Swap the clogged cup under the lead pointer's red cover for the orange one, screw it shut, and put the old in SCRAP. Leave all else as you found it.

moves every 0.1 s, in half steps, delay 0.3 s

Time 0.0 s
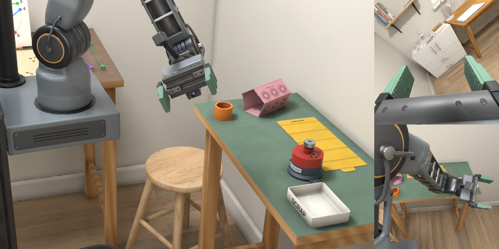C528 R505638539502510401410543502094e456565606

hold
B505500500
B518500500
B531500500
B536500500
B530500500
B515500500
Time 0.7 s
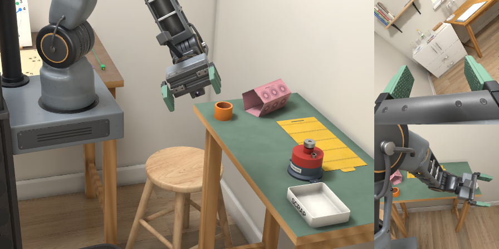C528 R509638540503510401410543502094e459565608

hold
hold
hold
hold
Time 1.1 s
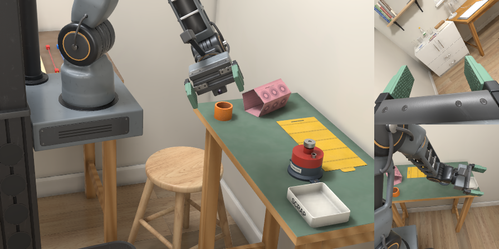C528 R520638545502510401410543502094e470565612

hold
hold
hold
R515508511511504491500
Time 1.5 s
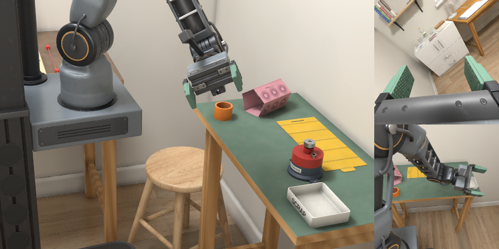C528 R519638544502510401410543502094e469565612

R535520524523508477500
R559534542537516460500
R579544555549524447500
R590550562556532441500
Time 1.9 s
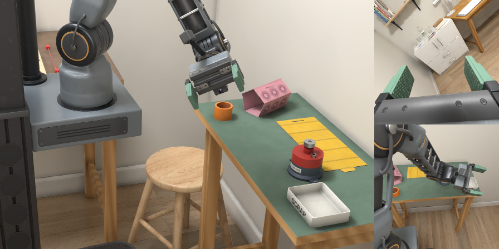C528 R523640547501518402413549508094e471566613

R592550566556538441500
R590550566556544443500
R590550566555550447500
R592548568553556451500
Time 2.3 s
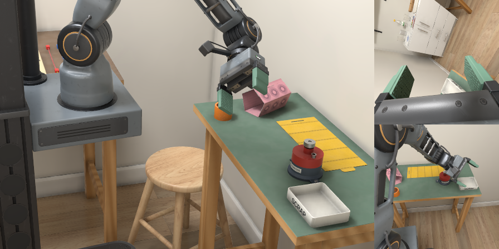C528 R539649558495550413441568543094e477568614

R592548568553560455500
R590546568553562459500
R588544566552566465500
R590544566554568471500
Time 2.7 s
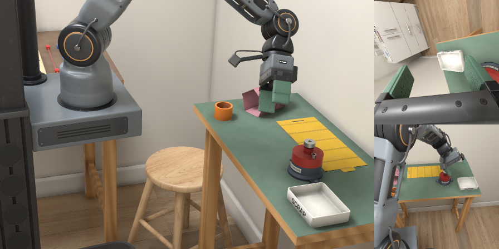C528 R559659573492582443493557582094e488576614

R586542564552566475500
R567532550541554483500
R544520533529536490500
R521510515514518497500
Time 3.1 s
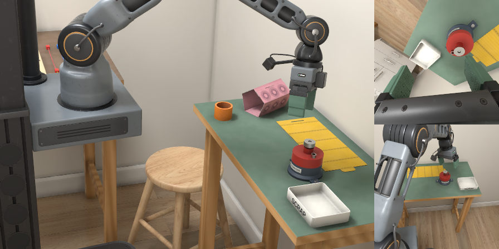C528 R579669587496598482547518586094e501588611

R506504502506506500500
hold
hold
hold
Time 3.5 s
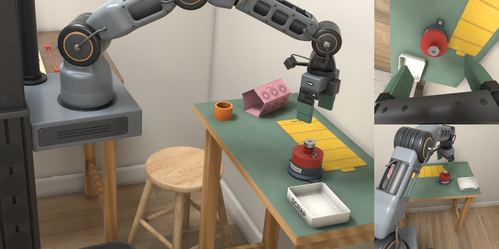C528 R587673594499600500567500575094e508598609

hold
R498508498498500500460
R498520498500500500460
R498534498500500500460
R498546494
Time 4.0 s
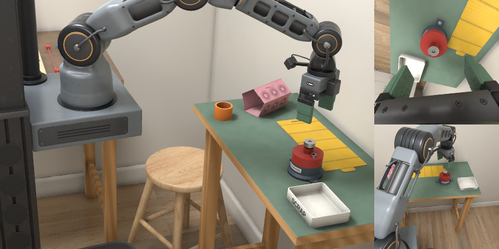C528 R587673593500600500566500575094e508598609

R498554494500500500460
R496556494500500500467
R496554494
R498550494
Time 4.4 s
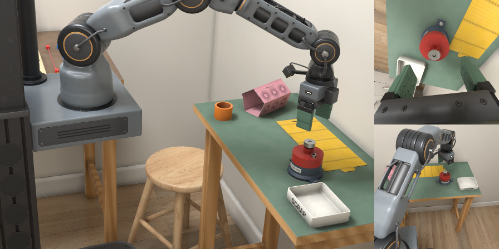C528 R587680593500600500567500575077e509600609

R498538496
R500522498
R500510498
hold
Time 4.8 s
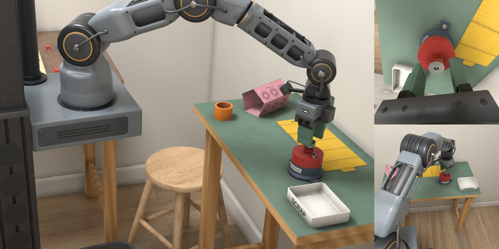C528 R586692591499600500567500575044e512606607

hold
R500498502500500500460
R500500502500500500460
R500500500500500500460
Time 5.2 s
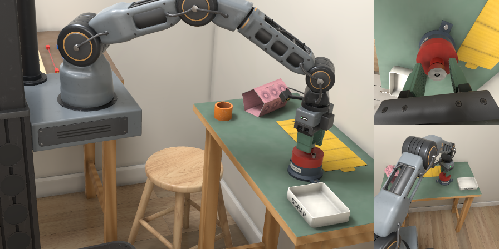C528 R586695591500600500567500575044e512607607

hold
R500500500500500500462
hold
hold
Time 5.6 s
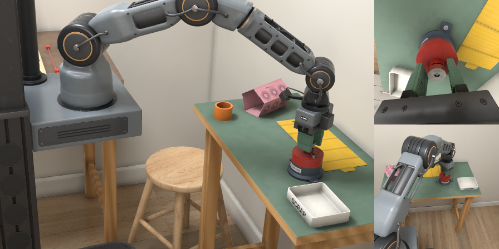C528 R586695591500600500567500575034e512607607

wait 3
R498500498500484500500
R498500498500464500500
R498500498500432500500
R498498498500404500500
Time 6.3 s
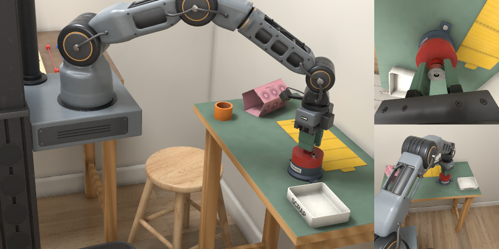C528 R586695591500600500566500575028e512607607

R498498498500390500500
R498496498498388500500
R498494498498388500500
R500494498498388500500
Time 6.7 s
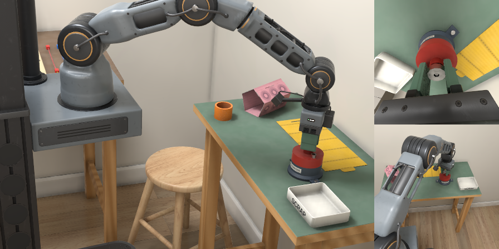C528 R586695591500600500526500597028e512607607

R500494498498388500500
R500494498498388500500
R500494498498388500500
R500494498498388500500
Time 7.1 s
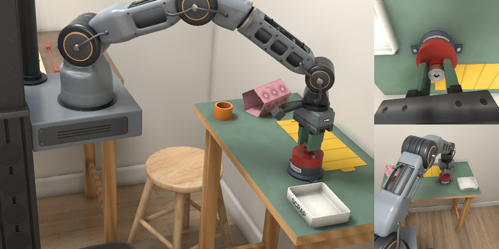C528 R586694591500600500446500584027e512606607

R500494498498390500500
R500494498498390500500
R500494498498388500500
R498494498498388500500
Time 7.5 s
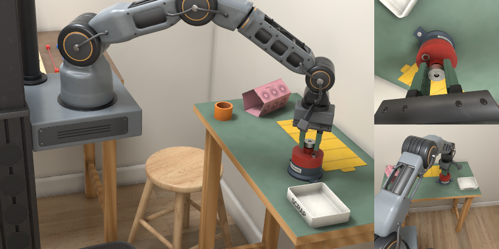C528 R586694591500600501401500517027e512606607

R498494498498388498500
R498494498498396498500
R498494498498436500500
R498494498498476500500
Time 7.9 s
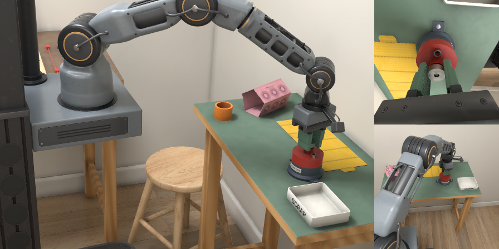C528 R586694591500600501428500431027e512606607

hold
hold
R498494498500506500511
R498494498500518500500
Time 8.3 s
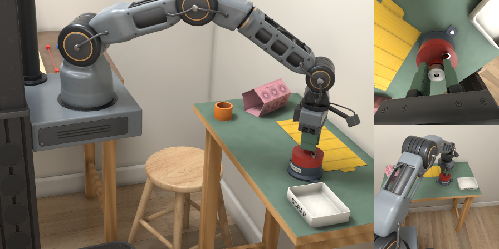C528 R586694591500600500460500408027e512606607

R498494498498554500500
R498494498500592500500
R500496500500608500500
R500500500500610500500
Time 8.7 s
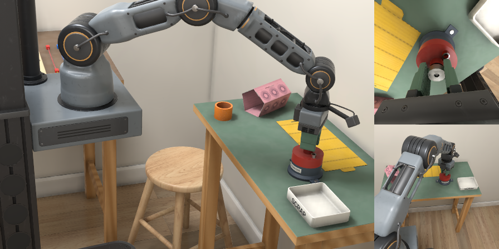C528 R586694591500600501455500411027e512606607

R500502502500610500500
R500500500500612500500
R500502500500612500500
R500500500500610498500
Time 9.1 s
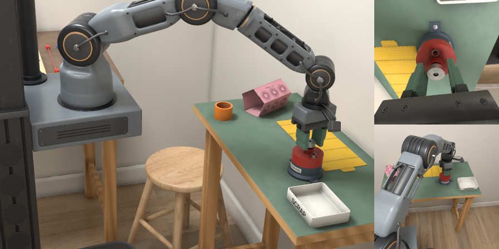C528 R586694591500600500406500465038e512606607

R500500500500610498500
R500500500502610500500
R500502500502610500500
R500500500500610500500
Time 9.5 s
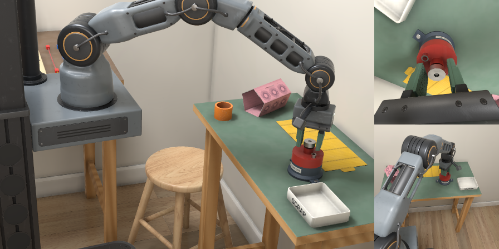C528 R586694591500600500416501555038e512606607

R500500502500610500500
R500500502502610500500
R500500500502612500500
R500500498500612500500
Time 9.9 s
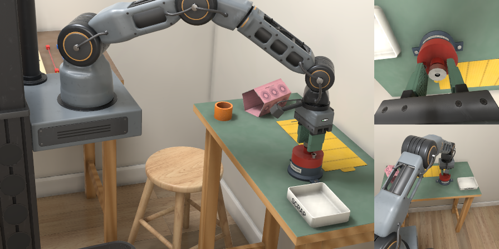C528 R586694591500600500474500597038e512606607

R500500500500610500500
R500500500500610498500
R500500500500610498500
R500500500500610500500
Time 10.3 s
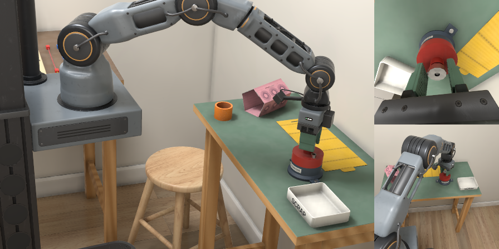C528 R586694591500600500563500578038e512606607

R500500500502610500500
R500500500502610500500
R500500500500612500500
R500500500500612500500
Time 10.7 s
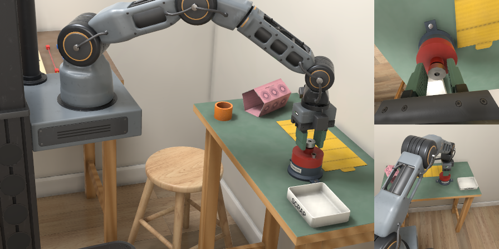C528 R586694591500600500599500517038e512606607

R500500500500610498500
R500500500500610498462
R500500500500610500500
R500502502502602500500
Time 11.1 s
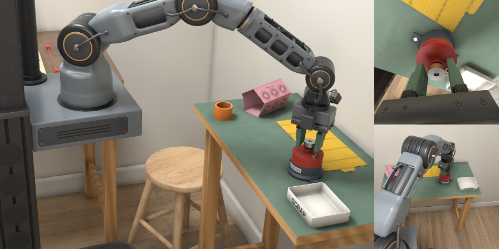C528 R586694591500600500579500438038e512606607

R500500500502558500500
R500500500500506500500
R500500498498450500500
R500498500498408500500
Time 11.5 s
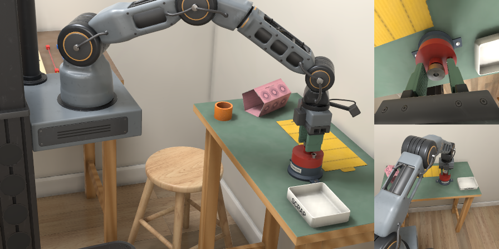C528 R586694591500600500510500400037e512606607

R500498500498392500500
R500496500498390500500
R500494500498390500500
R500494500498388500500
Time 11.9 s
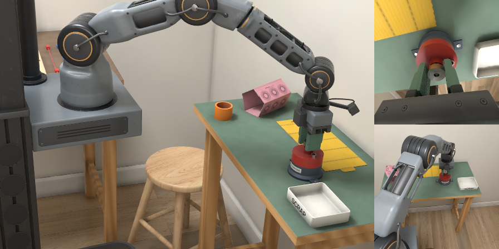C528 R586694591500600500537500407029e512606607

R498494500498388500500
R498492500500390500500
R498494500500390500500
R498494500498390500500
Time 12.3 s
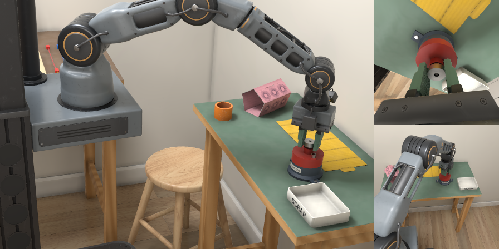C528 R586694591500600500594500465028e512606607

R498494500498390500500
R498494500500388500500
R498494500500388500500
R498494500498390500500
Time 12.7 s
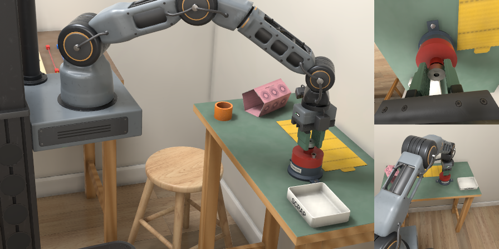C528 R586694591500600500589500546028e512606607

R498494500498390502500
R498494500498390502500
R498494500498390500500
R498494498500388500500
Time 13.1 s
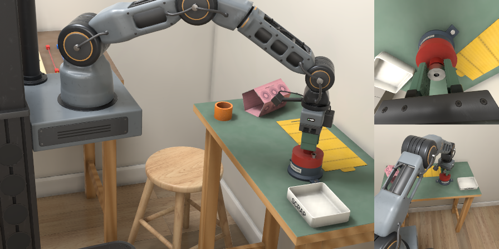C528 R586694591500600500516500599028e512606607

R498494498498388500500
R498494498498390500500
R498494498498390500500
R498494498498390500500
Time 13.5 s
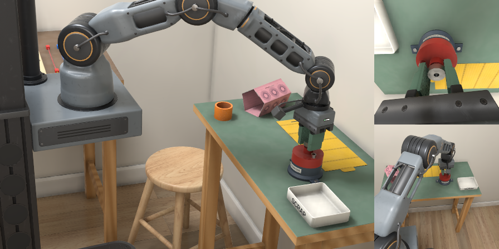C528 R586694592500600501446500584028e512606607

R498494498498390500500
R498494498498390500500
R498494498498388500500
R498494498498388500500
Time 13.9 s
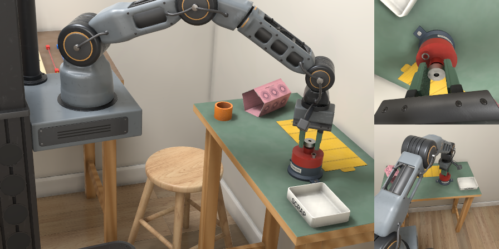C528 R586694592500600500400500507028e512606607

R498494498500390500500
R500494498500398500500
R500494498500436500500
R500494498500476500500
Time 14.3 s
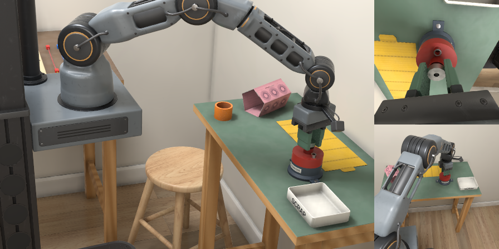C528 R586694592500600500421500438028e512606608

hold
hold
R500494498498506498510
R500494498498520498500
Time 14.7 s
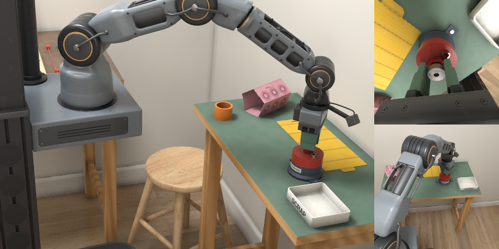C528 R586694592500600501460500408028e512606607

R500494498500556500500
R500494498500592500500
R500494498500608500500
R498500500502610500500
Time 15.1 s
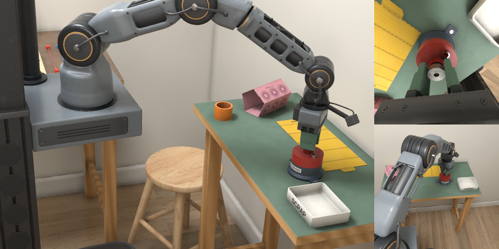C528 R586694592500600500455500411028e512606607

R498504502502610500500
R498502500500612500500
R500500500500612500500
R500500500500610500500
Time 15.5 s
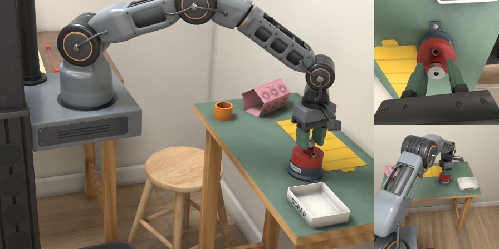C528 R586693591500600500403500475038e512606607

R500502500500610500500
R500502502502610500500
R500500502502610500500
R500500500500610500500
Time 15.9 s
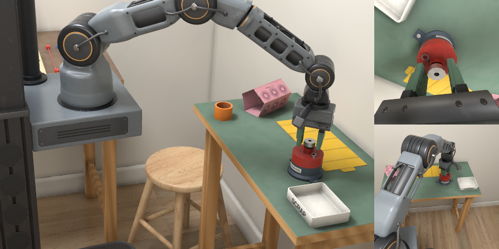C528 R586693591500600500411500546038e512606607

R500500500500610500500
R500500500500612500500
R500500498500612500500
R500500500500610498500
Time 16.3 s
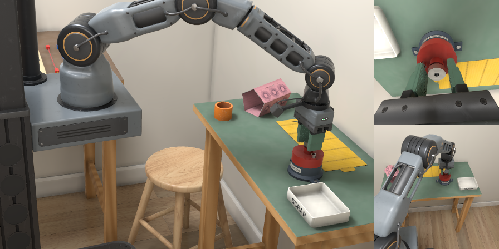C528 R586694591500600500484500599038e512606607

R500500500500610498500
R500500500502610500500
R500500500502610500500
R500500500500610500500
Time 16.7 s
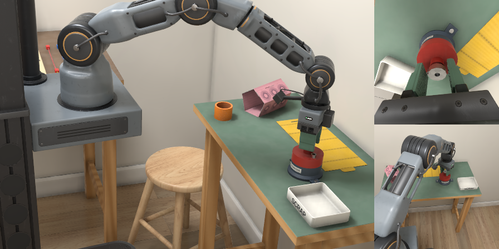C528 R586694591500600500554500584038e512606607

R500500500500610500500
R500500500500612500500
R500500500500612498500
R500500500500610498500
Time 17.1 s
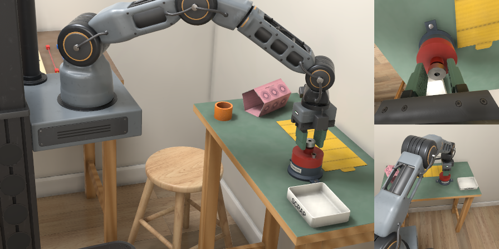C528 R586694591500600500599500517038e512606607

R500500500502610500500
R500500500502610500462
R500500500500610500500
R500500500500602500500
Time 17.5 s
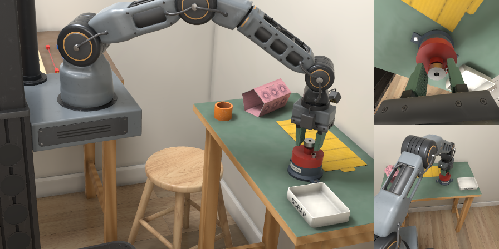C528 R586694591500600500579500438038e512606607

R500500500500560500500
R500500500500506500500
R500500500500450500500
R500500500498408500500
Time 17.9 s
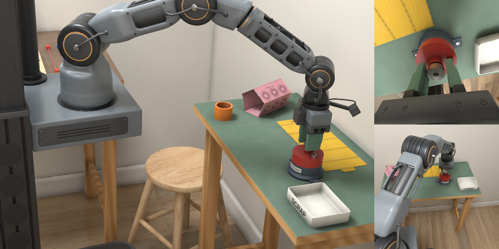C528 R586694591500600500505500400029e512606607

R500498500498392500500
R500498500500390500500
R500496500500390500500
R500494500498390500500
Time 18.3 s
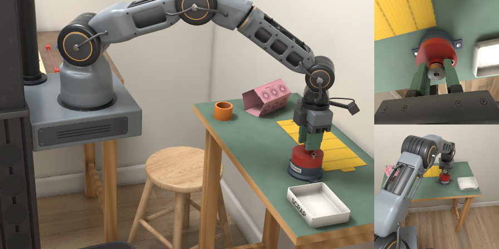C528 R586694591500600500547500412028e512606607

R500494500498388500500
R498494500500388500500
R498494500500390500500
R498494500500390500500
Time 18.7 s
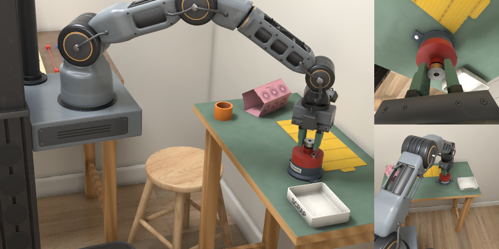C528 R586694591500600500597500475028e512606607

R498494500498390500500
R498494500498390500500
R498494500500388500500
R498494500500388502500
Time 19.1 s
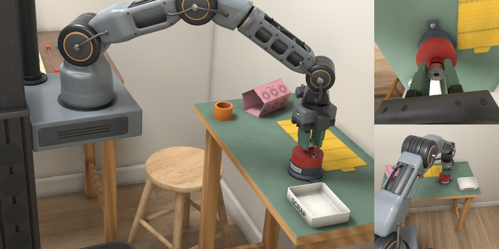C528 R586694591500600500589500546028e512606607

R496494500498390502500
R496494500498390500500
R498494500498390500500
R500494500500390500500
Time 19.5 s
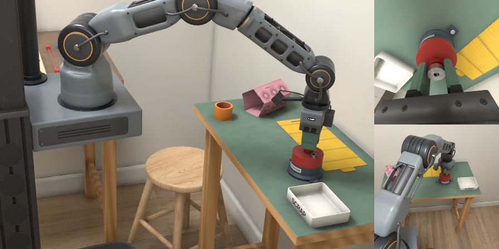C528 R586694591500600500526500597028e512606607

R498494500498390500500
R498494500498388500500
R498494500498388500500
R498494500498390500500
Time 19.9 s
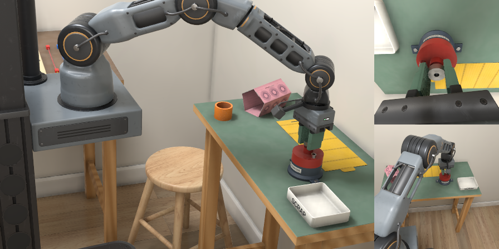C528 R586694591500600500446500584027e512606607

R498494500498390500500
R498494500498390500500
R498494500498390500500
R498494500498388500500
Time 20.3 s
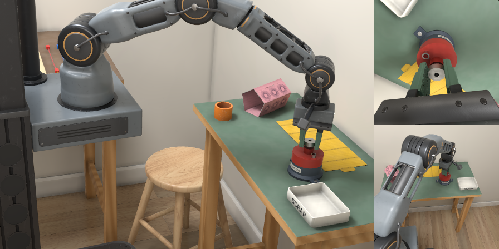C528 R586694591500600501401500517027e512606607

R498494500498388500500
R498496500498398500500
R498496500498436500500
R498496500498476500500
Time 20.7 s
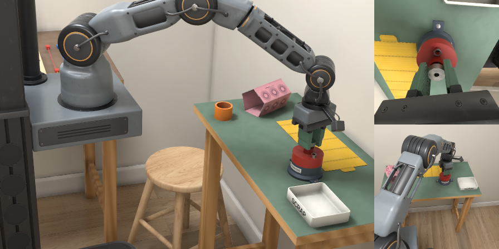C528 R586694591500600501421500439027e512606607

hold
hold
R498496500498506500511
R498496500498520500500
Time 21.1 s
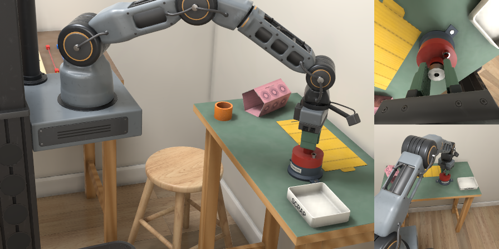C528 R586694591500600501460500408027e512606607

R498496500500556500500
R498496500500592500500
R498500498500608500500
R500502500500610500500
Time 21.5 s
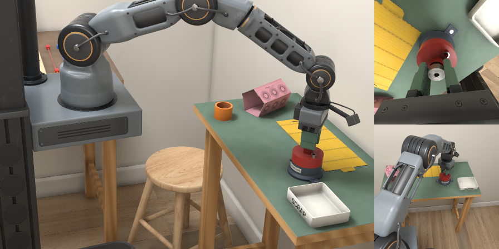C528 R586694591500600500455500411027e512606607

R500502500500610500500
R500502500500610500500
R500500500500612500500
R500500500500612500500
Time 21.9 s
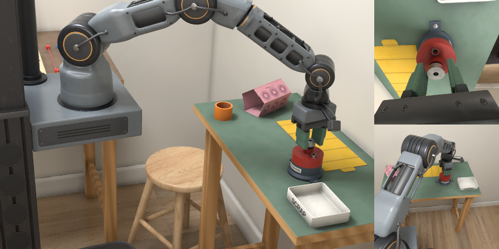C528 R586693591500600501403500475038e512606607

R500500500500610500500
R500500500500610500500
R500500500502610500500
R500500500502610500500
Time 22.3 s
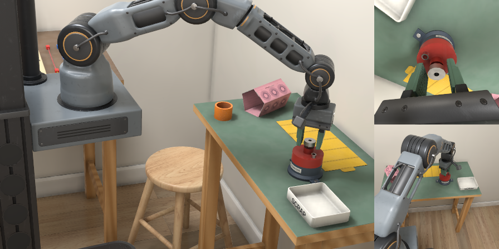C528 R586693591500600500411500546038e512606607

R500500500500612500500
R500500500500612500500
R500500500500610500500
R500500500500610500500
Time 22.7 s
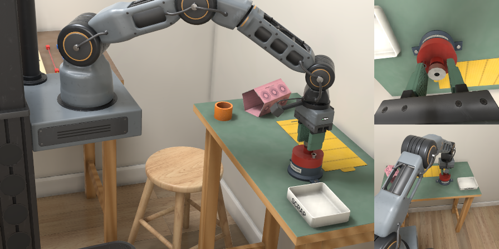C528 R586693591500600500474500597038e512606607

R500500500500610498500
R500500500500610498500
R500500500502610500500
R500502500502610500500
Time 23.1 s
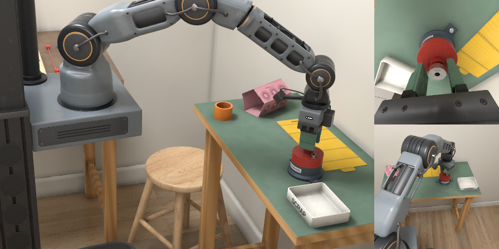C528 R586693591499600500554501584038e512606607

R500502500500610500500
R500500500500612500500
R500500500500612498500
R500500500500610498500
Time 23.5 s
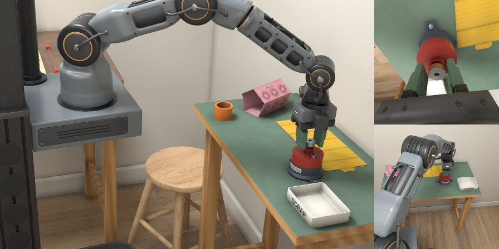C528 R586694591500600500599500517038e512606607

R500498500500610500500
R500500500502610500462
R500502500502610500500
R500500500500602500500
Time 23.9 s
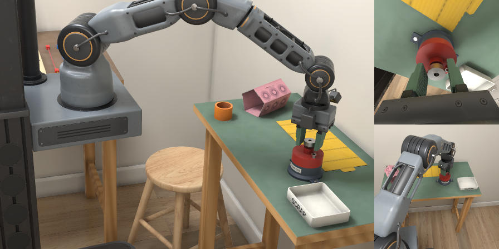C528 R586694591500600500579500438038e512606607

R500500500500558500500
R500500500500506500500
R500500500500450500500
R500498500498410500500
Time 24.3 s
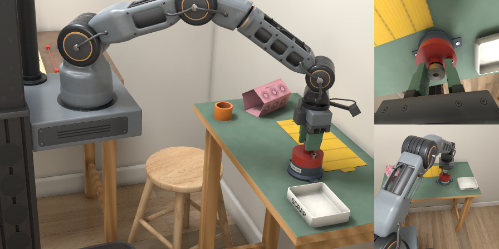C528 R586694591500600500510500401029e512606607

R500498500498392500500
R500496500500390500500
R500494500498390500500
R500494500498390500500
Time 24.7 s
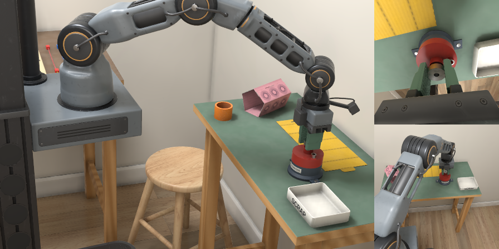C528 R586694591500600500537500407027e512606607

R500494500500388500500
R498492500500388500500
R498492500498390500500
R498492500498390500500
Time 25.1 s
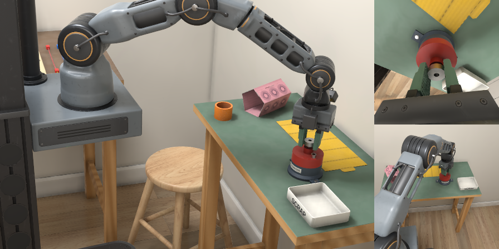C528 R586694591500600500594501465027e512606607

R498492500500390500500
R498492500500388500500
R498492500498388500500
R498492500498390500500
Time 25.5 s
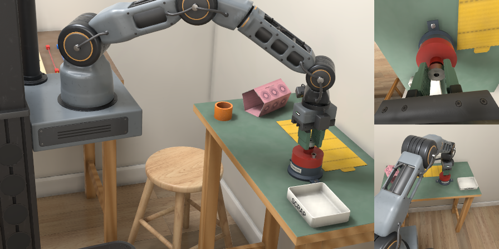C528 R586694591500600500589500546027e512606607

R498492500498390500500
R498492500498390500500
R498492500498390500500
R498492498498388500500
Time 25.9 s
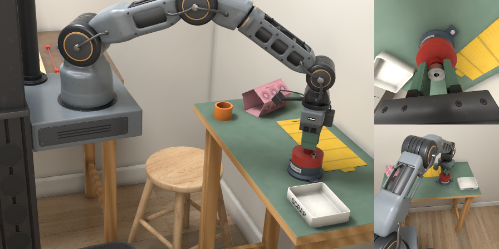C528 R586694591500600500516500599027e512606607

R498492498498388500500
R498492498498390500500
R498492498498390500500
R498492498498390498500
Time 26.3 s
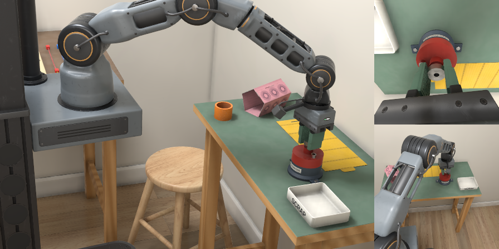C528 R586694592500600500446499584027e512606607

R498492498498390498500
R498492498498388500500
R498492498498388500500
R498492498498390498500
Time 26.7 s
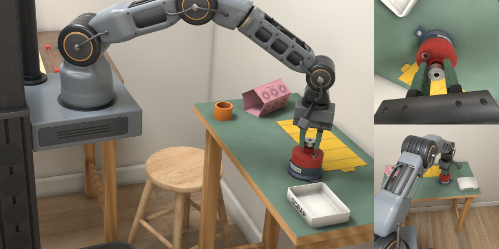C528 R586694592500600500401500517027e512606607

R498492498498390500500
R500492498498398500500
R500492498500436500500
R500494498500476500500
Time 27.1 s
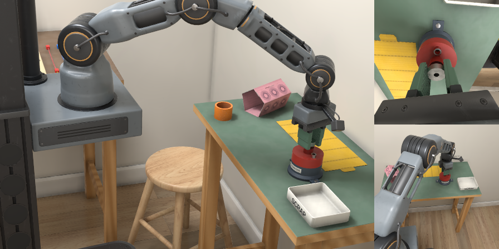C528 R586694592500600500421500439027e512606607

hold
hold
R500494498500506498511
R500494498500520498500
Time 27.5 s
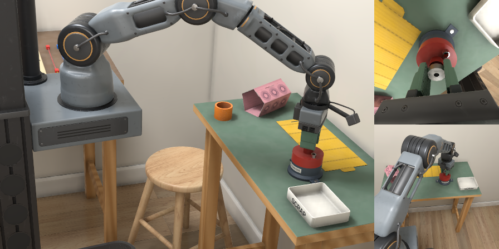C528 R586694592500600500460500408027e512606607

R500494498500556500500
R500494498500592500500
R498502500500608500500
R500502502500612500500
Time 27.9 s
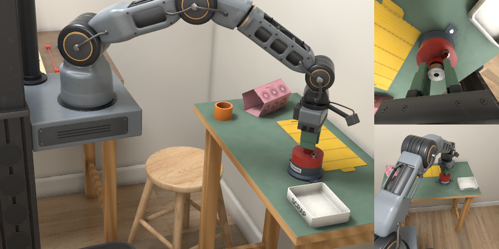C528 R586693592500600500455500411027e512606607

R498502502500612500500
R498502500502610500500
R500500500502610500500
R500500500500612500500
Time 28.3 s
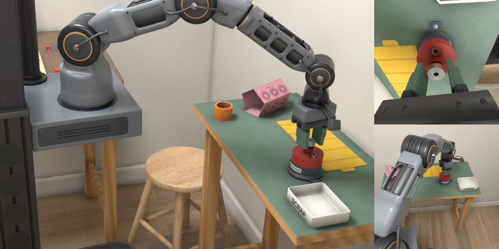C528 R586693591500600500406500466038e512605607

R500502500500612500500
R500500500500612500500
R500500500500612500500
R500500500500610500500
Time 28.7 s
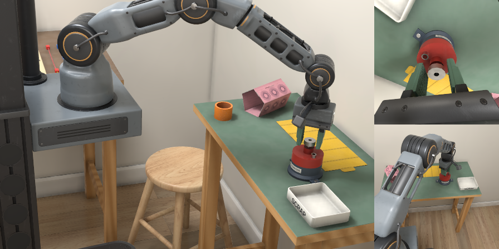C528 R586693591500600500417500556038e512605607

R500500500502610500500
R500500500502612498500
R500500500500612498500
R500500500500610500500
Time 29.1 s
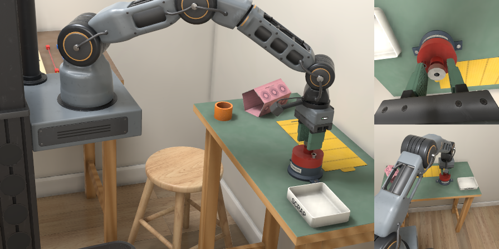C528 R586693591500600500476500597038e512606608

R500500500502610500500
R500502500502612500500
R500500500500612500500
R500500500500612500500
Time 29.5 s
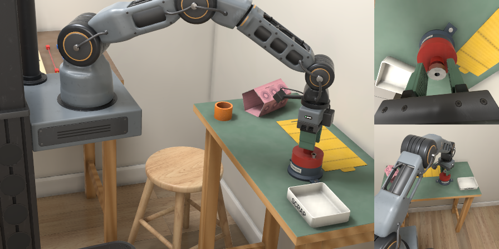C528 R586693591500600500556500583038e512605607

R500500500500612500500
R500500500500610500500
R500500500500610498500
R500500500500612498462
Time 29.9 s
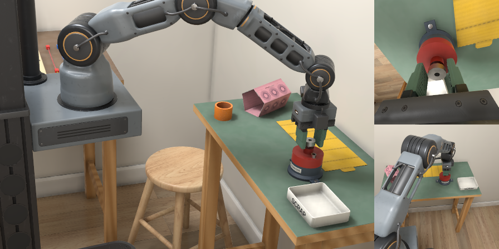C528 R586693591500600500599500514038e512606607

R500500500502612500500
R500500500502602500500
R500500500500558500500
R500500500500506500500
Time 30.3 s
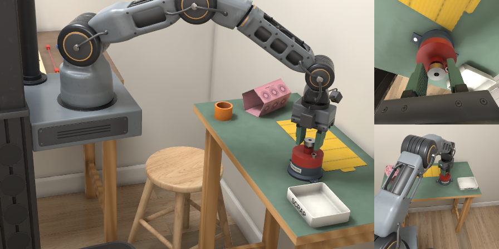C528 R586693591500600500577500436038e512606607

R500500500500450500500
R500500500500408500500
R500498500498392500500
R500498500498390500500
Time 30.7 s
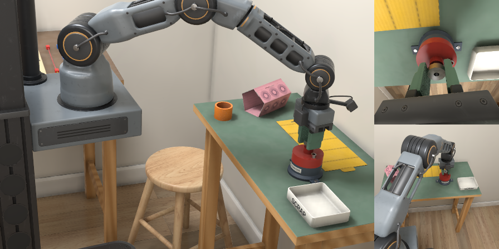C528 R586693591500600500547500412028e512606607

R500496500500388500500
R500494502500388500500
R498494502498388500500
R498494502498388500500
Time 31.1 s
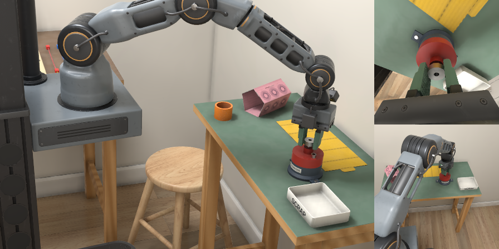C528 R586693591500600500592500462027e512606607

R498494502498388500500
R498494500500388500500
R496494500498388500500
R496494500498390500500
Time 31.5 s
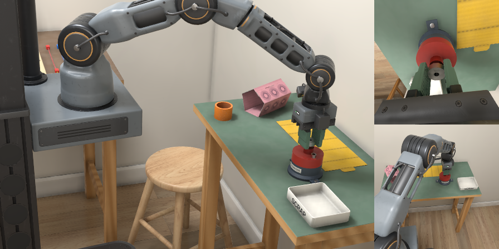C528 R586693591500600500585500553027e512606607

R496494500498390502500
R496494500498388502500
R496494500498388502500
R496494500498388500500
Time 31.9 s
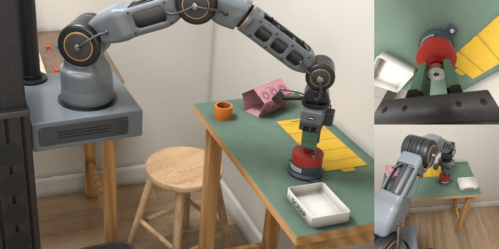C528 R587693591501600500518500598027e512606607

R496494498498388500500
R496494498498388500500
R496494498498390500500
R498494498496390500500
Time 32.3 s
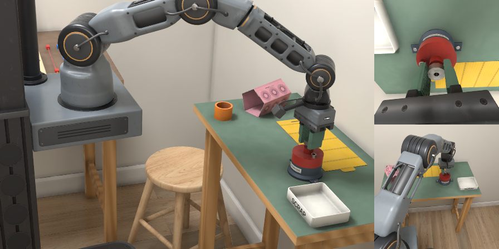C528 R586693592500600501447499585027e512606607

R498494498496388498500
R498494496498388498500
R498494496498388500500
R498494496498388500500
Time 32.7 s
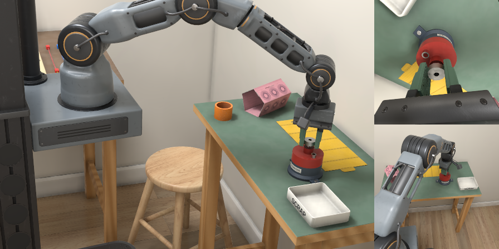C528 R586693592500600501400500508027e512606608

R500494498498390498500
R500494498498398498500
R500498498500434500500
hold
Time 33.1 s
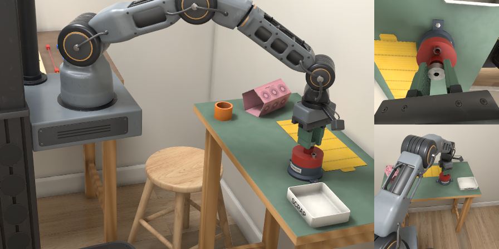C528 R586693592500600500428500431027e511605608

hold
hold
R500490498
R500480500
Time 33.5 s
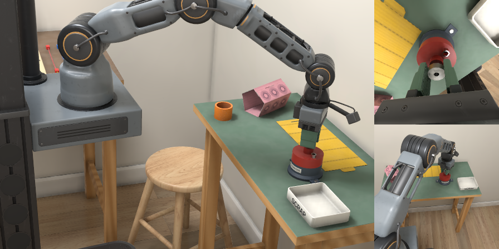C528 R586693591500600501460500408027e511605607

R498478504
R495482512500498500500
R488490531
R481496551500498500500
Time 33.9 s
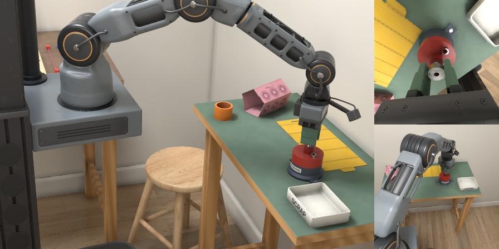C528 R586690591500600500460500409027e511604607

R478504563500496500500
R476514565500496500500
R476540565500496500500
R476564563500496500500
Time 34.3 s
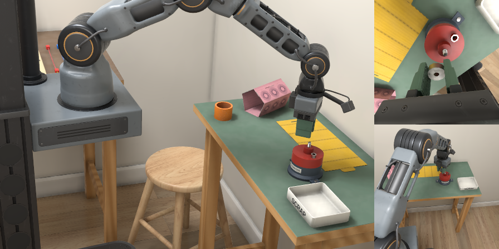C528 R583688599500600500461500408027e509600611

R476580563500496502500
R478578559500496500500
R483560545
R488536529500498500500
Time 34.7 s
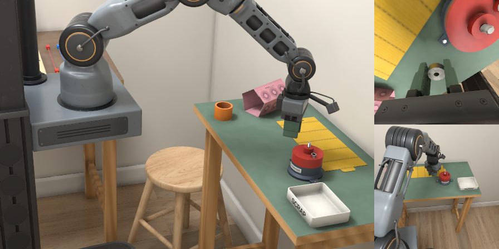C528 R577701615500600500464500407027e510600619

R495516514
hold
hold
hold
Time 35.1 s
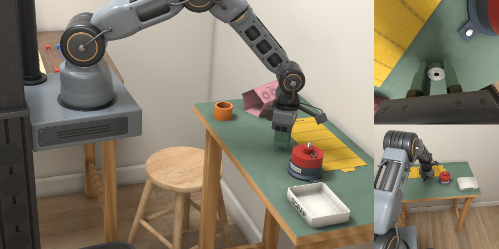C528 R575710622500600500466500406027e512603623

hold
R500506500
R500514500
R500516500
R500514498500500500515
R500510498
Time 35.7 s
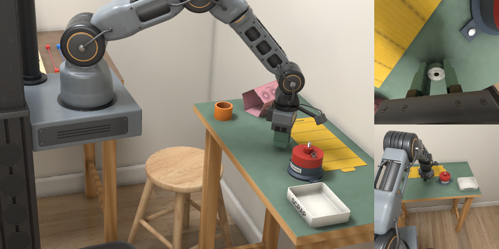C528 R575711622500600500466500406027e512604623

R500504500
hold
hold
hold
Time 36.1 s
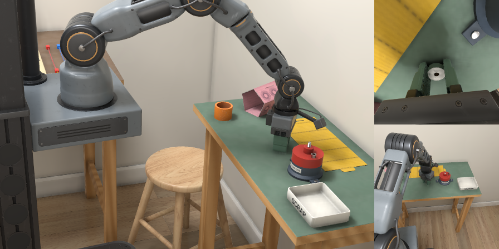C528 R575714622500600500466500406027e513605622

hold
hold
R500484502500500500540
R500462502500500498540
R502432498498502498540
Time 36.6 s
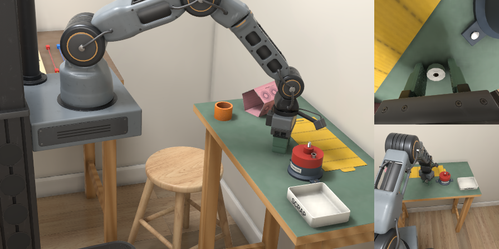C528 R575714622500600500466500406042e513606622

R503412490492504496540
R510420471479512485540
R515442451466520474534
R520470441458526463500
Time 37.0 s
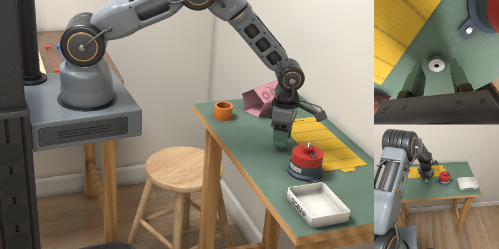C528 R575706622501600499466500406051e510600622

R520488439459526457500
R520494443465522454500
R519496447471520452500
R519496449475516450500
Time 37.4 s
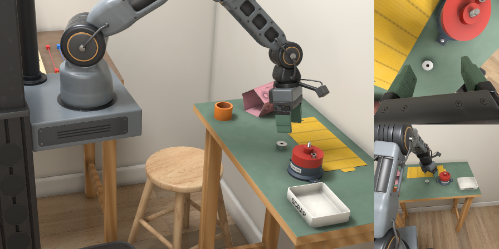C528 R578693613517596476452486413087e504591624

R519496453477514450500
R517496459481512453500
R514496467486508461500
R509496479494504474500
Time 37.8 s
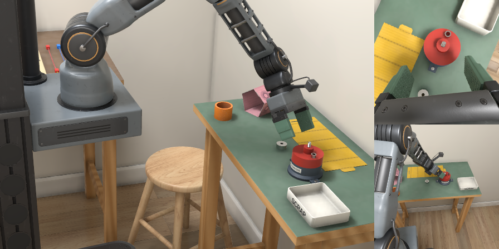C528 R582691599544574449433489426094e504591624

R503498490497500486500
hold
hold
R504510496500502500496
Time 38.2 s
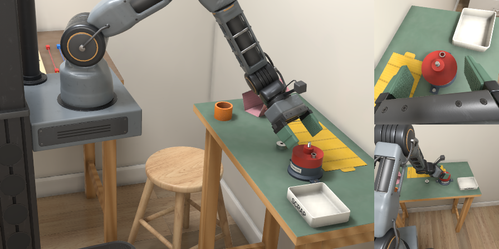C528 R584691593557557441428500430094e506593623

R511520491
R515534485
R517542481
R515538483
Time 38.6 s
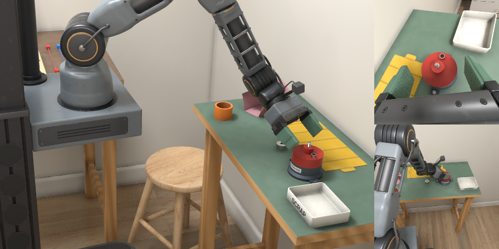C528 R585692593558555440428500431094e508595622

R511526489
R504512494
hold
hold
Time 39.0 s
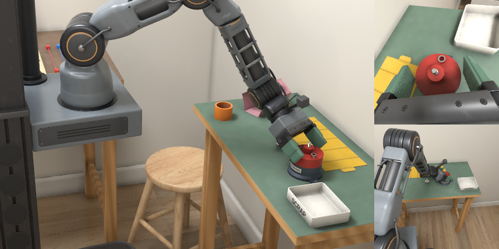C528 R588700589558556440428500431090e512602620

R500500500500498500496
hold
hold
hold
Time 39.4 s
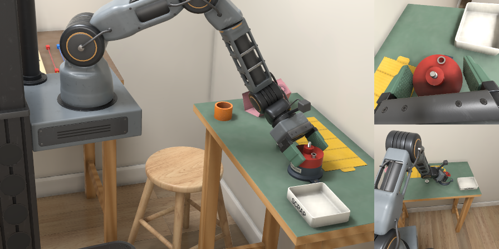C528 R589701589558556440428500430090e512603620

R500500502500502500496
hold
R500500500500500500496
hold
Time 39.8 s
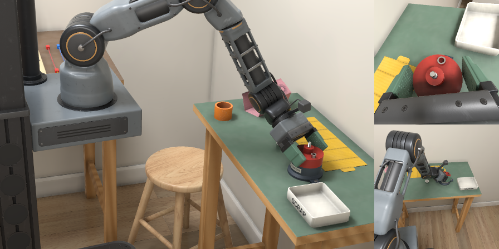C528 R589701588558556441428500430082e512603620

R500498500500500500496
R500498500
R500500500
hold
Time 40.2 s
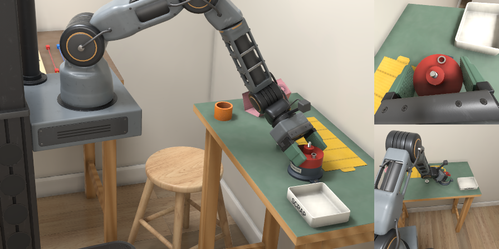C528 R589701589558556440428500431079e512603620

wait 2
R500490500
R500478500
R500460500
R500444500
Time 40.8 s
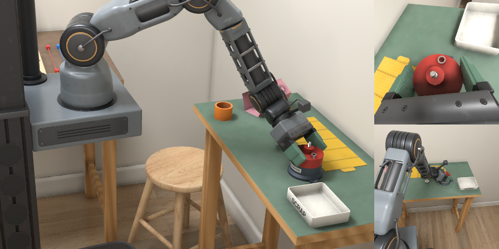C528 R589701589558556440428500431079e512603620

R498440502
R494444506
R480464525500502500500
R465482548500504500500
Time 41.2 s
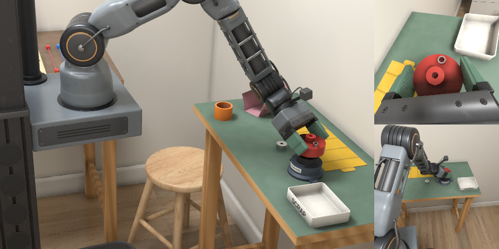C528 R589691589558555440428500431079e509597620

R450494567500506500500
R441502574500508502500
R441518576500508500500
R443536575500506500500
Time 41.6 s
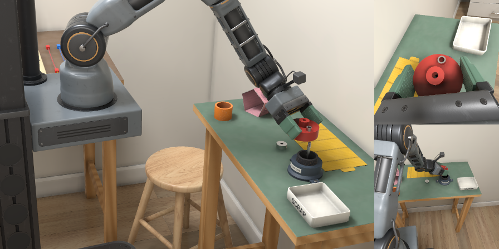C528 R581684598556556439426500432079e502588626

R448552569500506500500
R450562565500506500500
R452568563500506502500
R454566561502506502500
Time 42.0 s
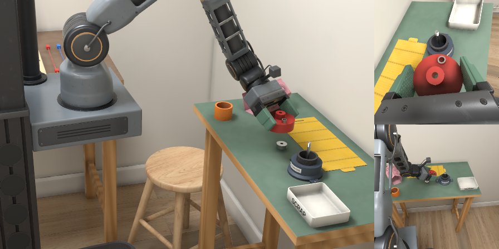C528 R570689612554555436423500436079e501588634

R463550548502504500500
R476534533
R489518515
hold
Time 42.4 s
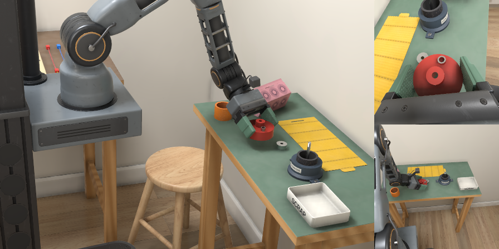C528 R560704627550556434421500439079e504598648

R500500500
hold
hold
R500506500
R500512500
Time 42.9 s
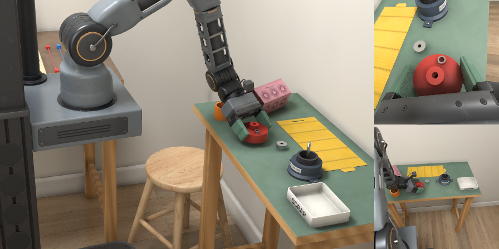C528 R558706629550556434420500439079e504600650

R500516500
R500516500500500500513
R500510500
hold
hold
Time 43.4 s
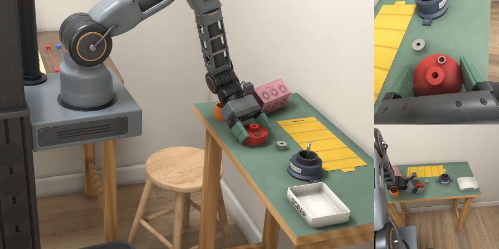C528 R558709629550556434420500439079e505601650

hold
hold
hold
hold
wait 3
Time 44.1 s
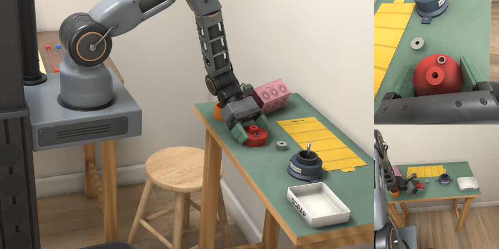C528 R558710629550556434420500439080e505602650

hold
R498486498500502500496
R498468498
R500440500
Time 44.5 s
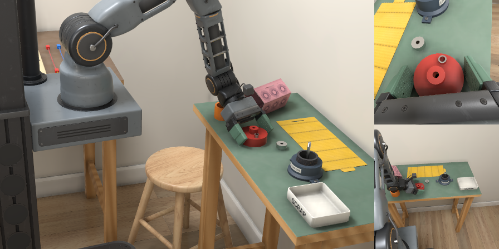C528 R558710629550556434421500439092e506602650

R502420496
R513426483500498500500
R526448466500496500496
R544474443498494500500
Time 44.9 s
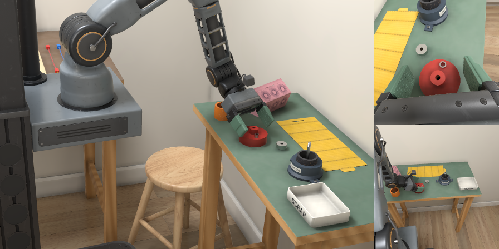C528 R558700629550556434420500440088e503597649

R555490423498492500496
R561500416500492500500
R563500416500492498496
R561500416498492498500
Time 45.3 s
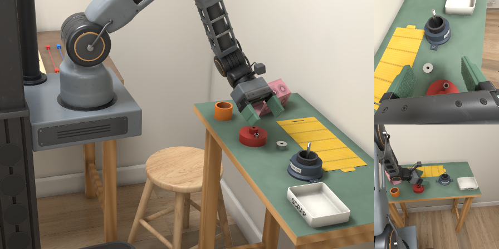C528 R567691617553556436423500436080e500589638

R559500420498492500496
R546500439500492500500
R528500462
R513500483
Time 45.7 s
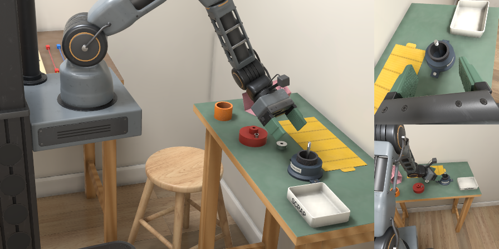C528 R578691601556555438426500433072e504591629

hold
hold
hold
R504508496500500500497
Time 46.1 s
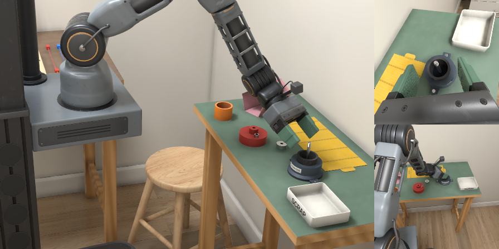C528 R584691594558555440428500431072e506593623

R509518491500500500496
R515534485
R519544483
R517538485500498500497
R511524489
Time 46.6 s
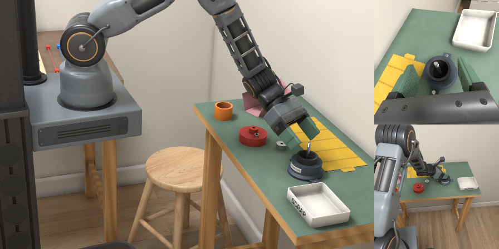C528 R585693593558555440428500431072e507595623

R504510494500500500497
hold
hold
R500500500500500500497
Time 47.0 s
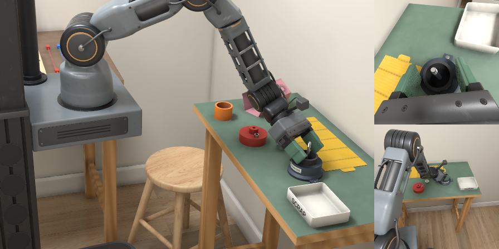C528 R588700589558555440428500430065e511602621

hold
R500500500500500500497
hold
R500500500500500500497
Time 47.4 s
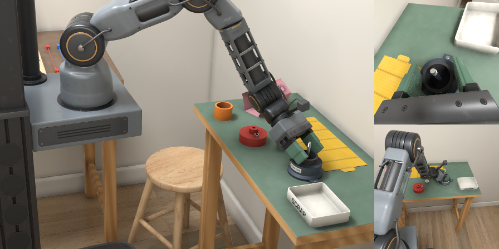C528 R588701589558555440428500430059e512603621

hold
R500500500500500500497
hold
hold
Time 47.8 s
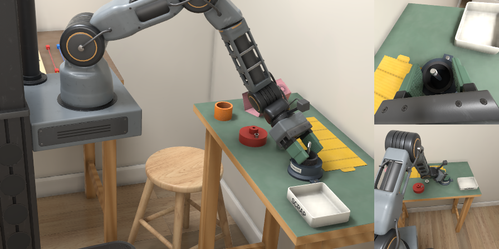C528 R588701589558555440428500430054e512603621

hold
R500490500
R500476500
R500456500
R498440500
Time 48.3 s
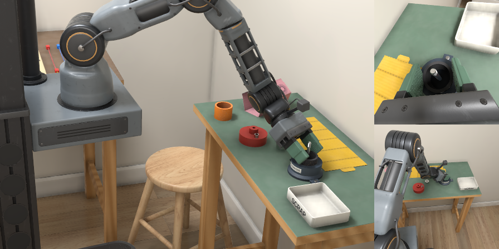C528 R588701589558555440428500430053e512603621

R500432500
R498432500
R492434503
R480442507
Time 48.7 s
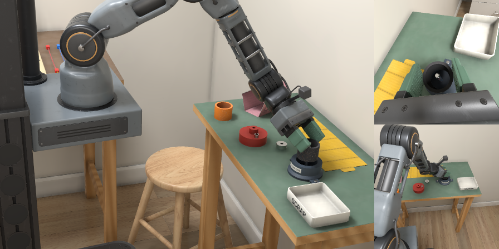C528 R588688589558555440428500430053e507594621

R451476517500498500500
R424514527
R416544531500498500500
R422564529500496500500
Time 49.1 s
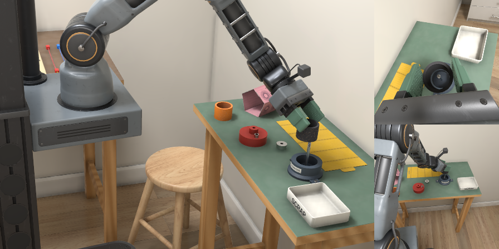C528 R585677590558555440428500430053e501586621

R434580524
R449582519500498500500
R469564512
R490542503
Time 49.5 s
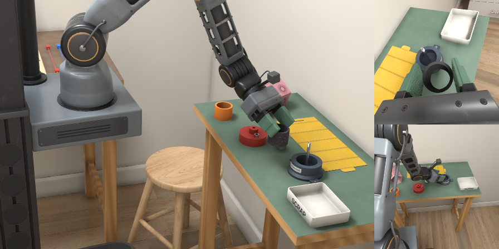C528 R567688597560555442430500428053e498584624

R498522500
hold
hold
hold
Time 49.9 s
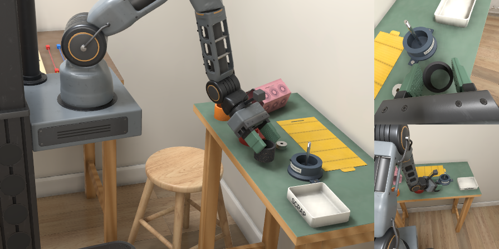C528 R562700599560555442431500428053e505592626

R502506500
R502514500
R500516500
R500516500500500500513
hold
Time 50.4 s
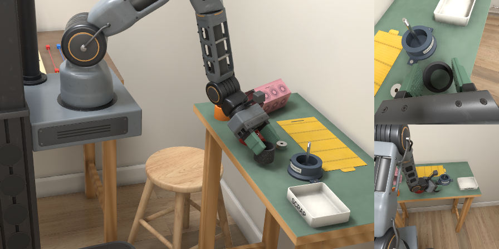C528 R562701599560555442431500428053e505592626

hold
hold
hold
hold
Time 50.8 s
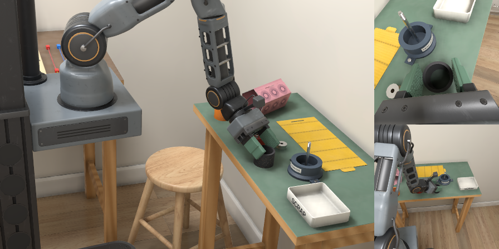C528 R562704599560555442431500428061e507595627

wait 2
R500484500500500500506
R498466500
R498454502
R497454508
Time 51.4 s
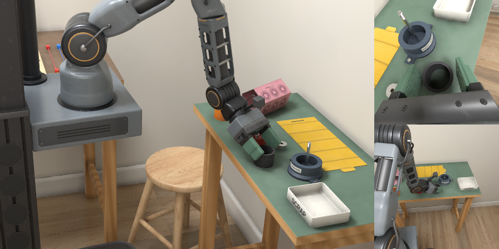C528 R562702599560555442431500428066e506594627

R488470535
R476490567
R466500590500502500500
R462502600
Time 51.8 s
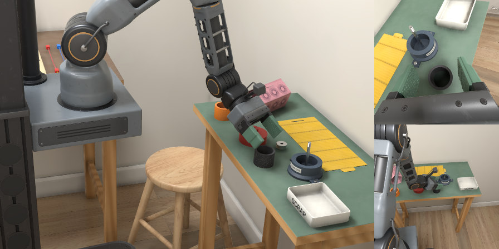C528 R561694600560555442431500428072e502588627

R461500604
R461500604502502502500
R461502604
R461502604
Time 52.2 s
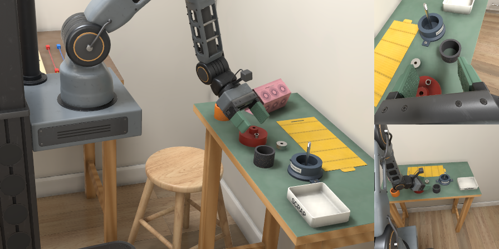C528 R554694620559555442430500429072e498586639

R461502604
R461500604502502500500
R461500604
R462500598500502502500
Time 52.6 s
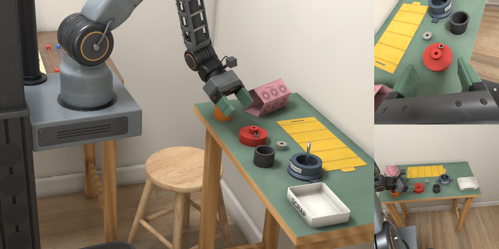C528 R546694643559556441429500429072e492586654

R471502576
R483502549
R492500524502500500500
hold
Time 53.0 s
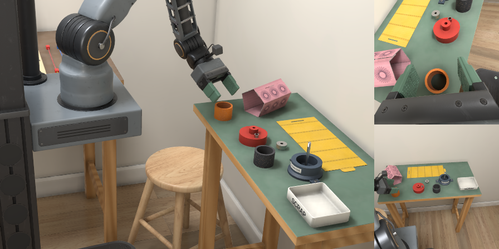C528 R537694665558556441428500430072e484589666

hold
hold
hold
R504508494500500500497
R507518490500500500496
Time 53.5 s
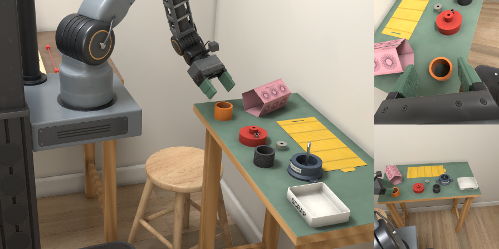C528 R536694669557557441428500430072e482590669

R511534485
R513542479
R513536481
R509524489500500500497
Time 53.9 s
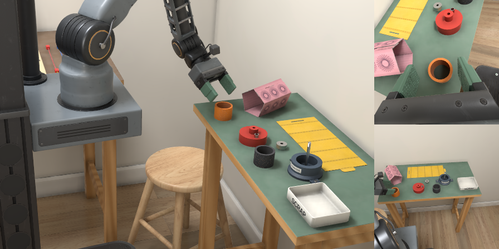C528 R537697668557557441428500430072e483591670

R502512494
R500504498500500500497
hold
R500498500500500500497
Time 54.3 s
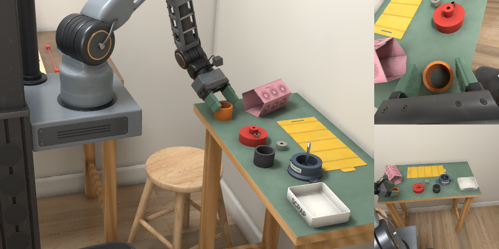C528 R539704664557557441428500431065e487597670

hold
R500500500500500500497
hold
R500500500500500500497
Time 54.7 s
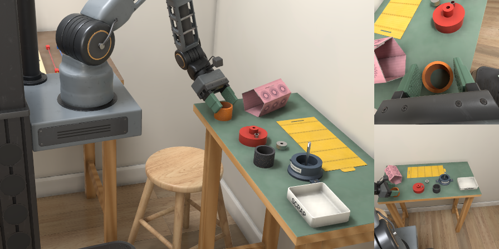C528 R539704664557557441428500431059e488597670

hold
R500500500500500500497
hold
hold
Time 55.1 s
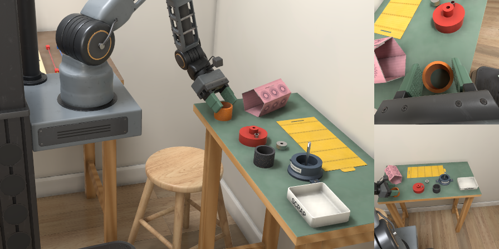C528 R539704664557557441428500431053e488597670

hold
R500492500
R502482496
R513468481
R524458461
R540454440
R549454425
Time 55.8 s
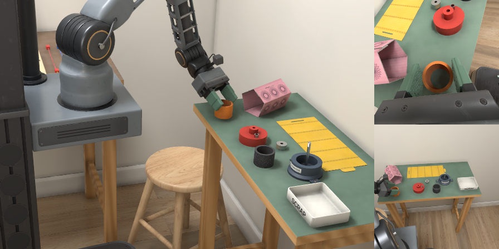C528 R539701664557557441428500430053e487595670

R553456419
R553454419
R553454419
R553454419
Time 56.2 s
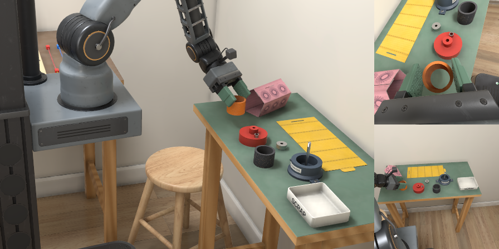C528 R548691650557557441428500431053e489588659

R555456419
R555458419
R555468417
R555482415
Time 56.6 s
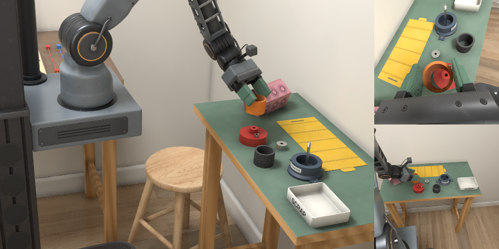C528 R560682632557557441428500431053e490581645

R558492413
R558498413
R558500413
R555504417
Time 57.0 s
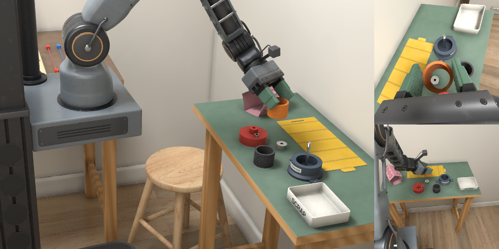C528 R572676614557557441428500431053e492579634

R549518429
R540538444
R522562469
R509576491
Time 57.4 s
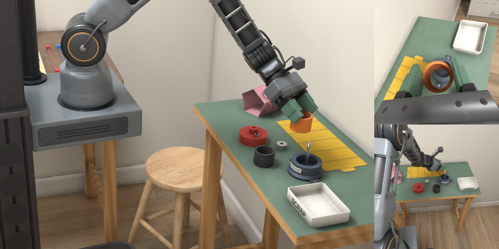C528 R584676595557557441428500431053e498584624

R500564502
R500540502
R500520502
hold
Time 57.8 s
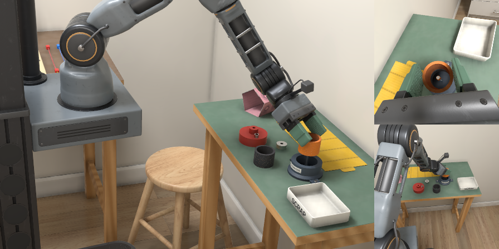C528 R588690589557557441428500431053e506593620

hold
hold
R498502502
R500508502
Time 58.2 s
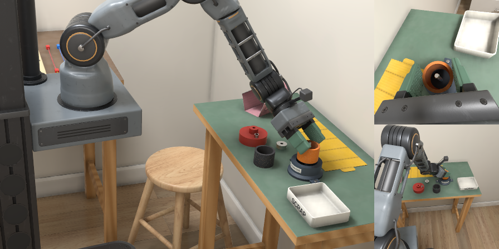C528 R588693589557557441428500431053e509597620

R500516500
R500524500
R500526500
R500526500
R500518500
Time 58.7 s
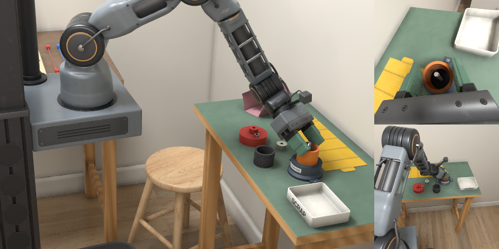C528 R588696589557557441428500430053e509598620

R500512500
R500504500
hold
hold
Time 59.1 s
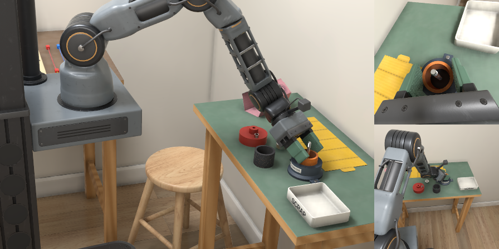C528 R588701589557557441428500431053e511602620

R500500500498500500513
hold
R500500500500500500500
hold
hold
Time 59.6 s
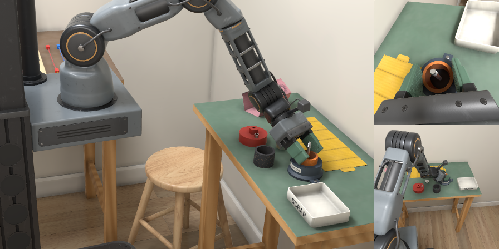C528 R588701589557557441428500431053e512602620

hold
R500492500500500500528
R500478500
R500466500
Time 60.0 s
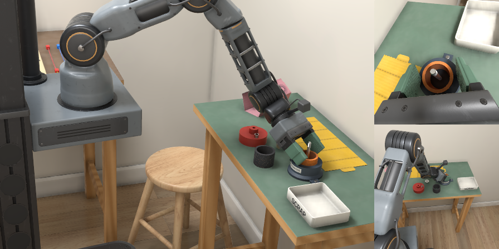C528 R588701589557557441428500431066e512602620

R498464502
R489474513
R476492533500502500500
R461504554500504500500
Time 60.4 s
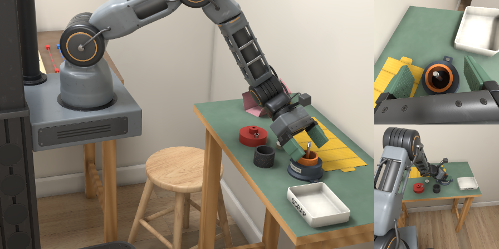C528 R588696589557557441428500431094e510599620

R447510571500506500500
R439512578500508500500
R437514582500508500500
R437514582500506500500
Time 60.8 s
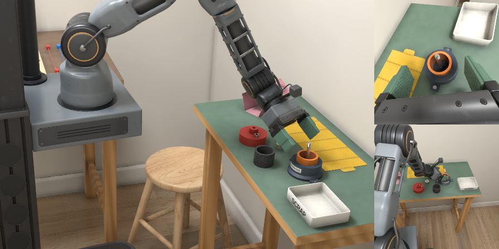C528 R582694598556557440427500432094e507595625

R437512582500506500500
R437512580500506500500
R439514580500508502500
R448512569
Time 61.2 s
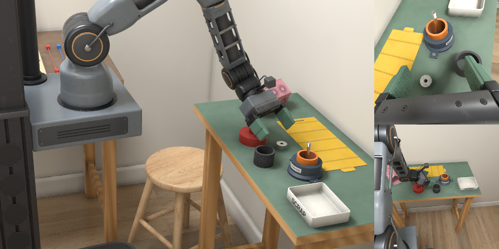C528 R568697616553556437424500436094e504593637

R465508548502504500500
R480504525
R493502510
hold
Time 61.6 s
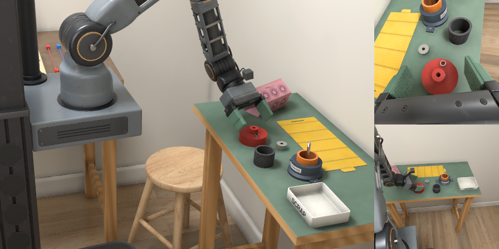C528 R556699632550557435421500439094e500593649

R500500500
hold
R502506498500500500496
R506514494
R511526487
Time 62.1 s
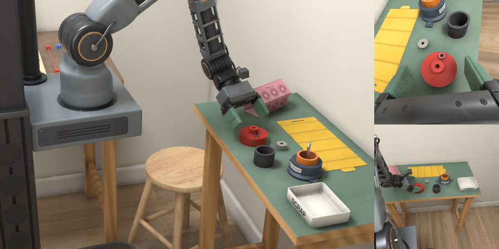C528 R554699634550557435420500440094e499593651

R515538481
R515538481
R511530485
R507518490
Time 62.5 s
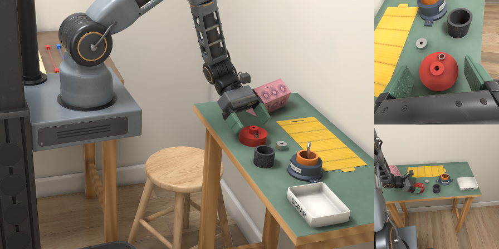C528 R556704632550557434420500440090e501596651

hold
hold
R500500500500500500496
R500500500
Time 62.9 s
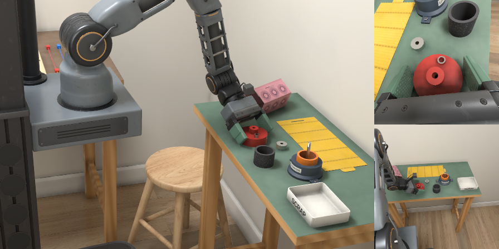C528 R558709629550557434420500440090e505601650

hold
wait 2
R500500500500500500496
hold
R500500500500500500496
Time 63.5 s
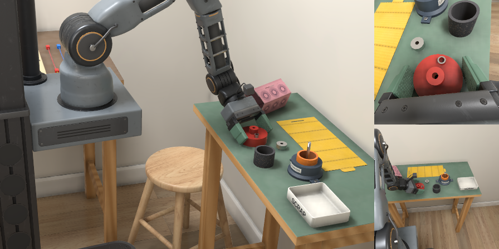C528 R558709629550557434420500440086e505602650

hold
R500500500500500500496
hold
hold
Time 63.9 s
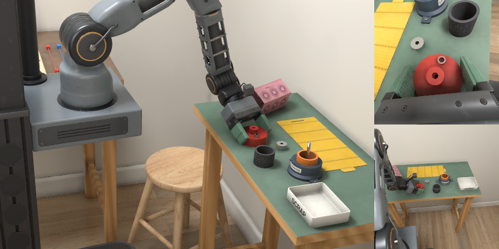C528 R558709629550557434420500440079e505602650

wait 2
R500488498
R504474494
R522454473500498500500
R539440450500496500500
R550436433500494500500
R555436427498494500500
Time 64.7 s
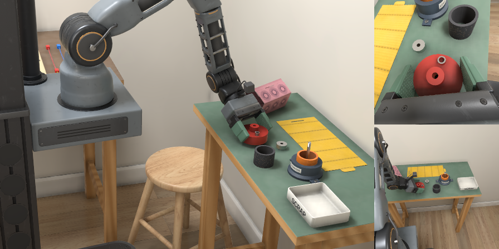C528 R559706628550557435420500439079e504597647

R557438423498494500500
R559442424500494500500
R561456420500492500500
R563476418500492498500
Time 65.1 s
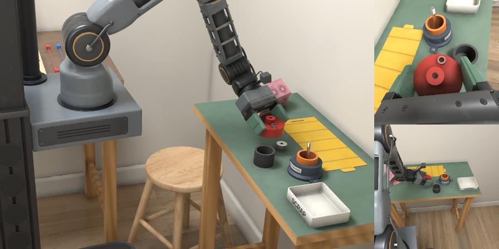C528 R568694615552557436423500437079e502591637

R559500424500494498500
R550518437498494500500
R530528464
R511532487
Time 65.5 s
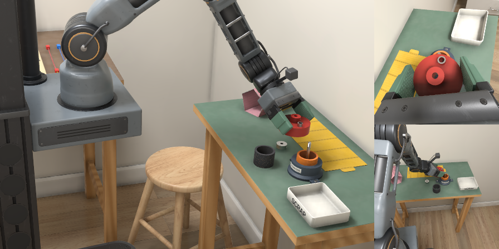C528 R582684598555557439426500432079e502588626

R500522500
hold
hold
hold
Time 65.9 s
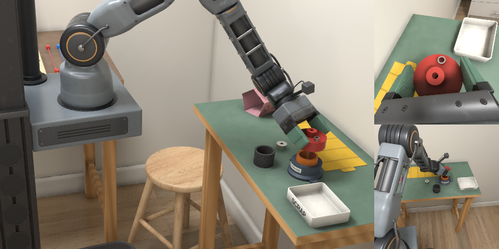C528 R589689588557557441428500431079e507595620

R500504500
R500510500
R500518500
R500524500
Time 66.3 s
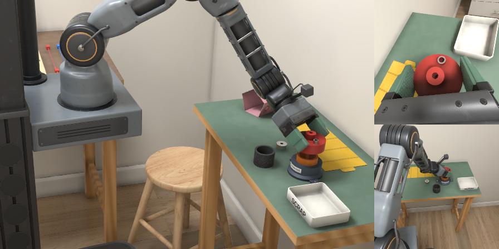C528 R589691589557557441428500431079e508595620

R500520500
R500512500
hold
hold
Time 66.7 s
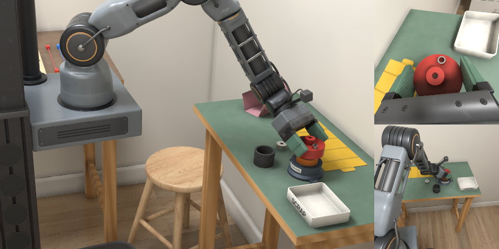C528 R589695589557557440428500431079e509598620

hold
R500504500
R500510500
R500518500
R500520502
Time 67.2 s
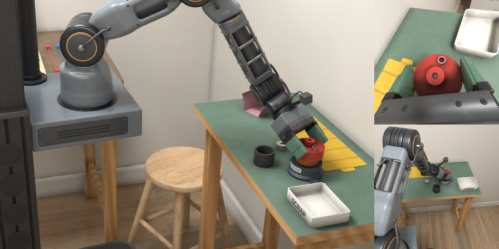C528 R589696589557557441428500431079e510599620

R500518502
R500512500500500500513
hold
hold
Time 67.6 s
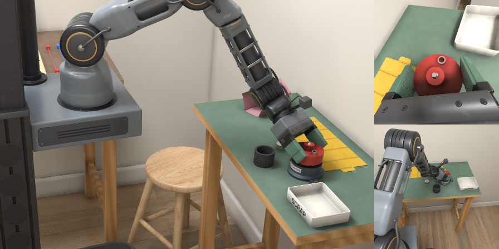C528 R588699589557557440428500431079e511601620

hold
hold
hold
hold
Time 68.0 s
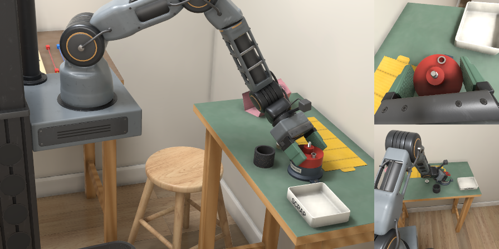C528 R588701589557557441428500431083e512602620

hold
R500486500500500500496
R500468500
R500448500
R498438502502500502500
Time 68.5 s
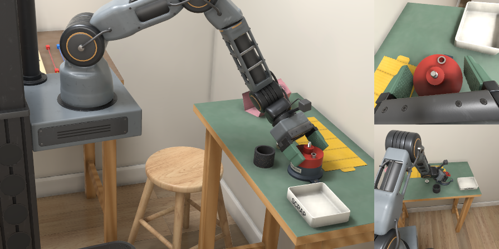C528 R588700589557557440428500431092e512602620

R495456510503498510496
R489482521507496522500
R484502537512492537496
R479506549517490547500
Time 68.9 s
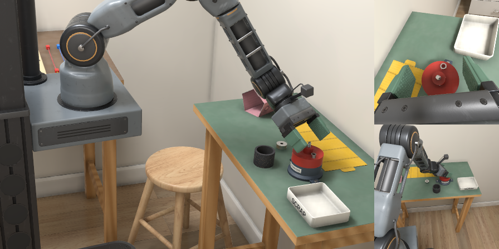C528 R588689589556558441428499430084e507595620

R474516558521486549496
R474528564525482550500
R474540564531478550496
R472544564535476546500
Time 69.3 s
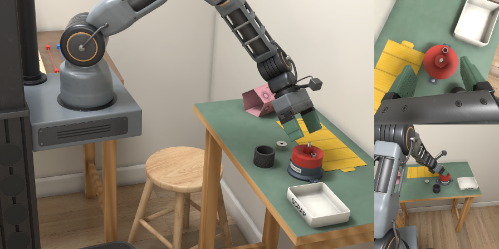C528 R584689598540577451435487426076e504591622

R472544566540476541496
R472542566540476537500
R479534551534480528496
R486522533523486517500
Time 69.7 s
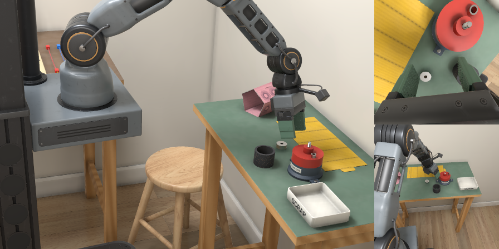C528 R579697612516596477453487413068e506593623

R491512515513494509496
hold
R498502500500500502496
R500500500500500500500
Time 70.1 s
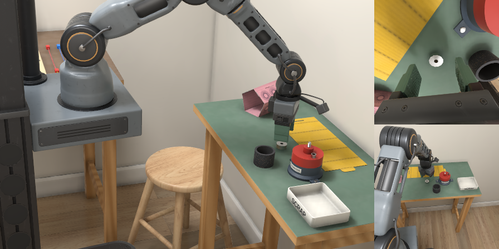C528 R575704622501600500466500406060e510599622

R500500500500500500496
hold
hold
R500508500500500500488
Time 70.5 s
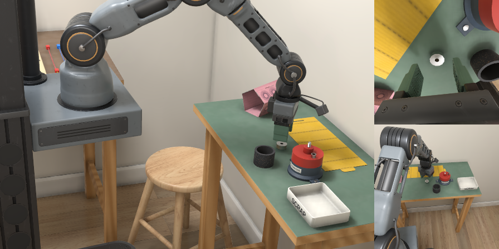C528 R575704622500600500466500406053e510599622

R500520500
R500534500
R498544500
R498538500
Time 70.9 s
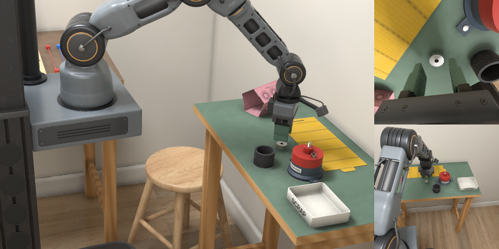C528 R575705622500600500466500406040e510599622

R500524500
R500510500
hold
hold
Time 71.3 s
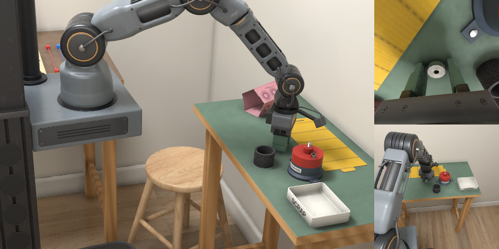C528 R575713622500600500466500406040e513604622

R500500500500500500460
hold
hold
hold
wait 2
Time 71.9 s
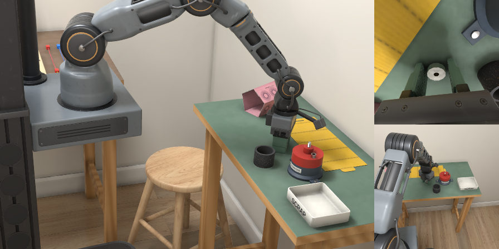C528 R575714622500600500466500406033e513605622

hold
hold
R500486498
R500470496
R507448480
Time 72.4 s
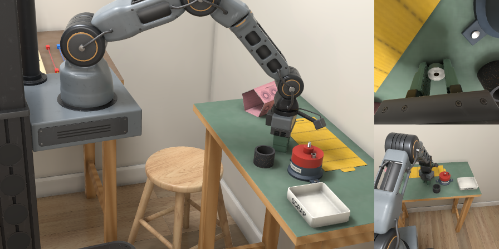C528 R575714622500600500466500406027e513605622

R515430461500502500500
R522422441500504500500
R524424431500504500500
R527436428500504500500
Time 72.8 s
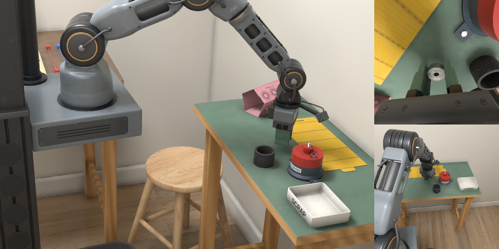C528 R576703618500600500465500406027e510600620

R529450428500504500500
R528472430500506500500
R526492434
R519506453498502500500
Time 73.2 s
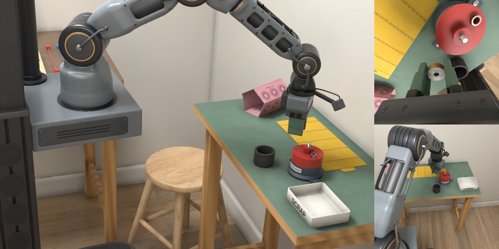C528 R581690604500600500463501407027e508597615

R510512473498502500500
R505508490
hold
hold
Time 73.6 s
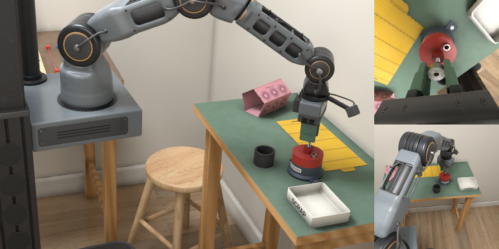C528 R586689592500600500460500408027e510602608

hold
R500504500
R498508500
R498512502
R500514500
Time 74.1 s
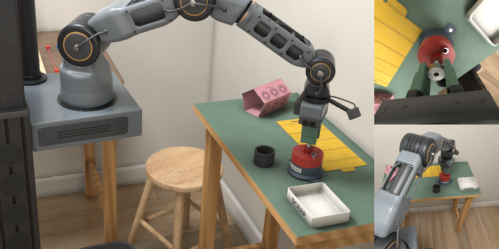C528 R586690591500600500460500408027e511604608

R502514500
R500510500500502500500
R500504500500516500500
R500502500500536500500
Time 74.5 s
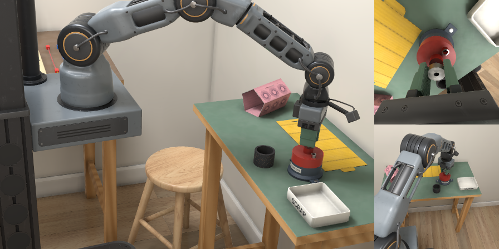C528 R586692592500600500460500408027e511605608

R500502500500566500500
R500504500500594500500
R500502498500608498500
R500502498500612498500
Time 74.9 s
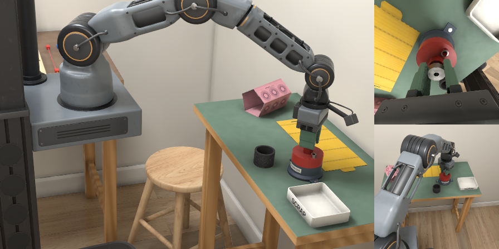C528 R586693592500600500443500418027e512605608

R500502498502612498500
R498502498502612498500
R498502498500612498500
R498502498500612498500
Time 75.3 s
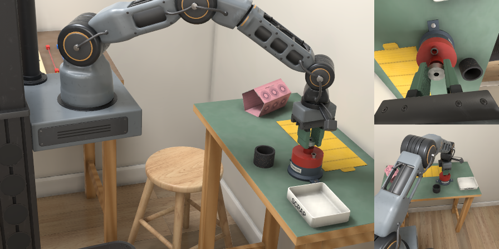C528 R586693592500600500403500474027e512606608

R498502498502612498500
R496502498502610498500
R496502498500610500500
R496502498500612500500
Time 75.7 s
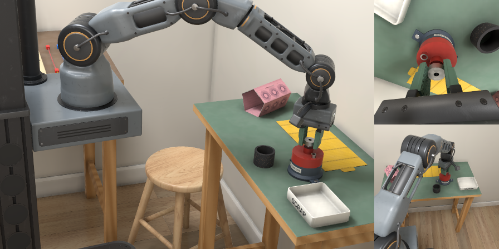C528 R586693592500600500416500554027e512606608

R496502498502610500500
R496502500502608500500
R496502500502608500500
R496502500502608500500
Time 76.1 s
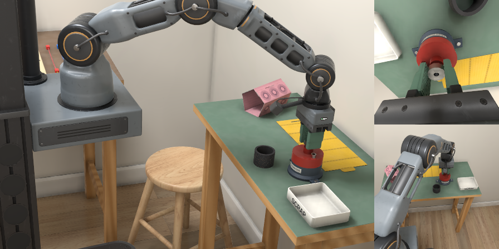C528 R587693592500600500484500599027e512606608

R496502500502608500500
R496502500502608498500
R496500502502606498500
R498500502502606498500
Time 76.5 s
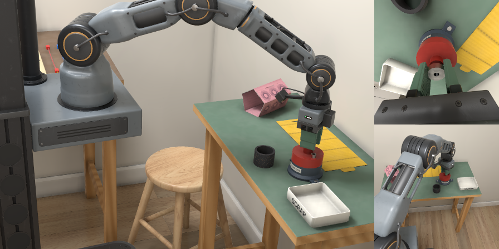C528 R586693591500600499568501573027e512606607

R498498502502608498500
R498498502502608498500
R498496502502608498500
R500496502502606498500
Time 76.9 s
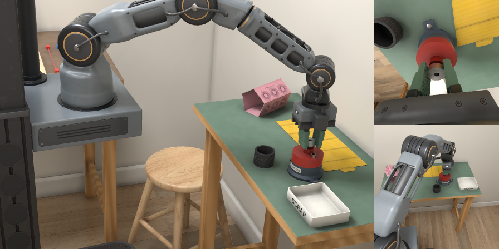C528 R586693591500600499600500502027e512606607

R500496502500606498500
R500494502500608498500
R502494502500608498500
R502494500500600498500
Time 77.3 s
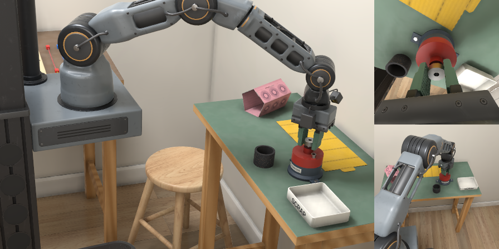C528 R586693591499600500577501436027e512606607

R502494500500562496500
R502494500500522498500
R502494500500504498500
hold
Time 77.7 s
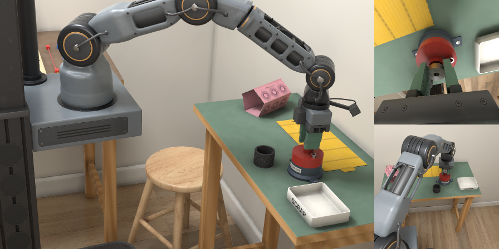C528 R586694591499600500510500400027e512606607

R502494500500498498511
R502494500500494498500
R502494500500482498500
R502494500500446498500
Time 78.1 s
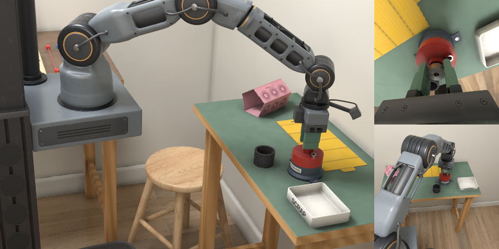C528 R586694591499600500499500400027e512606607

R498498500500408500500
R498504500498392502500
R500502500498390500500
R500502500500390500500
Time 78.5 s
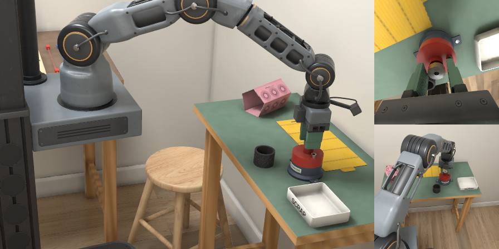C528 R586692591500600500519500402038e512605607

R498502500500390502500
R498502500500390502500
R500500500500388500500
R500500500500388500500
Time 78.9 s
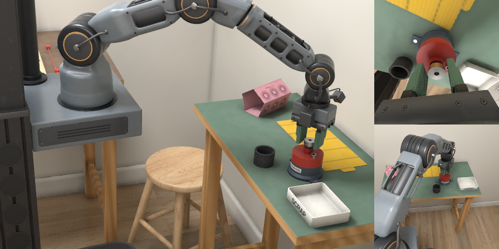C528 R586693591500600500585500447038e512605608

R500500500500390500500
R500500500500390500500
R500500500498390500500
R500500500498390500500
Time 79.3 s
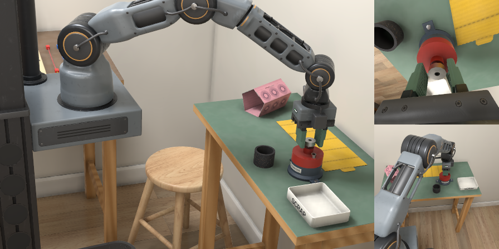C528 R586693591500600500596500527038e512605607

R500500500500390500500
R500500500500390502500
R500500500498390502500
R500502500500388500500
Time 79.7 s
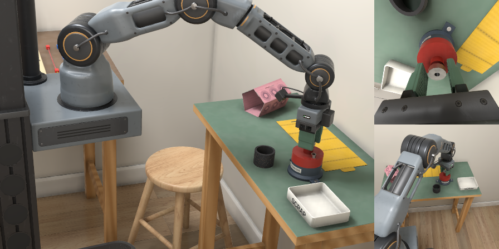C528 R586693591500600500545500589038e512605608

R500500500500388500500
R500500500500390500500
R500500500500390500500
R500500500498390500500
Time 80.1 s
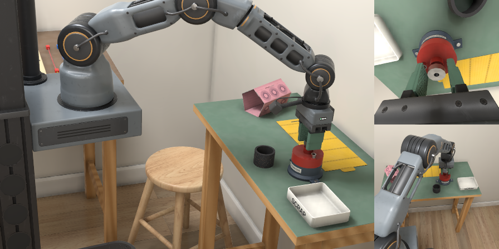C528 R586693591500600500465500593038e512606607

R500500500498390500500
R500500502500390500500
R500500500500390500500
R500500498500388500500
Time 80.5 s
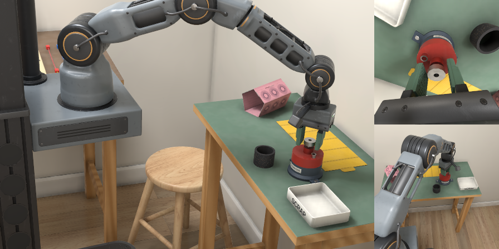C528 R586693591500600500407500537038e512606607

R500500500498388500462
R500502500498390500500
R500500500500398500500
R500500500500442500500
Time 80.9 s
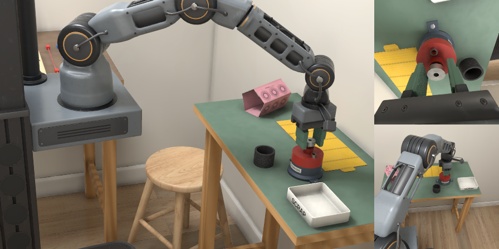C528 R586693591500600500410500456038e512606607

R500500500500496500500
R500500500500550500500
R500500500500590500500
R500500500500608500500
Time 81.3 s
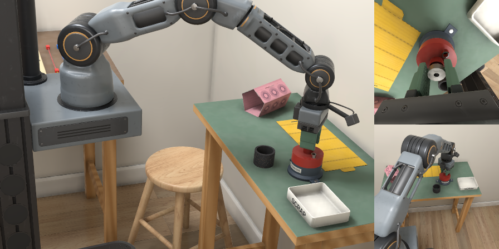C528 R586694591500600500457500410029e512606607

R498500500502610500500
R498500500502610500500
R498500498502612500500
R498500498500612500500
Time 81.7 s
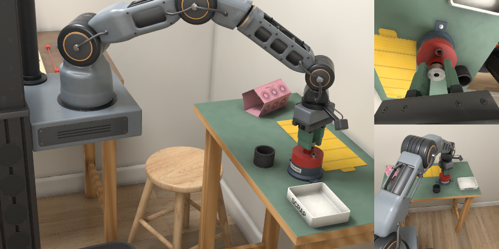C528 R586694592500600500415500447028e512606608

R498500498500610500500
R498500500500610500500
R498500500500610500500
R498500500500610498500
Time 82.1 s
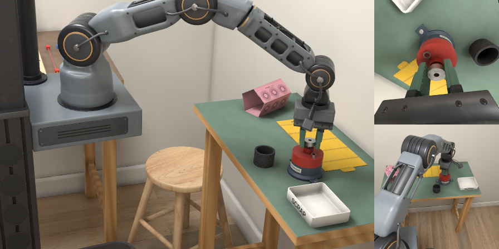C528 R586694592500600500404500527028e512606608

R498500500500612498500
R498500500502612500500
R500500500502610500500
R500500500500610500500
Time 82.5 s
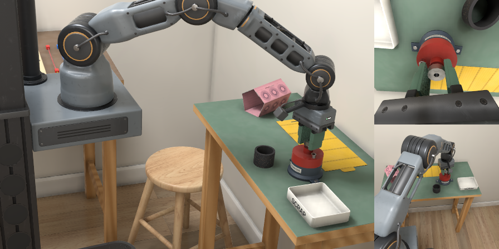C528 R586694591500600500464500593028e512606608

R500500498502610500500
R500500498502612498500
R500500498500612498500
R500500498502610498500
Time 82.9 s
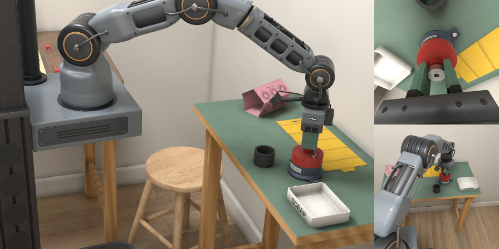C528 R586694592500600499535501594027e512606608

R500500498502610498500
R500500498500612498500
R500500498500612498500
R498500498500610498500
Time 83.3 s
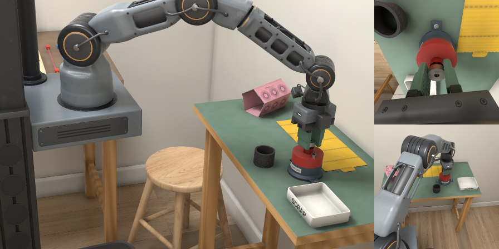C528 R586694592499600500596501527027e512606608

R498500498500610498500
R498500498500610498500
R498500498500612498500
R498500498500612498500
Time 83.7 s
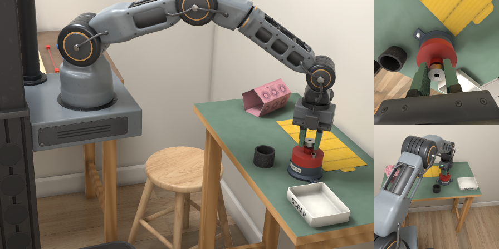C528 R586694592499600500590501456027e512606608

R498500498500604498500
R498500500500564498500
R498500500500522500500
R498500500500504500500
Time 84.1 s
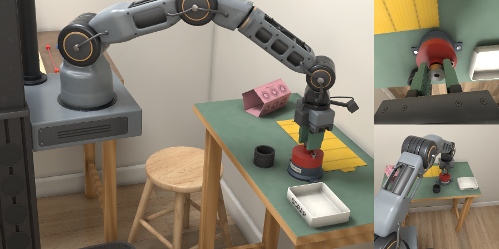C528 R586694592500600500528500404027e512606607

hold
R498500500500498500511
R498500500500492500500
R498500500500482500500
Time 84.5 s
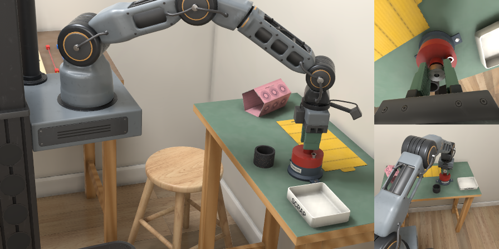C528 R586694591500600500499500400027e512606607

R498500500500446500500
R498498498498408500500
R500498500498392500500
R500500500500390500500
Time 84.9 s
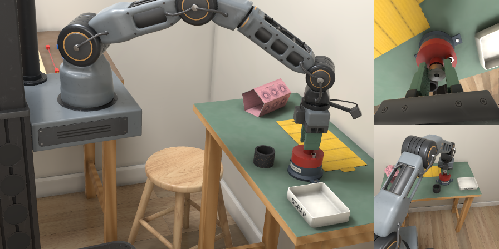C528 R586694591500600500510500401037e512606607

R500502500500390500500
R500500500500388500500
R500498500500388500500
R500500500500390500500
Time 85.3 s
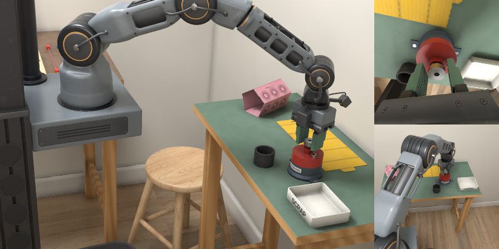C528 R586694591500600500572500430038e512606607

R500500500498390500500
R500500500498390500500
R500500500498390502500
R500500500500390502500
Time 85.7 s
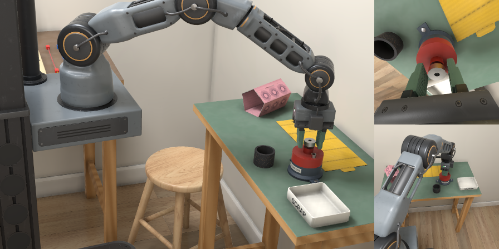C528 R586694591500600500600500506038e512606607

R500500500500388500500
R500500500500390500500
R500500500498390500500
R500500500498390500500
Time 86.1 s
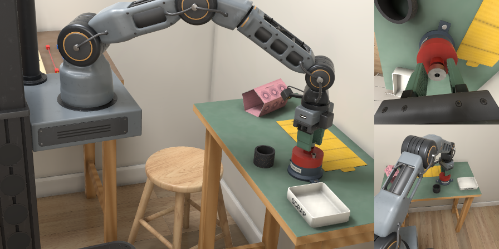C528 R586694591500600500563500578038e512606607

R500500500500390500500
R500500500500390502500
R500500500498388502500
R500500500498388500500
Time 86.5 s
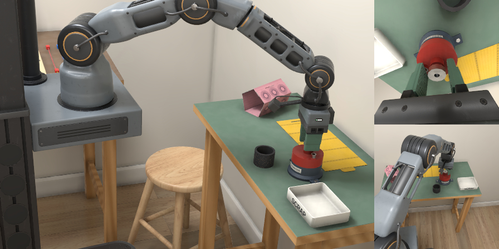C528 R586694591500600500475500597038e512606607

R500498500500390500500
R500500500500390500500
R500500500500390500500
R500500500500390500500
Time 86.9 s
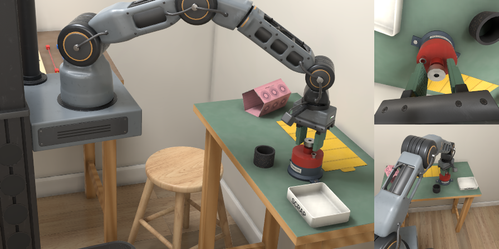C528 R586694591500600500416500555038e512606608

R500500500500390500500
R500500500498390500462
R500500500498390500500
R500500500500398500500
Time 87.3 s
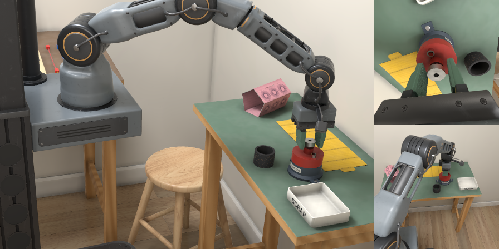C528 R586694591500600500403500476038e512606607

R500500500500440500500
R500500500500494500500
R500500500500550500500
R498500500500590500500
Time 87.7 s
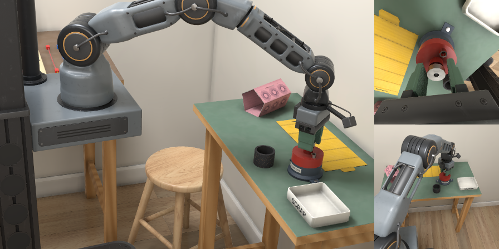C528 R586694591500600500455500411036e512606607

R498500500500608500500
R498500500502612500500
R498500500502612500500
R498500500502610500500
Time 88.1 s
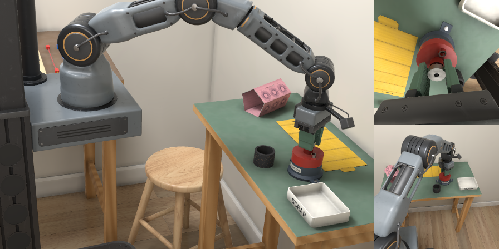C528 R586694591500600500422500438029e512606608

R498500500500610500500
R498500500500610498500
R498500500500610498500
R498500500500612500500
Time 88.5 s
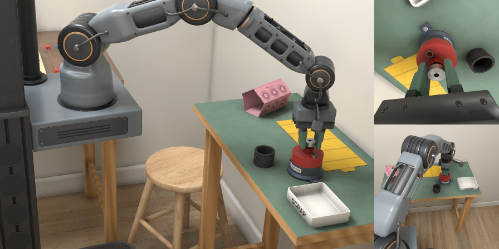C528 R586694591500600500400500506029e512606607

R498500500500612500500
R498500500500610498500
R498500500500610498500
R498500500502610500500
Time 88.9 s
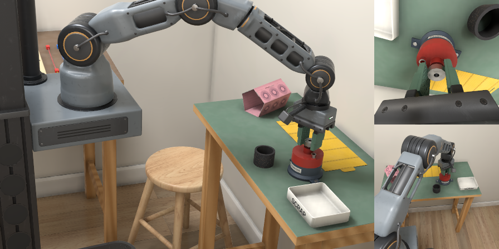C528 R586694591500600500437500578029e512606608

R498500500502610500500
R498500500500612500500
R498500500500612500500
R498500500502610498500
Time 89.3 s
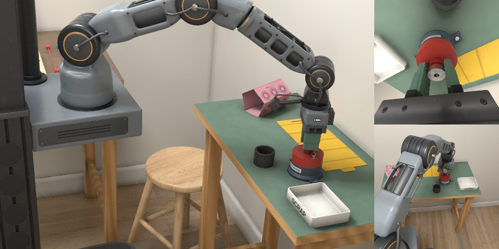C528 R586694591500600500515500599029e512606607

R498500500502610498500
R498500500502610500500
R498500500502612500500
R498498500500612500500
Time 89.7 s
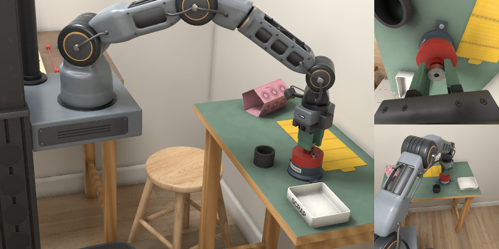C528 R586694591500600500583500555029e512606608

R498498500500610500500
R498500500500610498500
R498500500500610498500
R498500500500612498500
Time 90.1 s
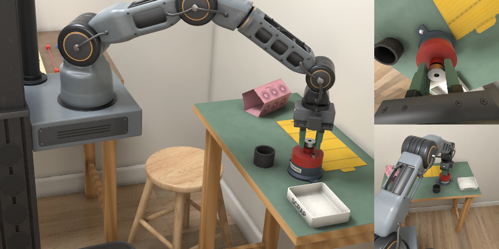C528 R586694591499600500597500475029e512606607

R498500500500612500500
R498500500500602500500
R498498500500564500500
R498498500500524500500
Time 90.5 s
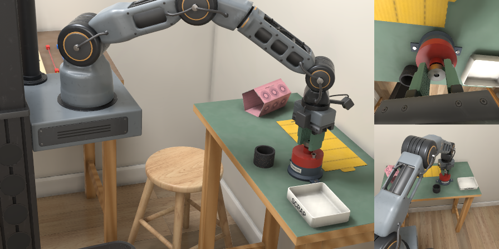C528 R586694591500600500547500412029e512606607

hold
hold
R498498500500494500510
R498498500500480500509
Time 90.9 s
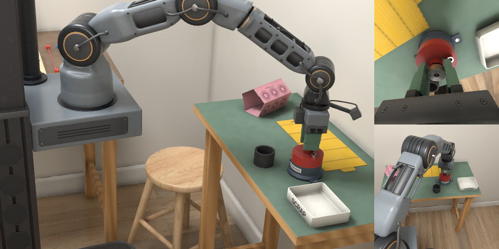C528 R586694591500600500499500400029e512606607

R498498500500444500500
R498498500500408500500
R500498500500392500500
R500500500500388500500
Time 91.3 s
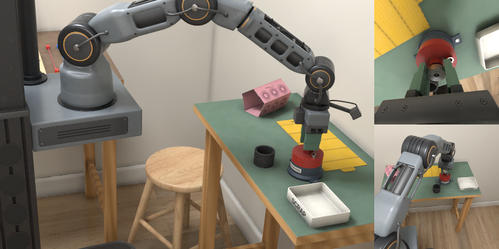C528 R586694591500600500505500400029e512606607

R500502500500388500500
R500500500498390500500
R500500500498390500500
R500500500500390500500
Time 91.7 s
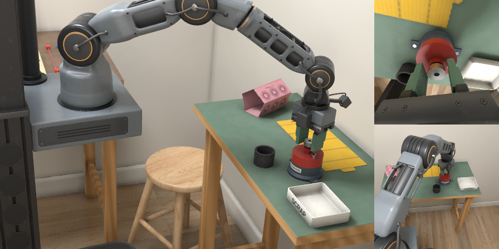C528 R586694591500600500579500438038e512606607

R500500500500390500500
R500500500500390500500
R500500500498390502500
R500500500498390502500
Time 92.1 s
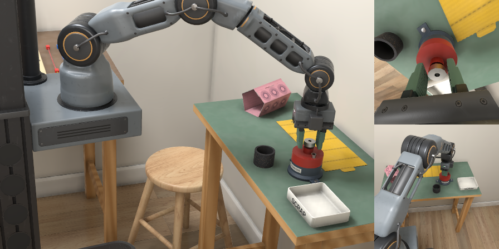C528 R586694591500600500600500506038e512606607

R500500500500388500500
R500500500500388500500
R500500500500390500500
R500500500500390500500
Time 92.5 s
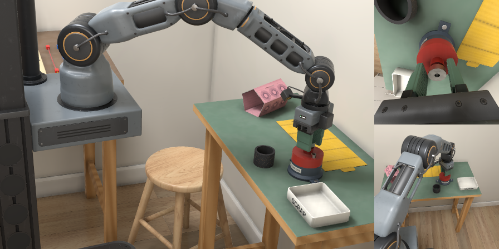C528 R586694591500600500563500578038e512606608

R500498500498390500500
R500498500498390500500
R500500500500390500500
R500502500500390502500
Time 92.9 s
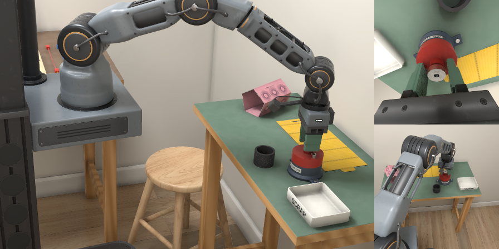C528 R586694591500600500485500599038e512606607

R500500500498388500500
R500500500498388500500
R500498500500390500500
R500500500500390500500
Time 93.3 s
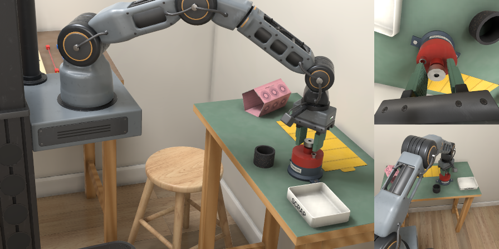C528 R586694591500600500417500556038e512606607

R500500500500390500500
R500500500498390500462
R500500500498390500500
R500500500500398500500
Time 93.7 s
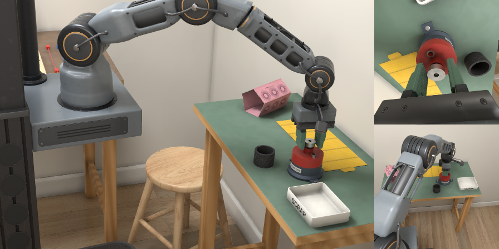C528 R586694591500600500406500466038e512606607

R500500500500440500500
R500500500500494500500
R498500500500550500500
R498500500500592500500
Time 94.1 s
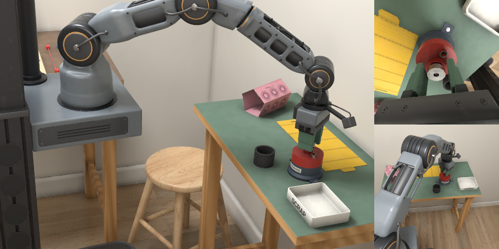C528 R586694591500600500450500413034e512606607

R498500500500608500500
R498500500502612500500
R498500500502612500500
R498500500500612500500
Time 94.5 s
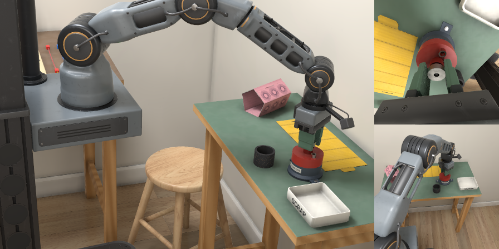C528 R586694591500600500429500430029e512606608

R498500500500612500500
R498500500502612500500
R498500500502612500500
R498500500500612500500
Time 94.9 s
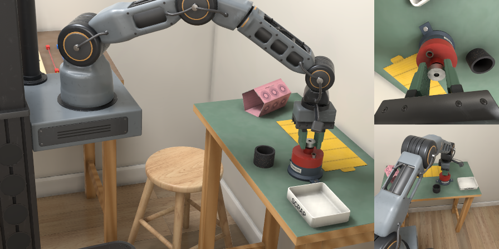C528 R586694592500600500400500505029e512606608

R498500500500612500500
R498500500500612500500
R498500500500612500500
R498500500500612500500
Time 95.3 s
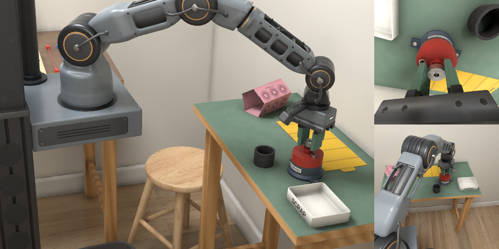C528 R586694591500600500445500584029e512606608

R498500500500612498500
R498500500500612498500
R498500500502612500500
R498500500502612500500
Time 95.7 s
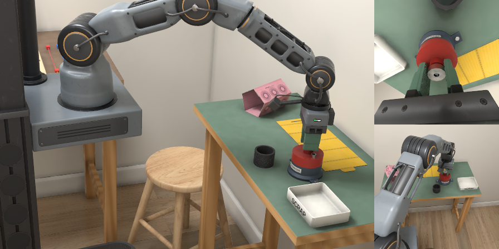C528 R586694591500600500515500599029e512606608

R498500500502612498500
R498500500502612498500
R498500500502612500500
R498500500500612500500
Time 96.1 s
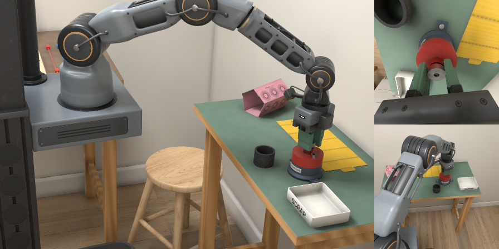C528 R586694591500600500588501547029e512606607

R498500500500612500500
R498500500500612498500
R498500500500612498500
R498500500500612500500
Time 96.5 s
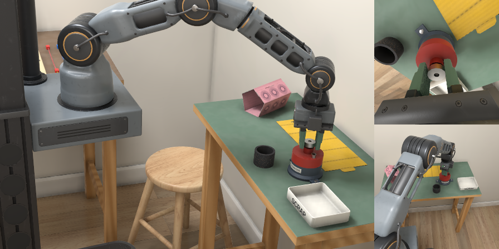C528 R586694591500600500597500476029e512606607

R498500500500612500500
R500500500500604500500
R500500500500566500500
hold
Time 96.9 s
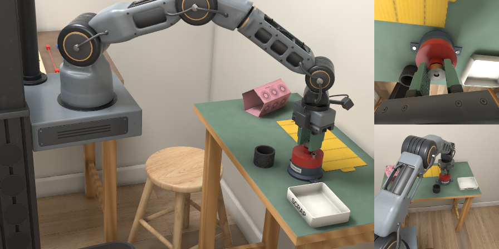C528 R586694591500600500548500412029e512606607

R500500500500504500500
hold
hold
R500500500500494500510
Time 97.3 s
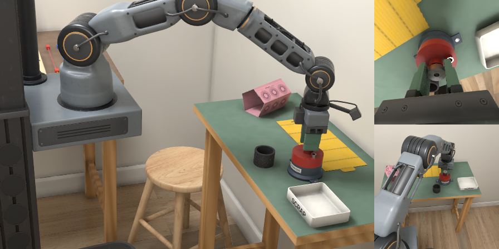C528 R586694591500600500500500400029e512606608

R500500500500482500500
R500500500500446500500
R500500500500410500500
R500500500500392500500
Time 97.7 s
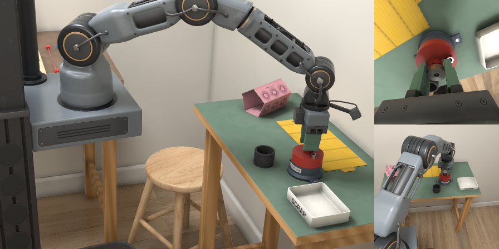C528 R586694591500600500503500400029e512606608

R498500500500390500500
R498500500500390500500
R500500500500388500500
R500500500498388500500
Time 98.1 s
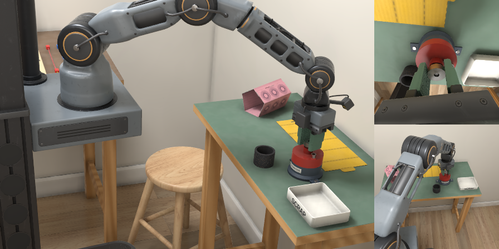C528 R586694591500600500564500423029e512606607

R500500500498390500500
R500498500500390500500
R500500500500390502500
R500500500498390502500
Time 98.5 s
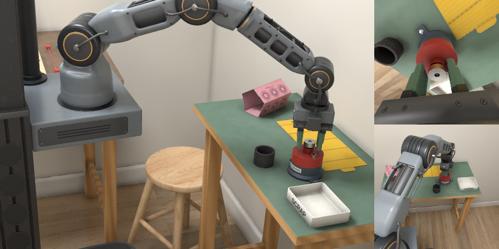C528 R586694591500600500600500496039e512606607

R500500500500390500500
R500500500500388500500
R500500498500388500500
R500500500498390500500
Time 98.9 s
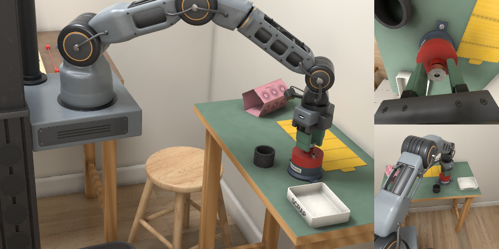C528 R586694592500600500571500571039e512606608

R500500500498390500500
R500500502500390500500
R500500500500390502500
R500500500498390502500
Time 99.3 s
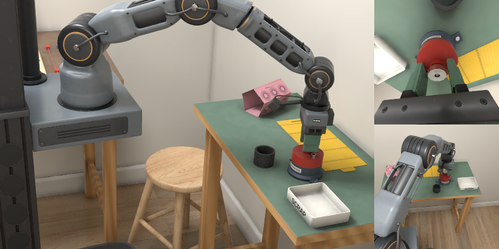C528 R586694591500600500495500600039e512606607

R500500500498390500500
R500500500500388500500
R500500500500388500500
R500500500500390500500
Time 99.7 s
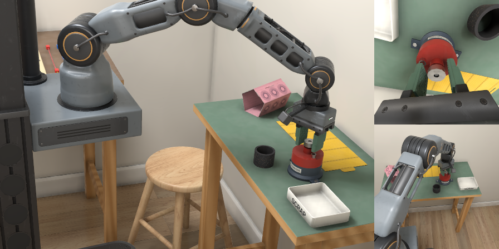C528 R586694591500600500417500555039e512606608

R500498500500390500500
R500498500500390500500
R500500500498390500461
R500500500498390500500
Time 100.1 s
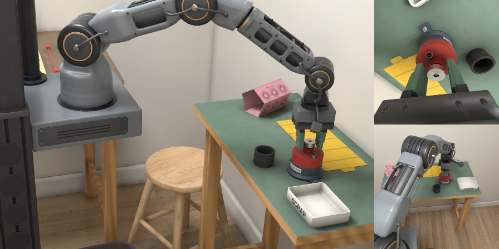C528 R586694591500600500401500486039e512606607

R500500500500398500500
R500500500500442500500
R500500500500494500500
R500500500500544500500
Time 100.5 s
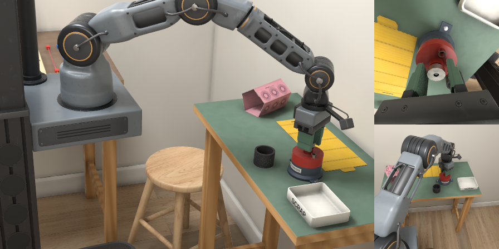C528 R586694591500600500443500418032e512606607

R500500500500580500500
R500500498500594500500
R500500498500596500500
R500500498500596500500
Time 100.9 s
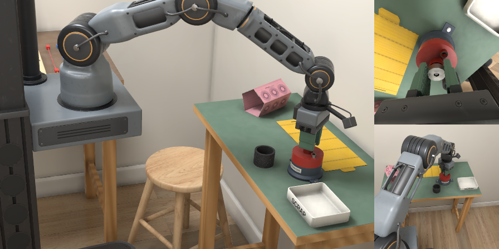C528 R586694592500600500431500428027e512606608

R500500498502598500500
R500500500502598498500
R498500500500596498500
R498500498500596500500
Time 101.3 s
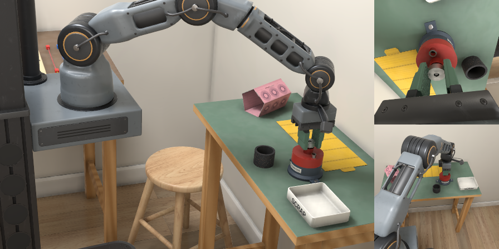C528 R586694592500600500402500482027e512606608

R498500498500596500500
R498500498500598498500
R498500498500598498500
R498500500500596500500
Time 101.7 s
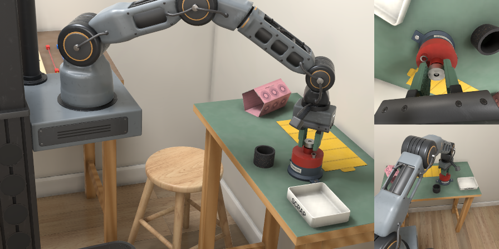C528 R586694592500600500415500552027e512606608

R498500500500594500500
R498500500500586500500
R498500500500576500500
R498500500500570498500
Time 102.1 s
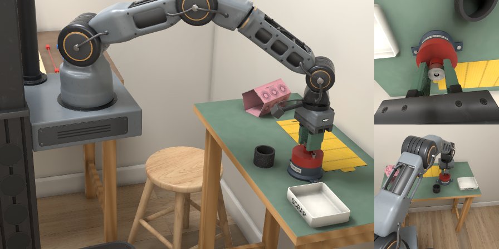C528 R586694591500600500471500596027e512606608

R498500500500570498500
R498500500502570500500
R498500500502570500500
R498500500500572498500
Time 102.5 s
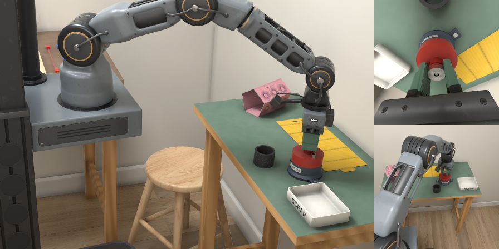C528 R586694591500600500527500596027e512606608

R500500498500570498500
R500500498500544500500
hold
R498500500
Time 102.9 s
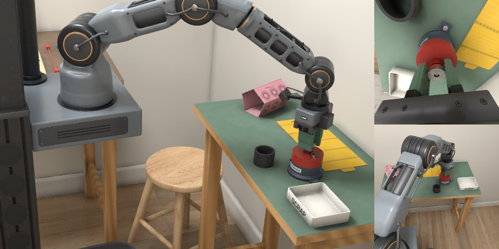C528 R586694592500600500571500571030e512606608

hold
R498500500500506500500
R498500500500532500500
R498500500502554500500
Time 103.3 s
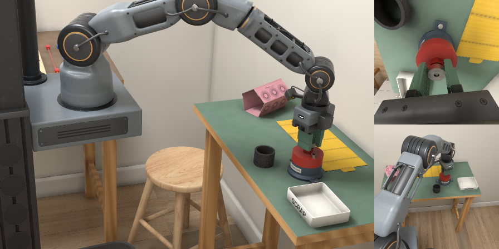C528 R586694591500600500579500561029e512606608

R500500498502542500500
R500500498500516500500
hold
hold
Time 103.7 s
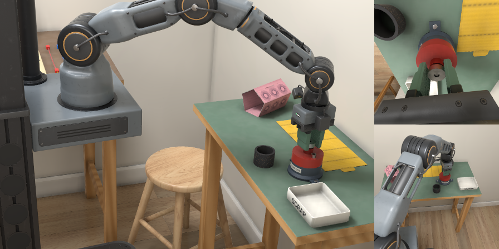C528 R586694592500600500592500539028e512606607

R498500500500500500513
hold
hold
hold
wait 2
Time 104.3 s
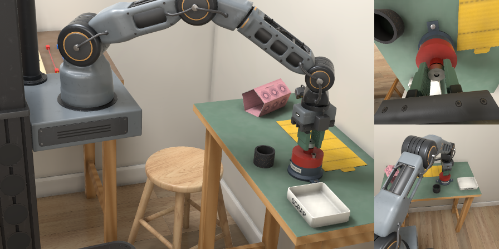C528 R586694591500600500593500536028e512606607

R500492500500500500532
R500476500
R500468500
R500470500
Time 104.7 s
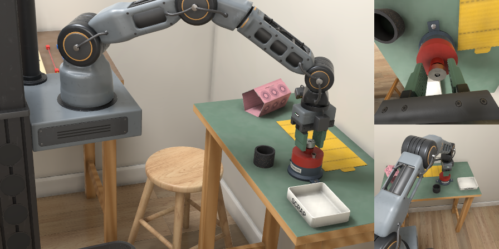C528 R586694591500600500593500536044e512606607

R496480502496486502500
R488490503490462505500
R482498507484442507500
R477498509479428509500
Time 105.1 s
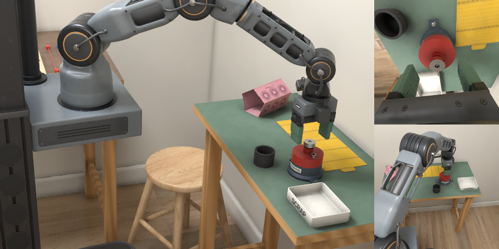C528 R586688591500600500593500537072e511603608

R473500508477420511500
R473500508477420513500
R475498508477420515500
R475498508477420517500
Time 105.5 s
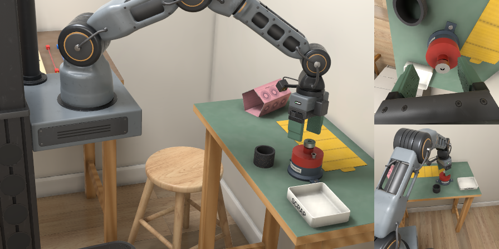C528 R582687593497599486566512574072e509599611

R475498508475422518500
R475498508475422518500
R477500509475422520500
R477502509473424520500
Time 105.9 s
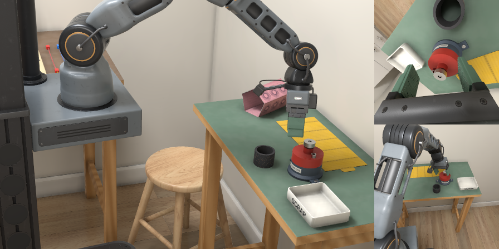C528 R575687595501594466502534594072e505592617

R477506509471426522500
R477510511468426524500
R477512511466426524500
R477510511466428524500
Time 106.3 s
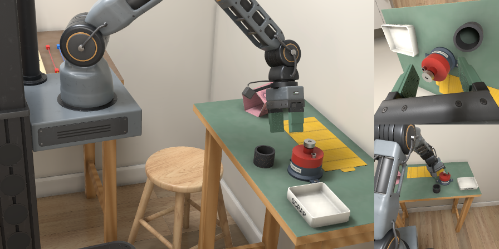C528 R571688596510588453452545575072e502588621

R477510511464430524500
R477510511460432524500
R479510513458434525500
R479510511458436525500
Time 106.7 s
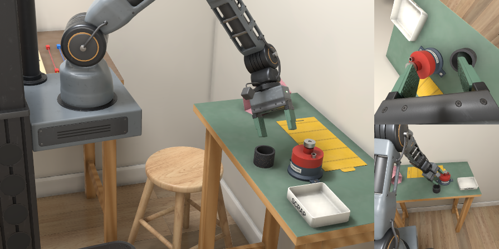C528 R566690599524578442414545524072e500586625

R479510511456436523500
R479510513452438523500
R483508513459450519500
R487506509471466512500
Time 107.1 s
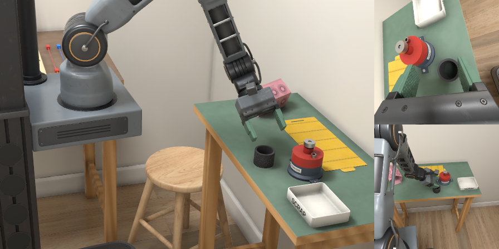C528 R561692601541565436409526467072e499585629

R492504503484480507500
hold
hold
hold
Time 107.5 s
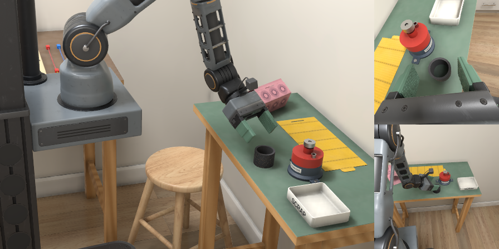C528 R557694604555554437424502435072e500587631

R504510496500500500497
R509520491500500500496
R515534483
R517542479
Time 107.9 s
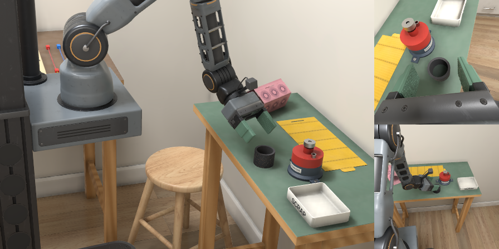C528 R558695603556553437425500433072e501588631

R515536483
R511524489500500500497
R504512494
R502504498500500500497
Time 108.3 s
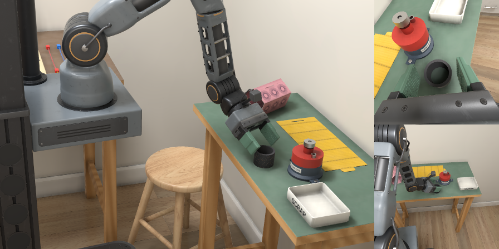C528 R560702600556554437425500434068e506593629

hold
R500500500500500500497
hold
R498500502500500500497
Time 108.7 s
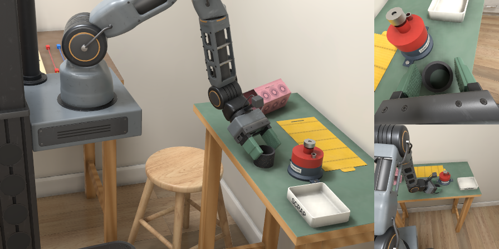C528 R562704599556553437425500434062e508596628

hold
R500498500500500500497
hold
R500500500500500500497
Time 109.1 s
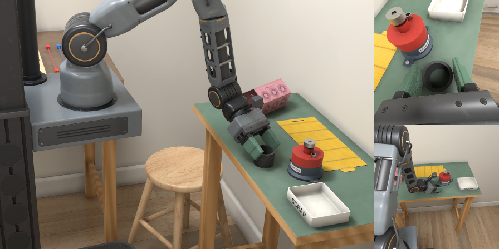C528 R561704599556553437425500434056e508596628

hold
R500500500
hold
hold
R500484498
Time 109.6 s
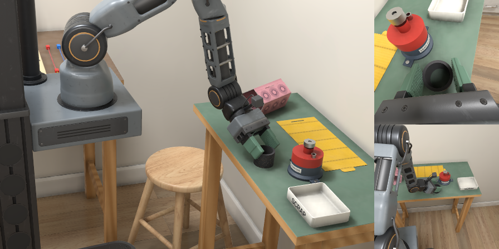C528 R561704599556553437425500434052e508596629

R504466494
R514450471
R527444446500502500500
R539460422500504500500
R546484411500504500500
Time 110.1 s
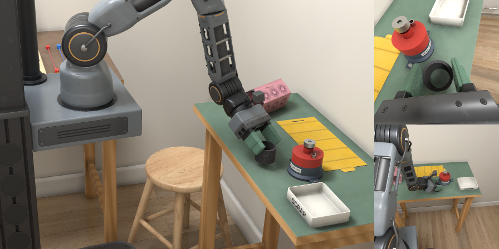C528 R562699598556554437425500434052e506593628

R548496407498504500500
R548500405498504500500
R548502407500504500500
R548506407500504498500
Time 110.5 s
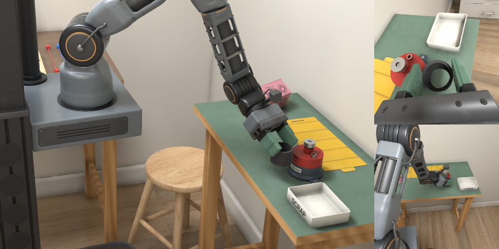C528 R571692580554554435424500436052e504590618

R548506407500504498500
R546506411500504500500
R534504432
R521504459
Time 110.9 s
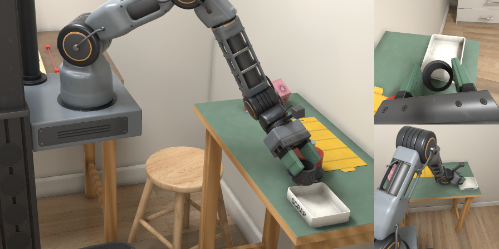C528 R581693560552553433421500438052e506596607

R511502483
hold
R500500500
hold
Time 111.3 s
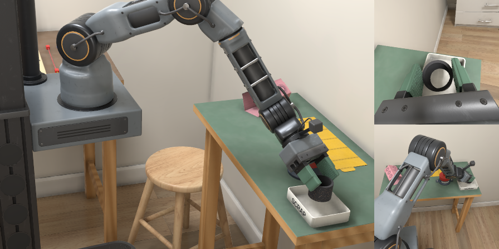C528 R587694547551553433421500439052e508603599

hold
R500504500
R500510500
R500520500
R500528502
R500530502
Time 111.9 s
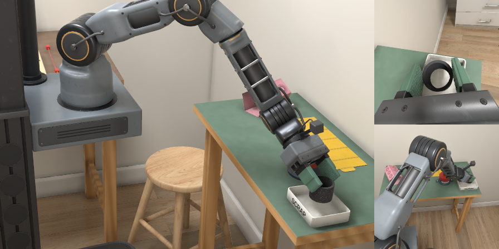C528 R588694547552553433421500439052e509604599

R500528502
R500522500
R500514500500502500514
hold
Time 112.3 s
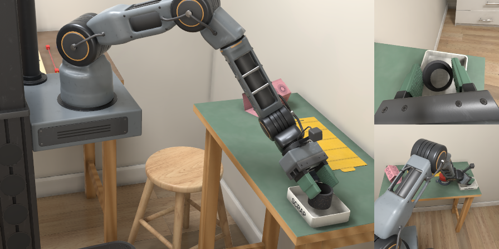C528 R588700547551553433421500439052e511609598

R500502500500500500500
hold
hold
hold
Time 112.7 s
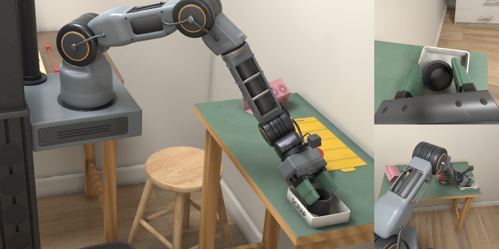C528 R587703547551553432420500440052e511611598

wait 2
R500488500500500500528
R500474500
R498452502
R496434504
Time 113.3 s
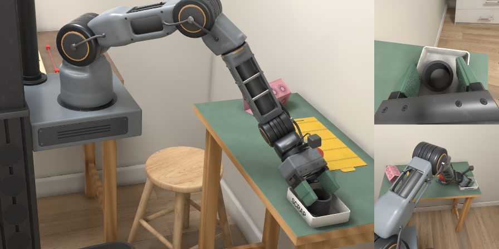C528 R587703547551553433420500440066e511611598

R489424515
R478424529
R469430542
R463440548
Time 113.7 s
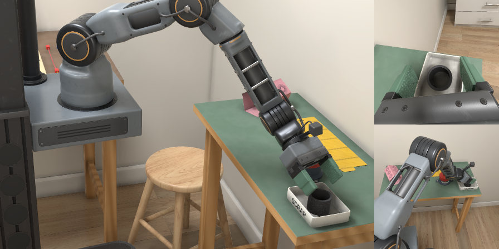C528 R587693547551553432420500440083e508603599

R470460538
R480480525
R491494511
hold
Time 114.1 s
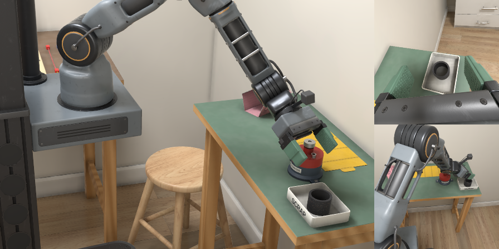C528 R580677557551553433420500439094e499587606

hold
hold
hold
hold
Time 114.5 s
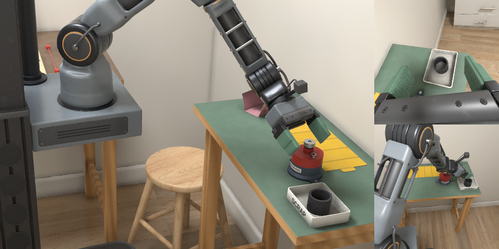C528 R578676559551553433420500440094e498586607

hold
hold
hold
hold
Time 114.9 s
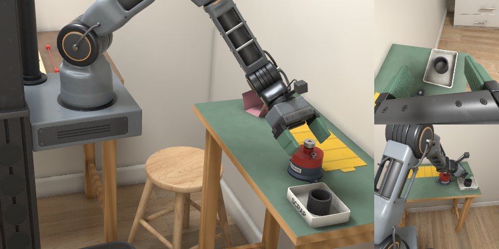C528 R578676559551553433420500440094e498586607

hold
hold
hold
hold
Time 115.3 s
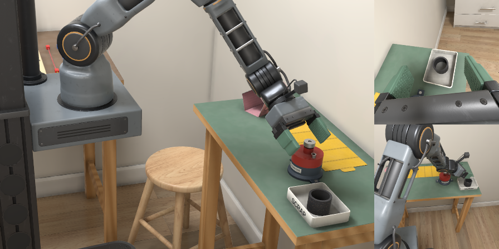C528 R578676559551553433420500440094e498586607

done
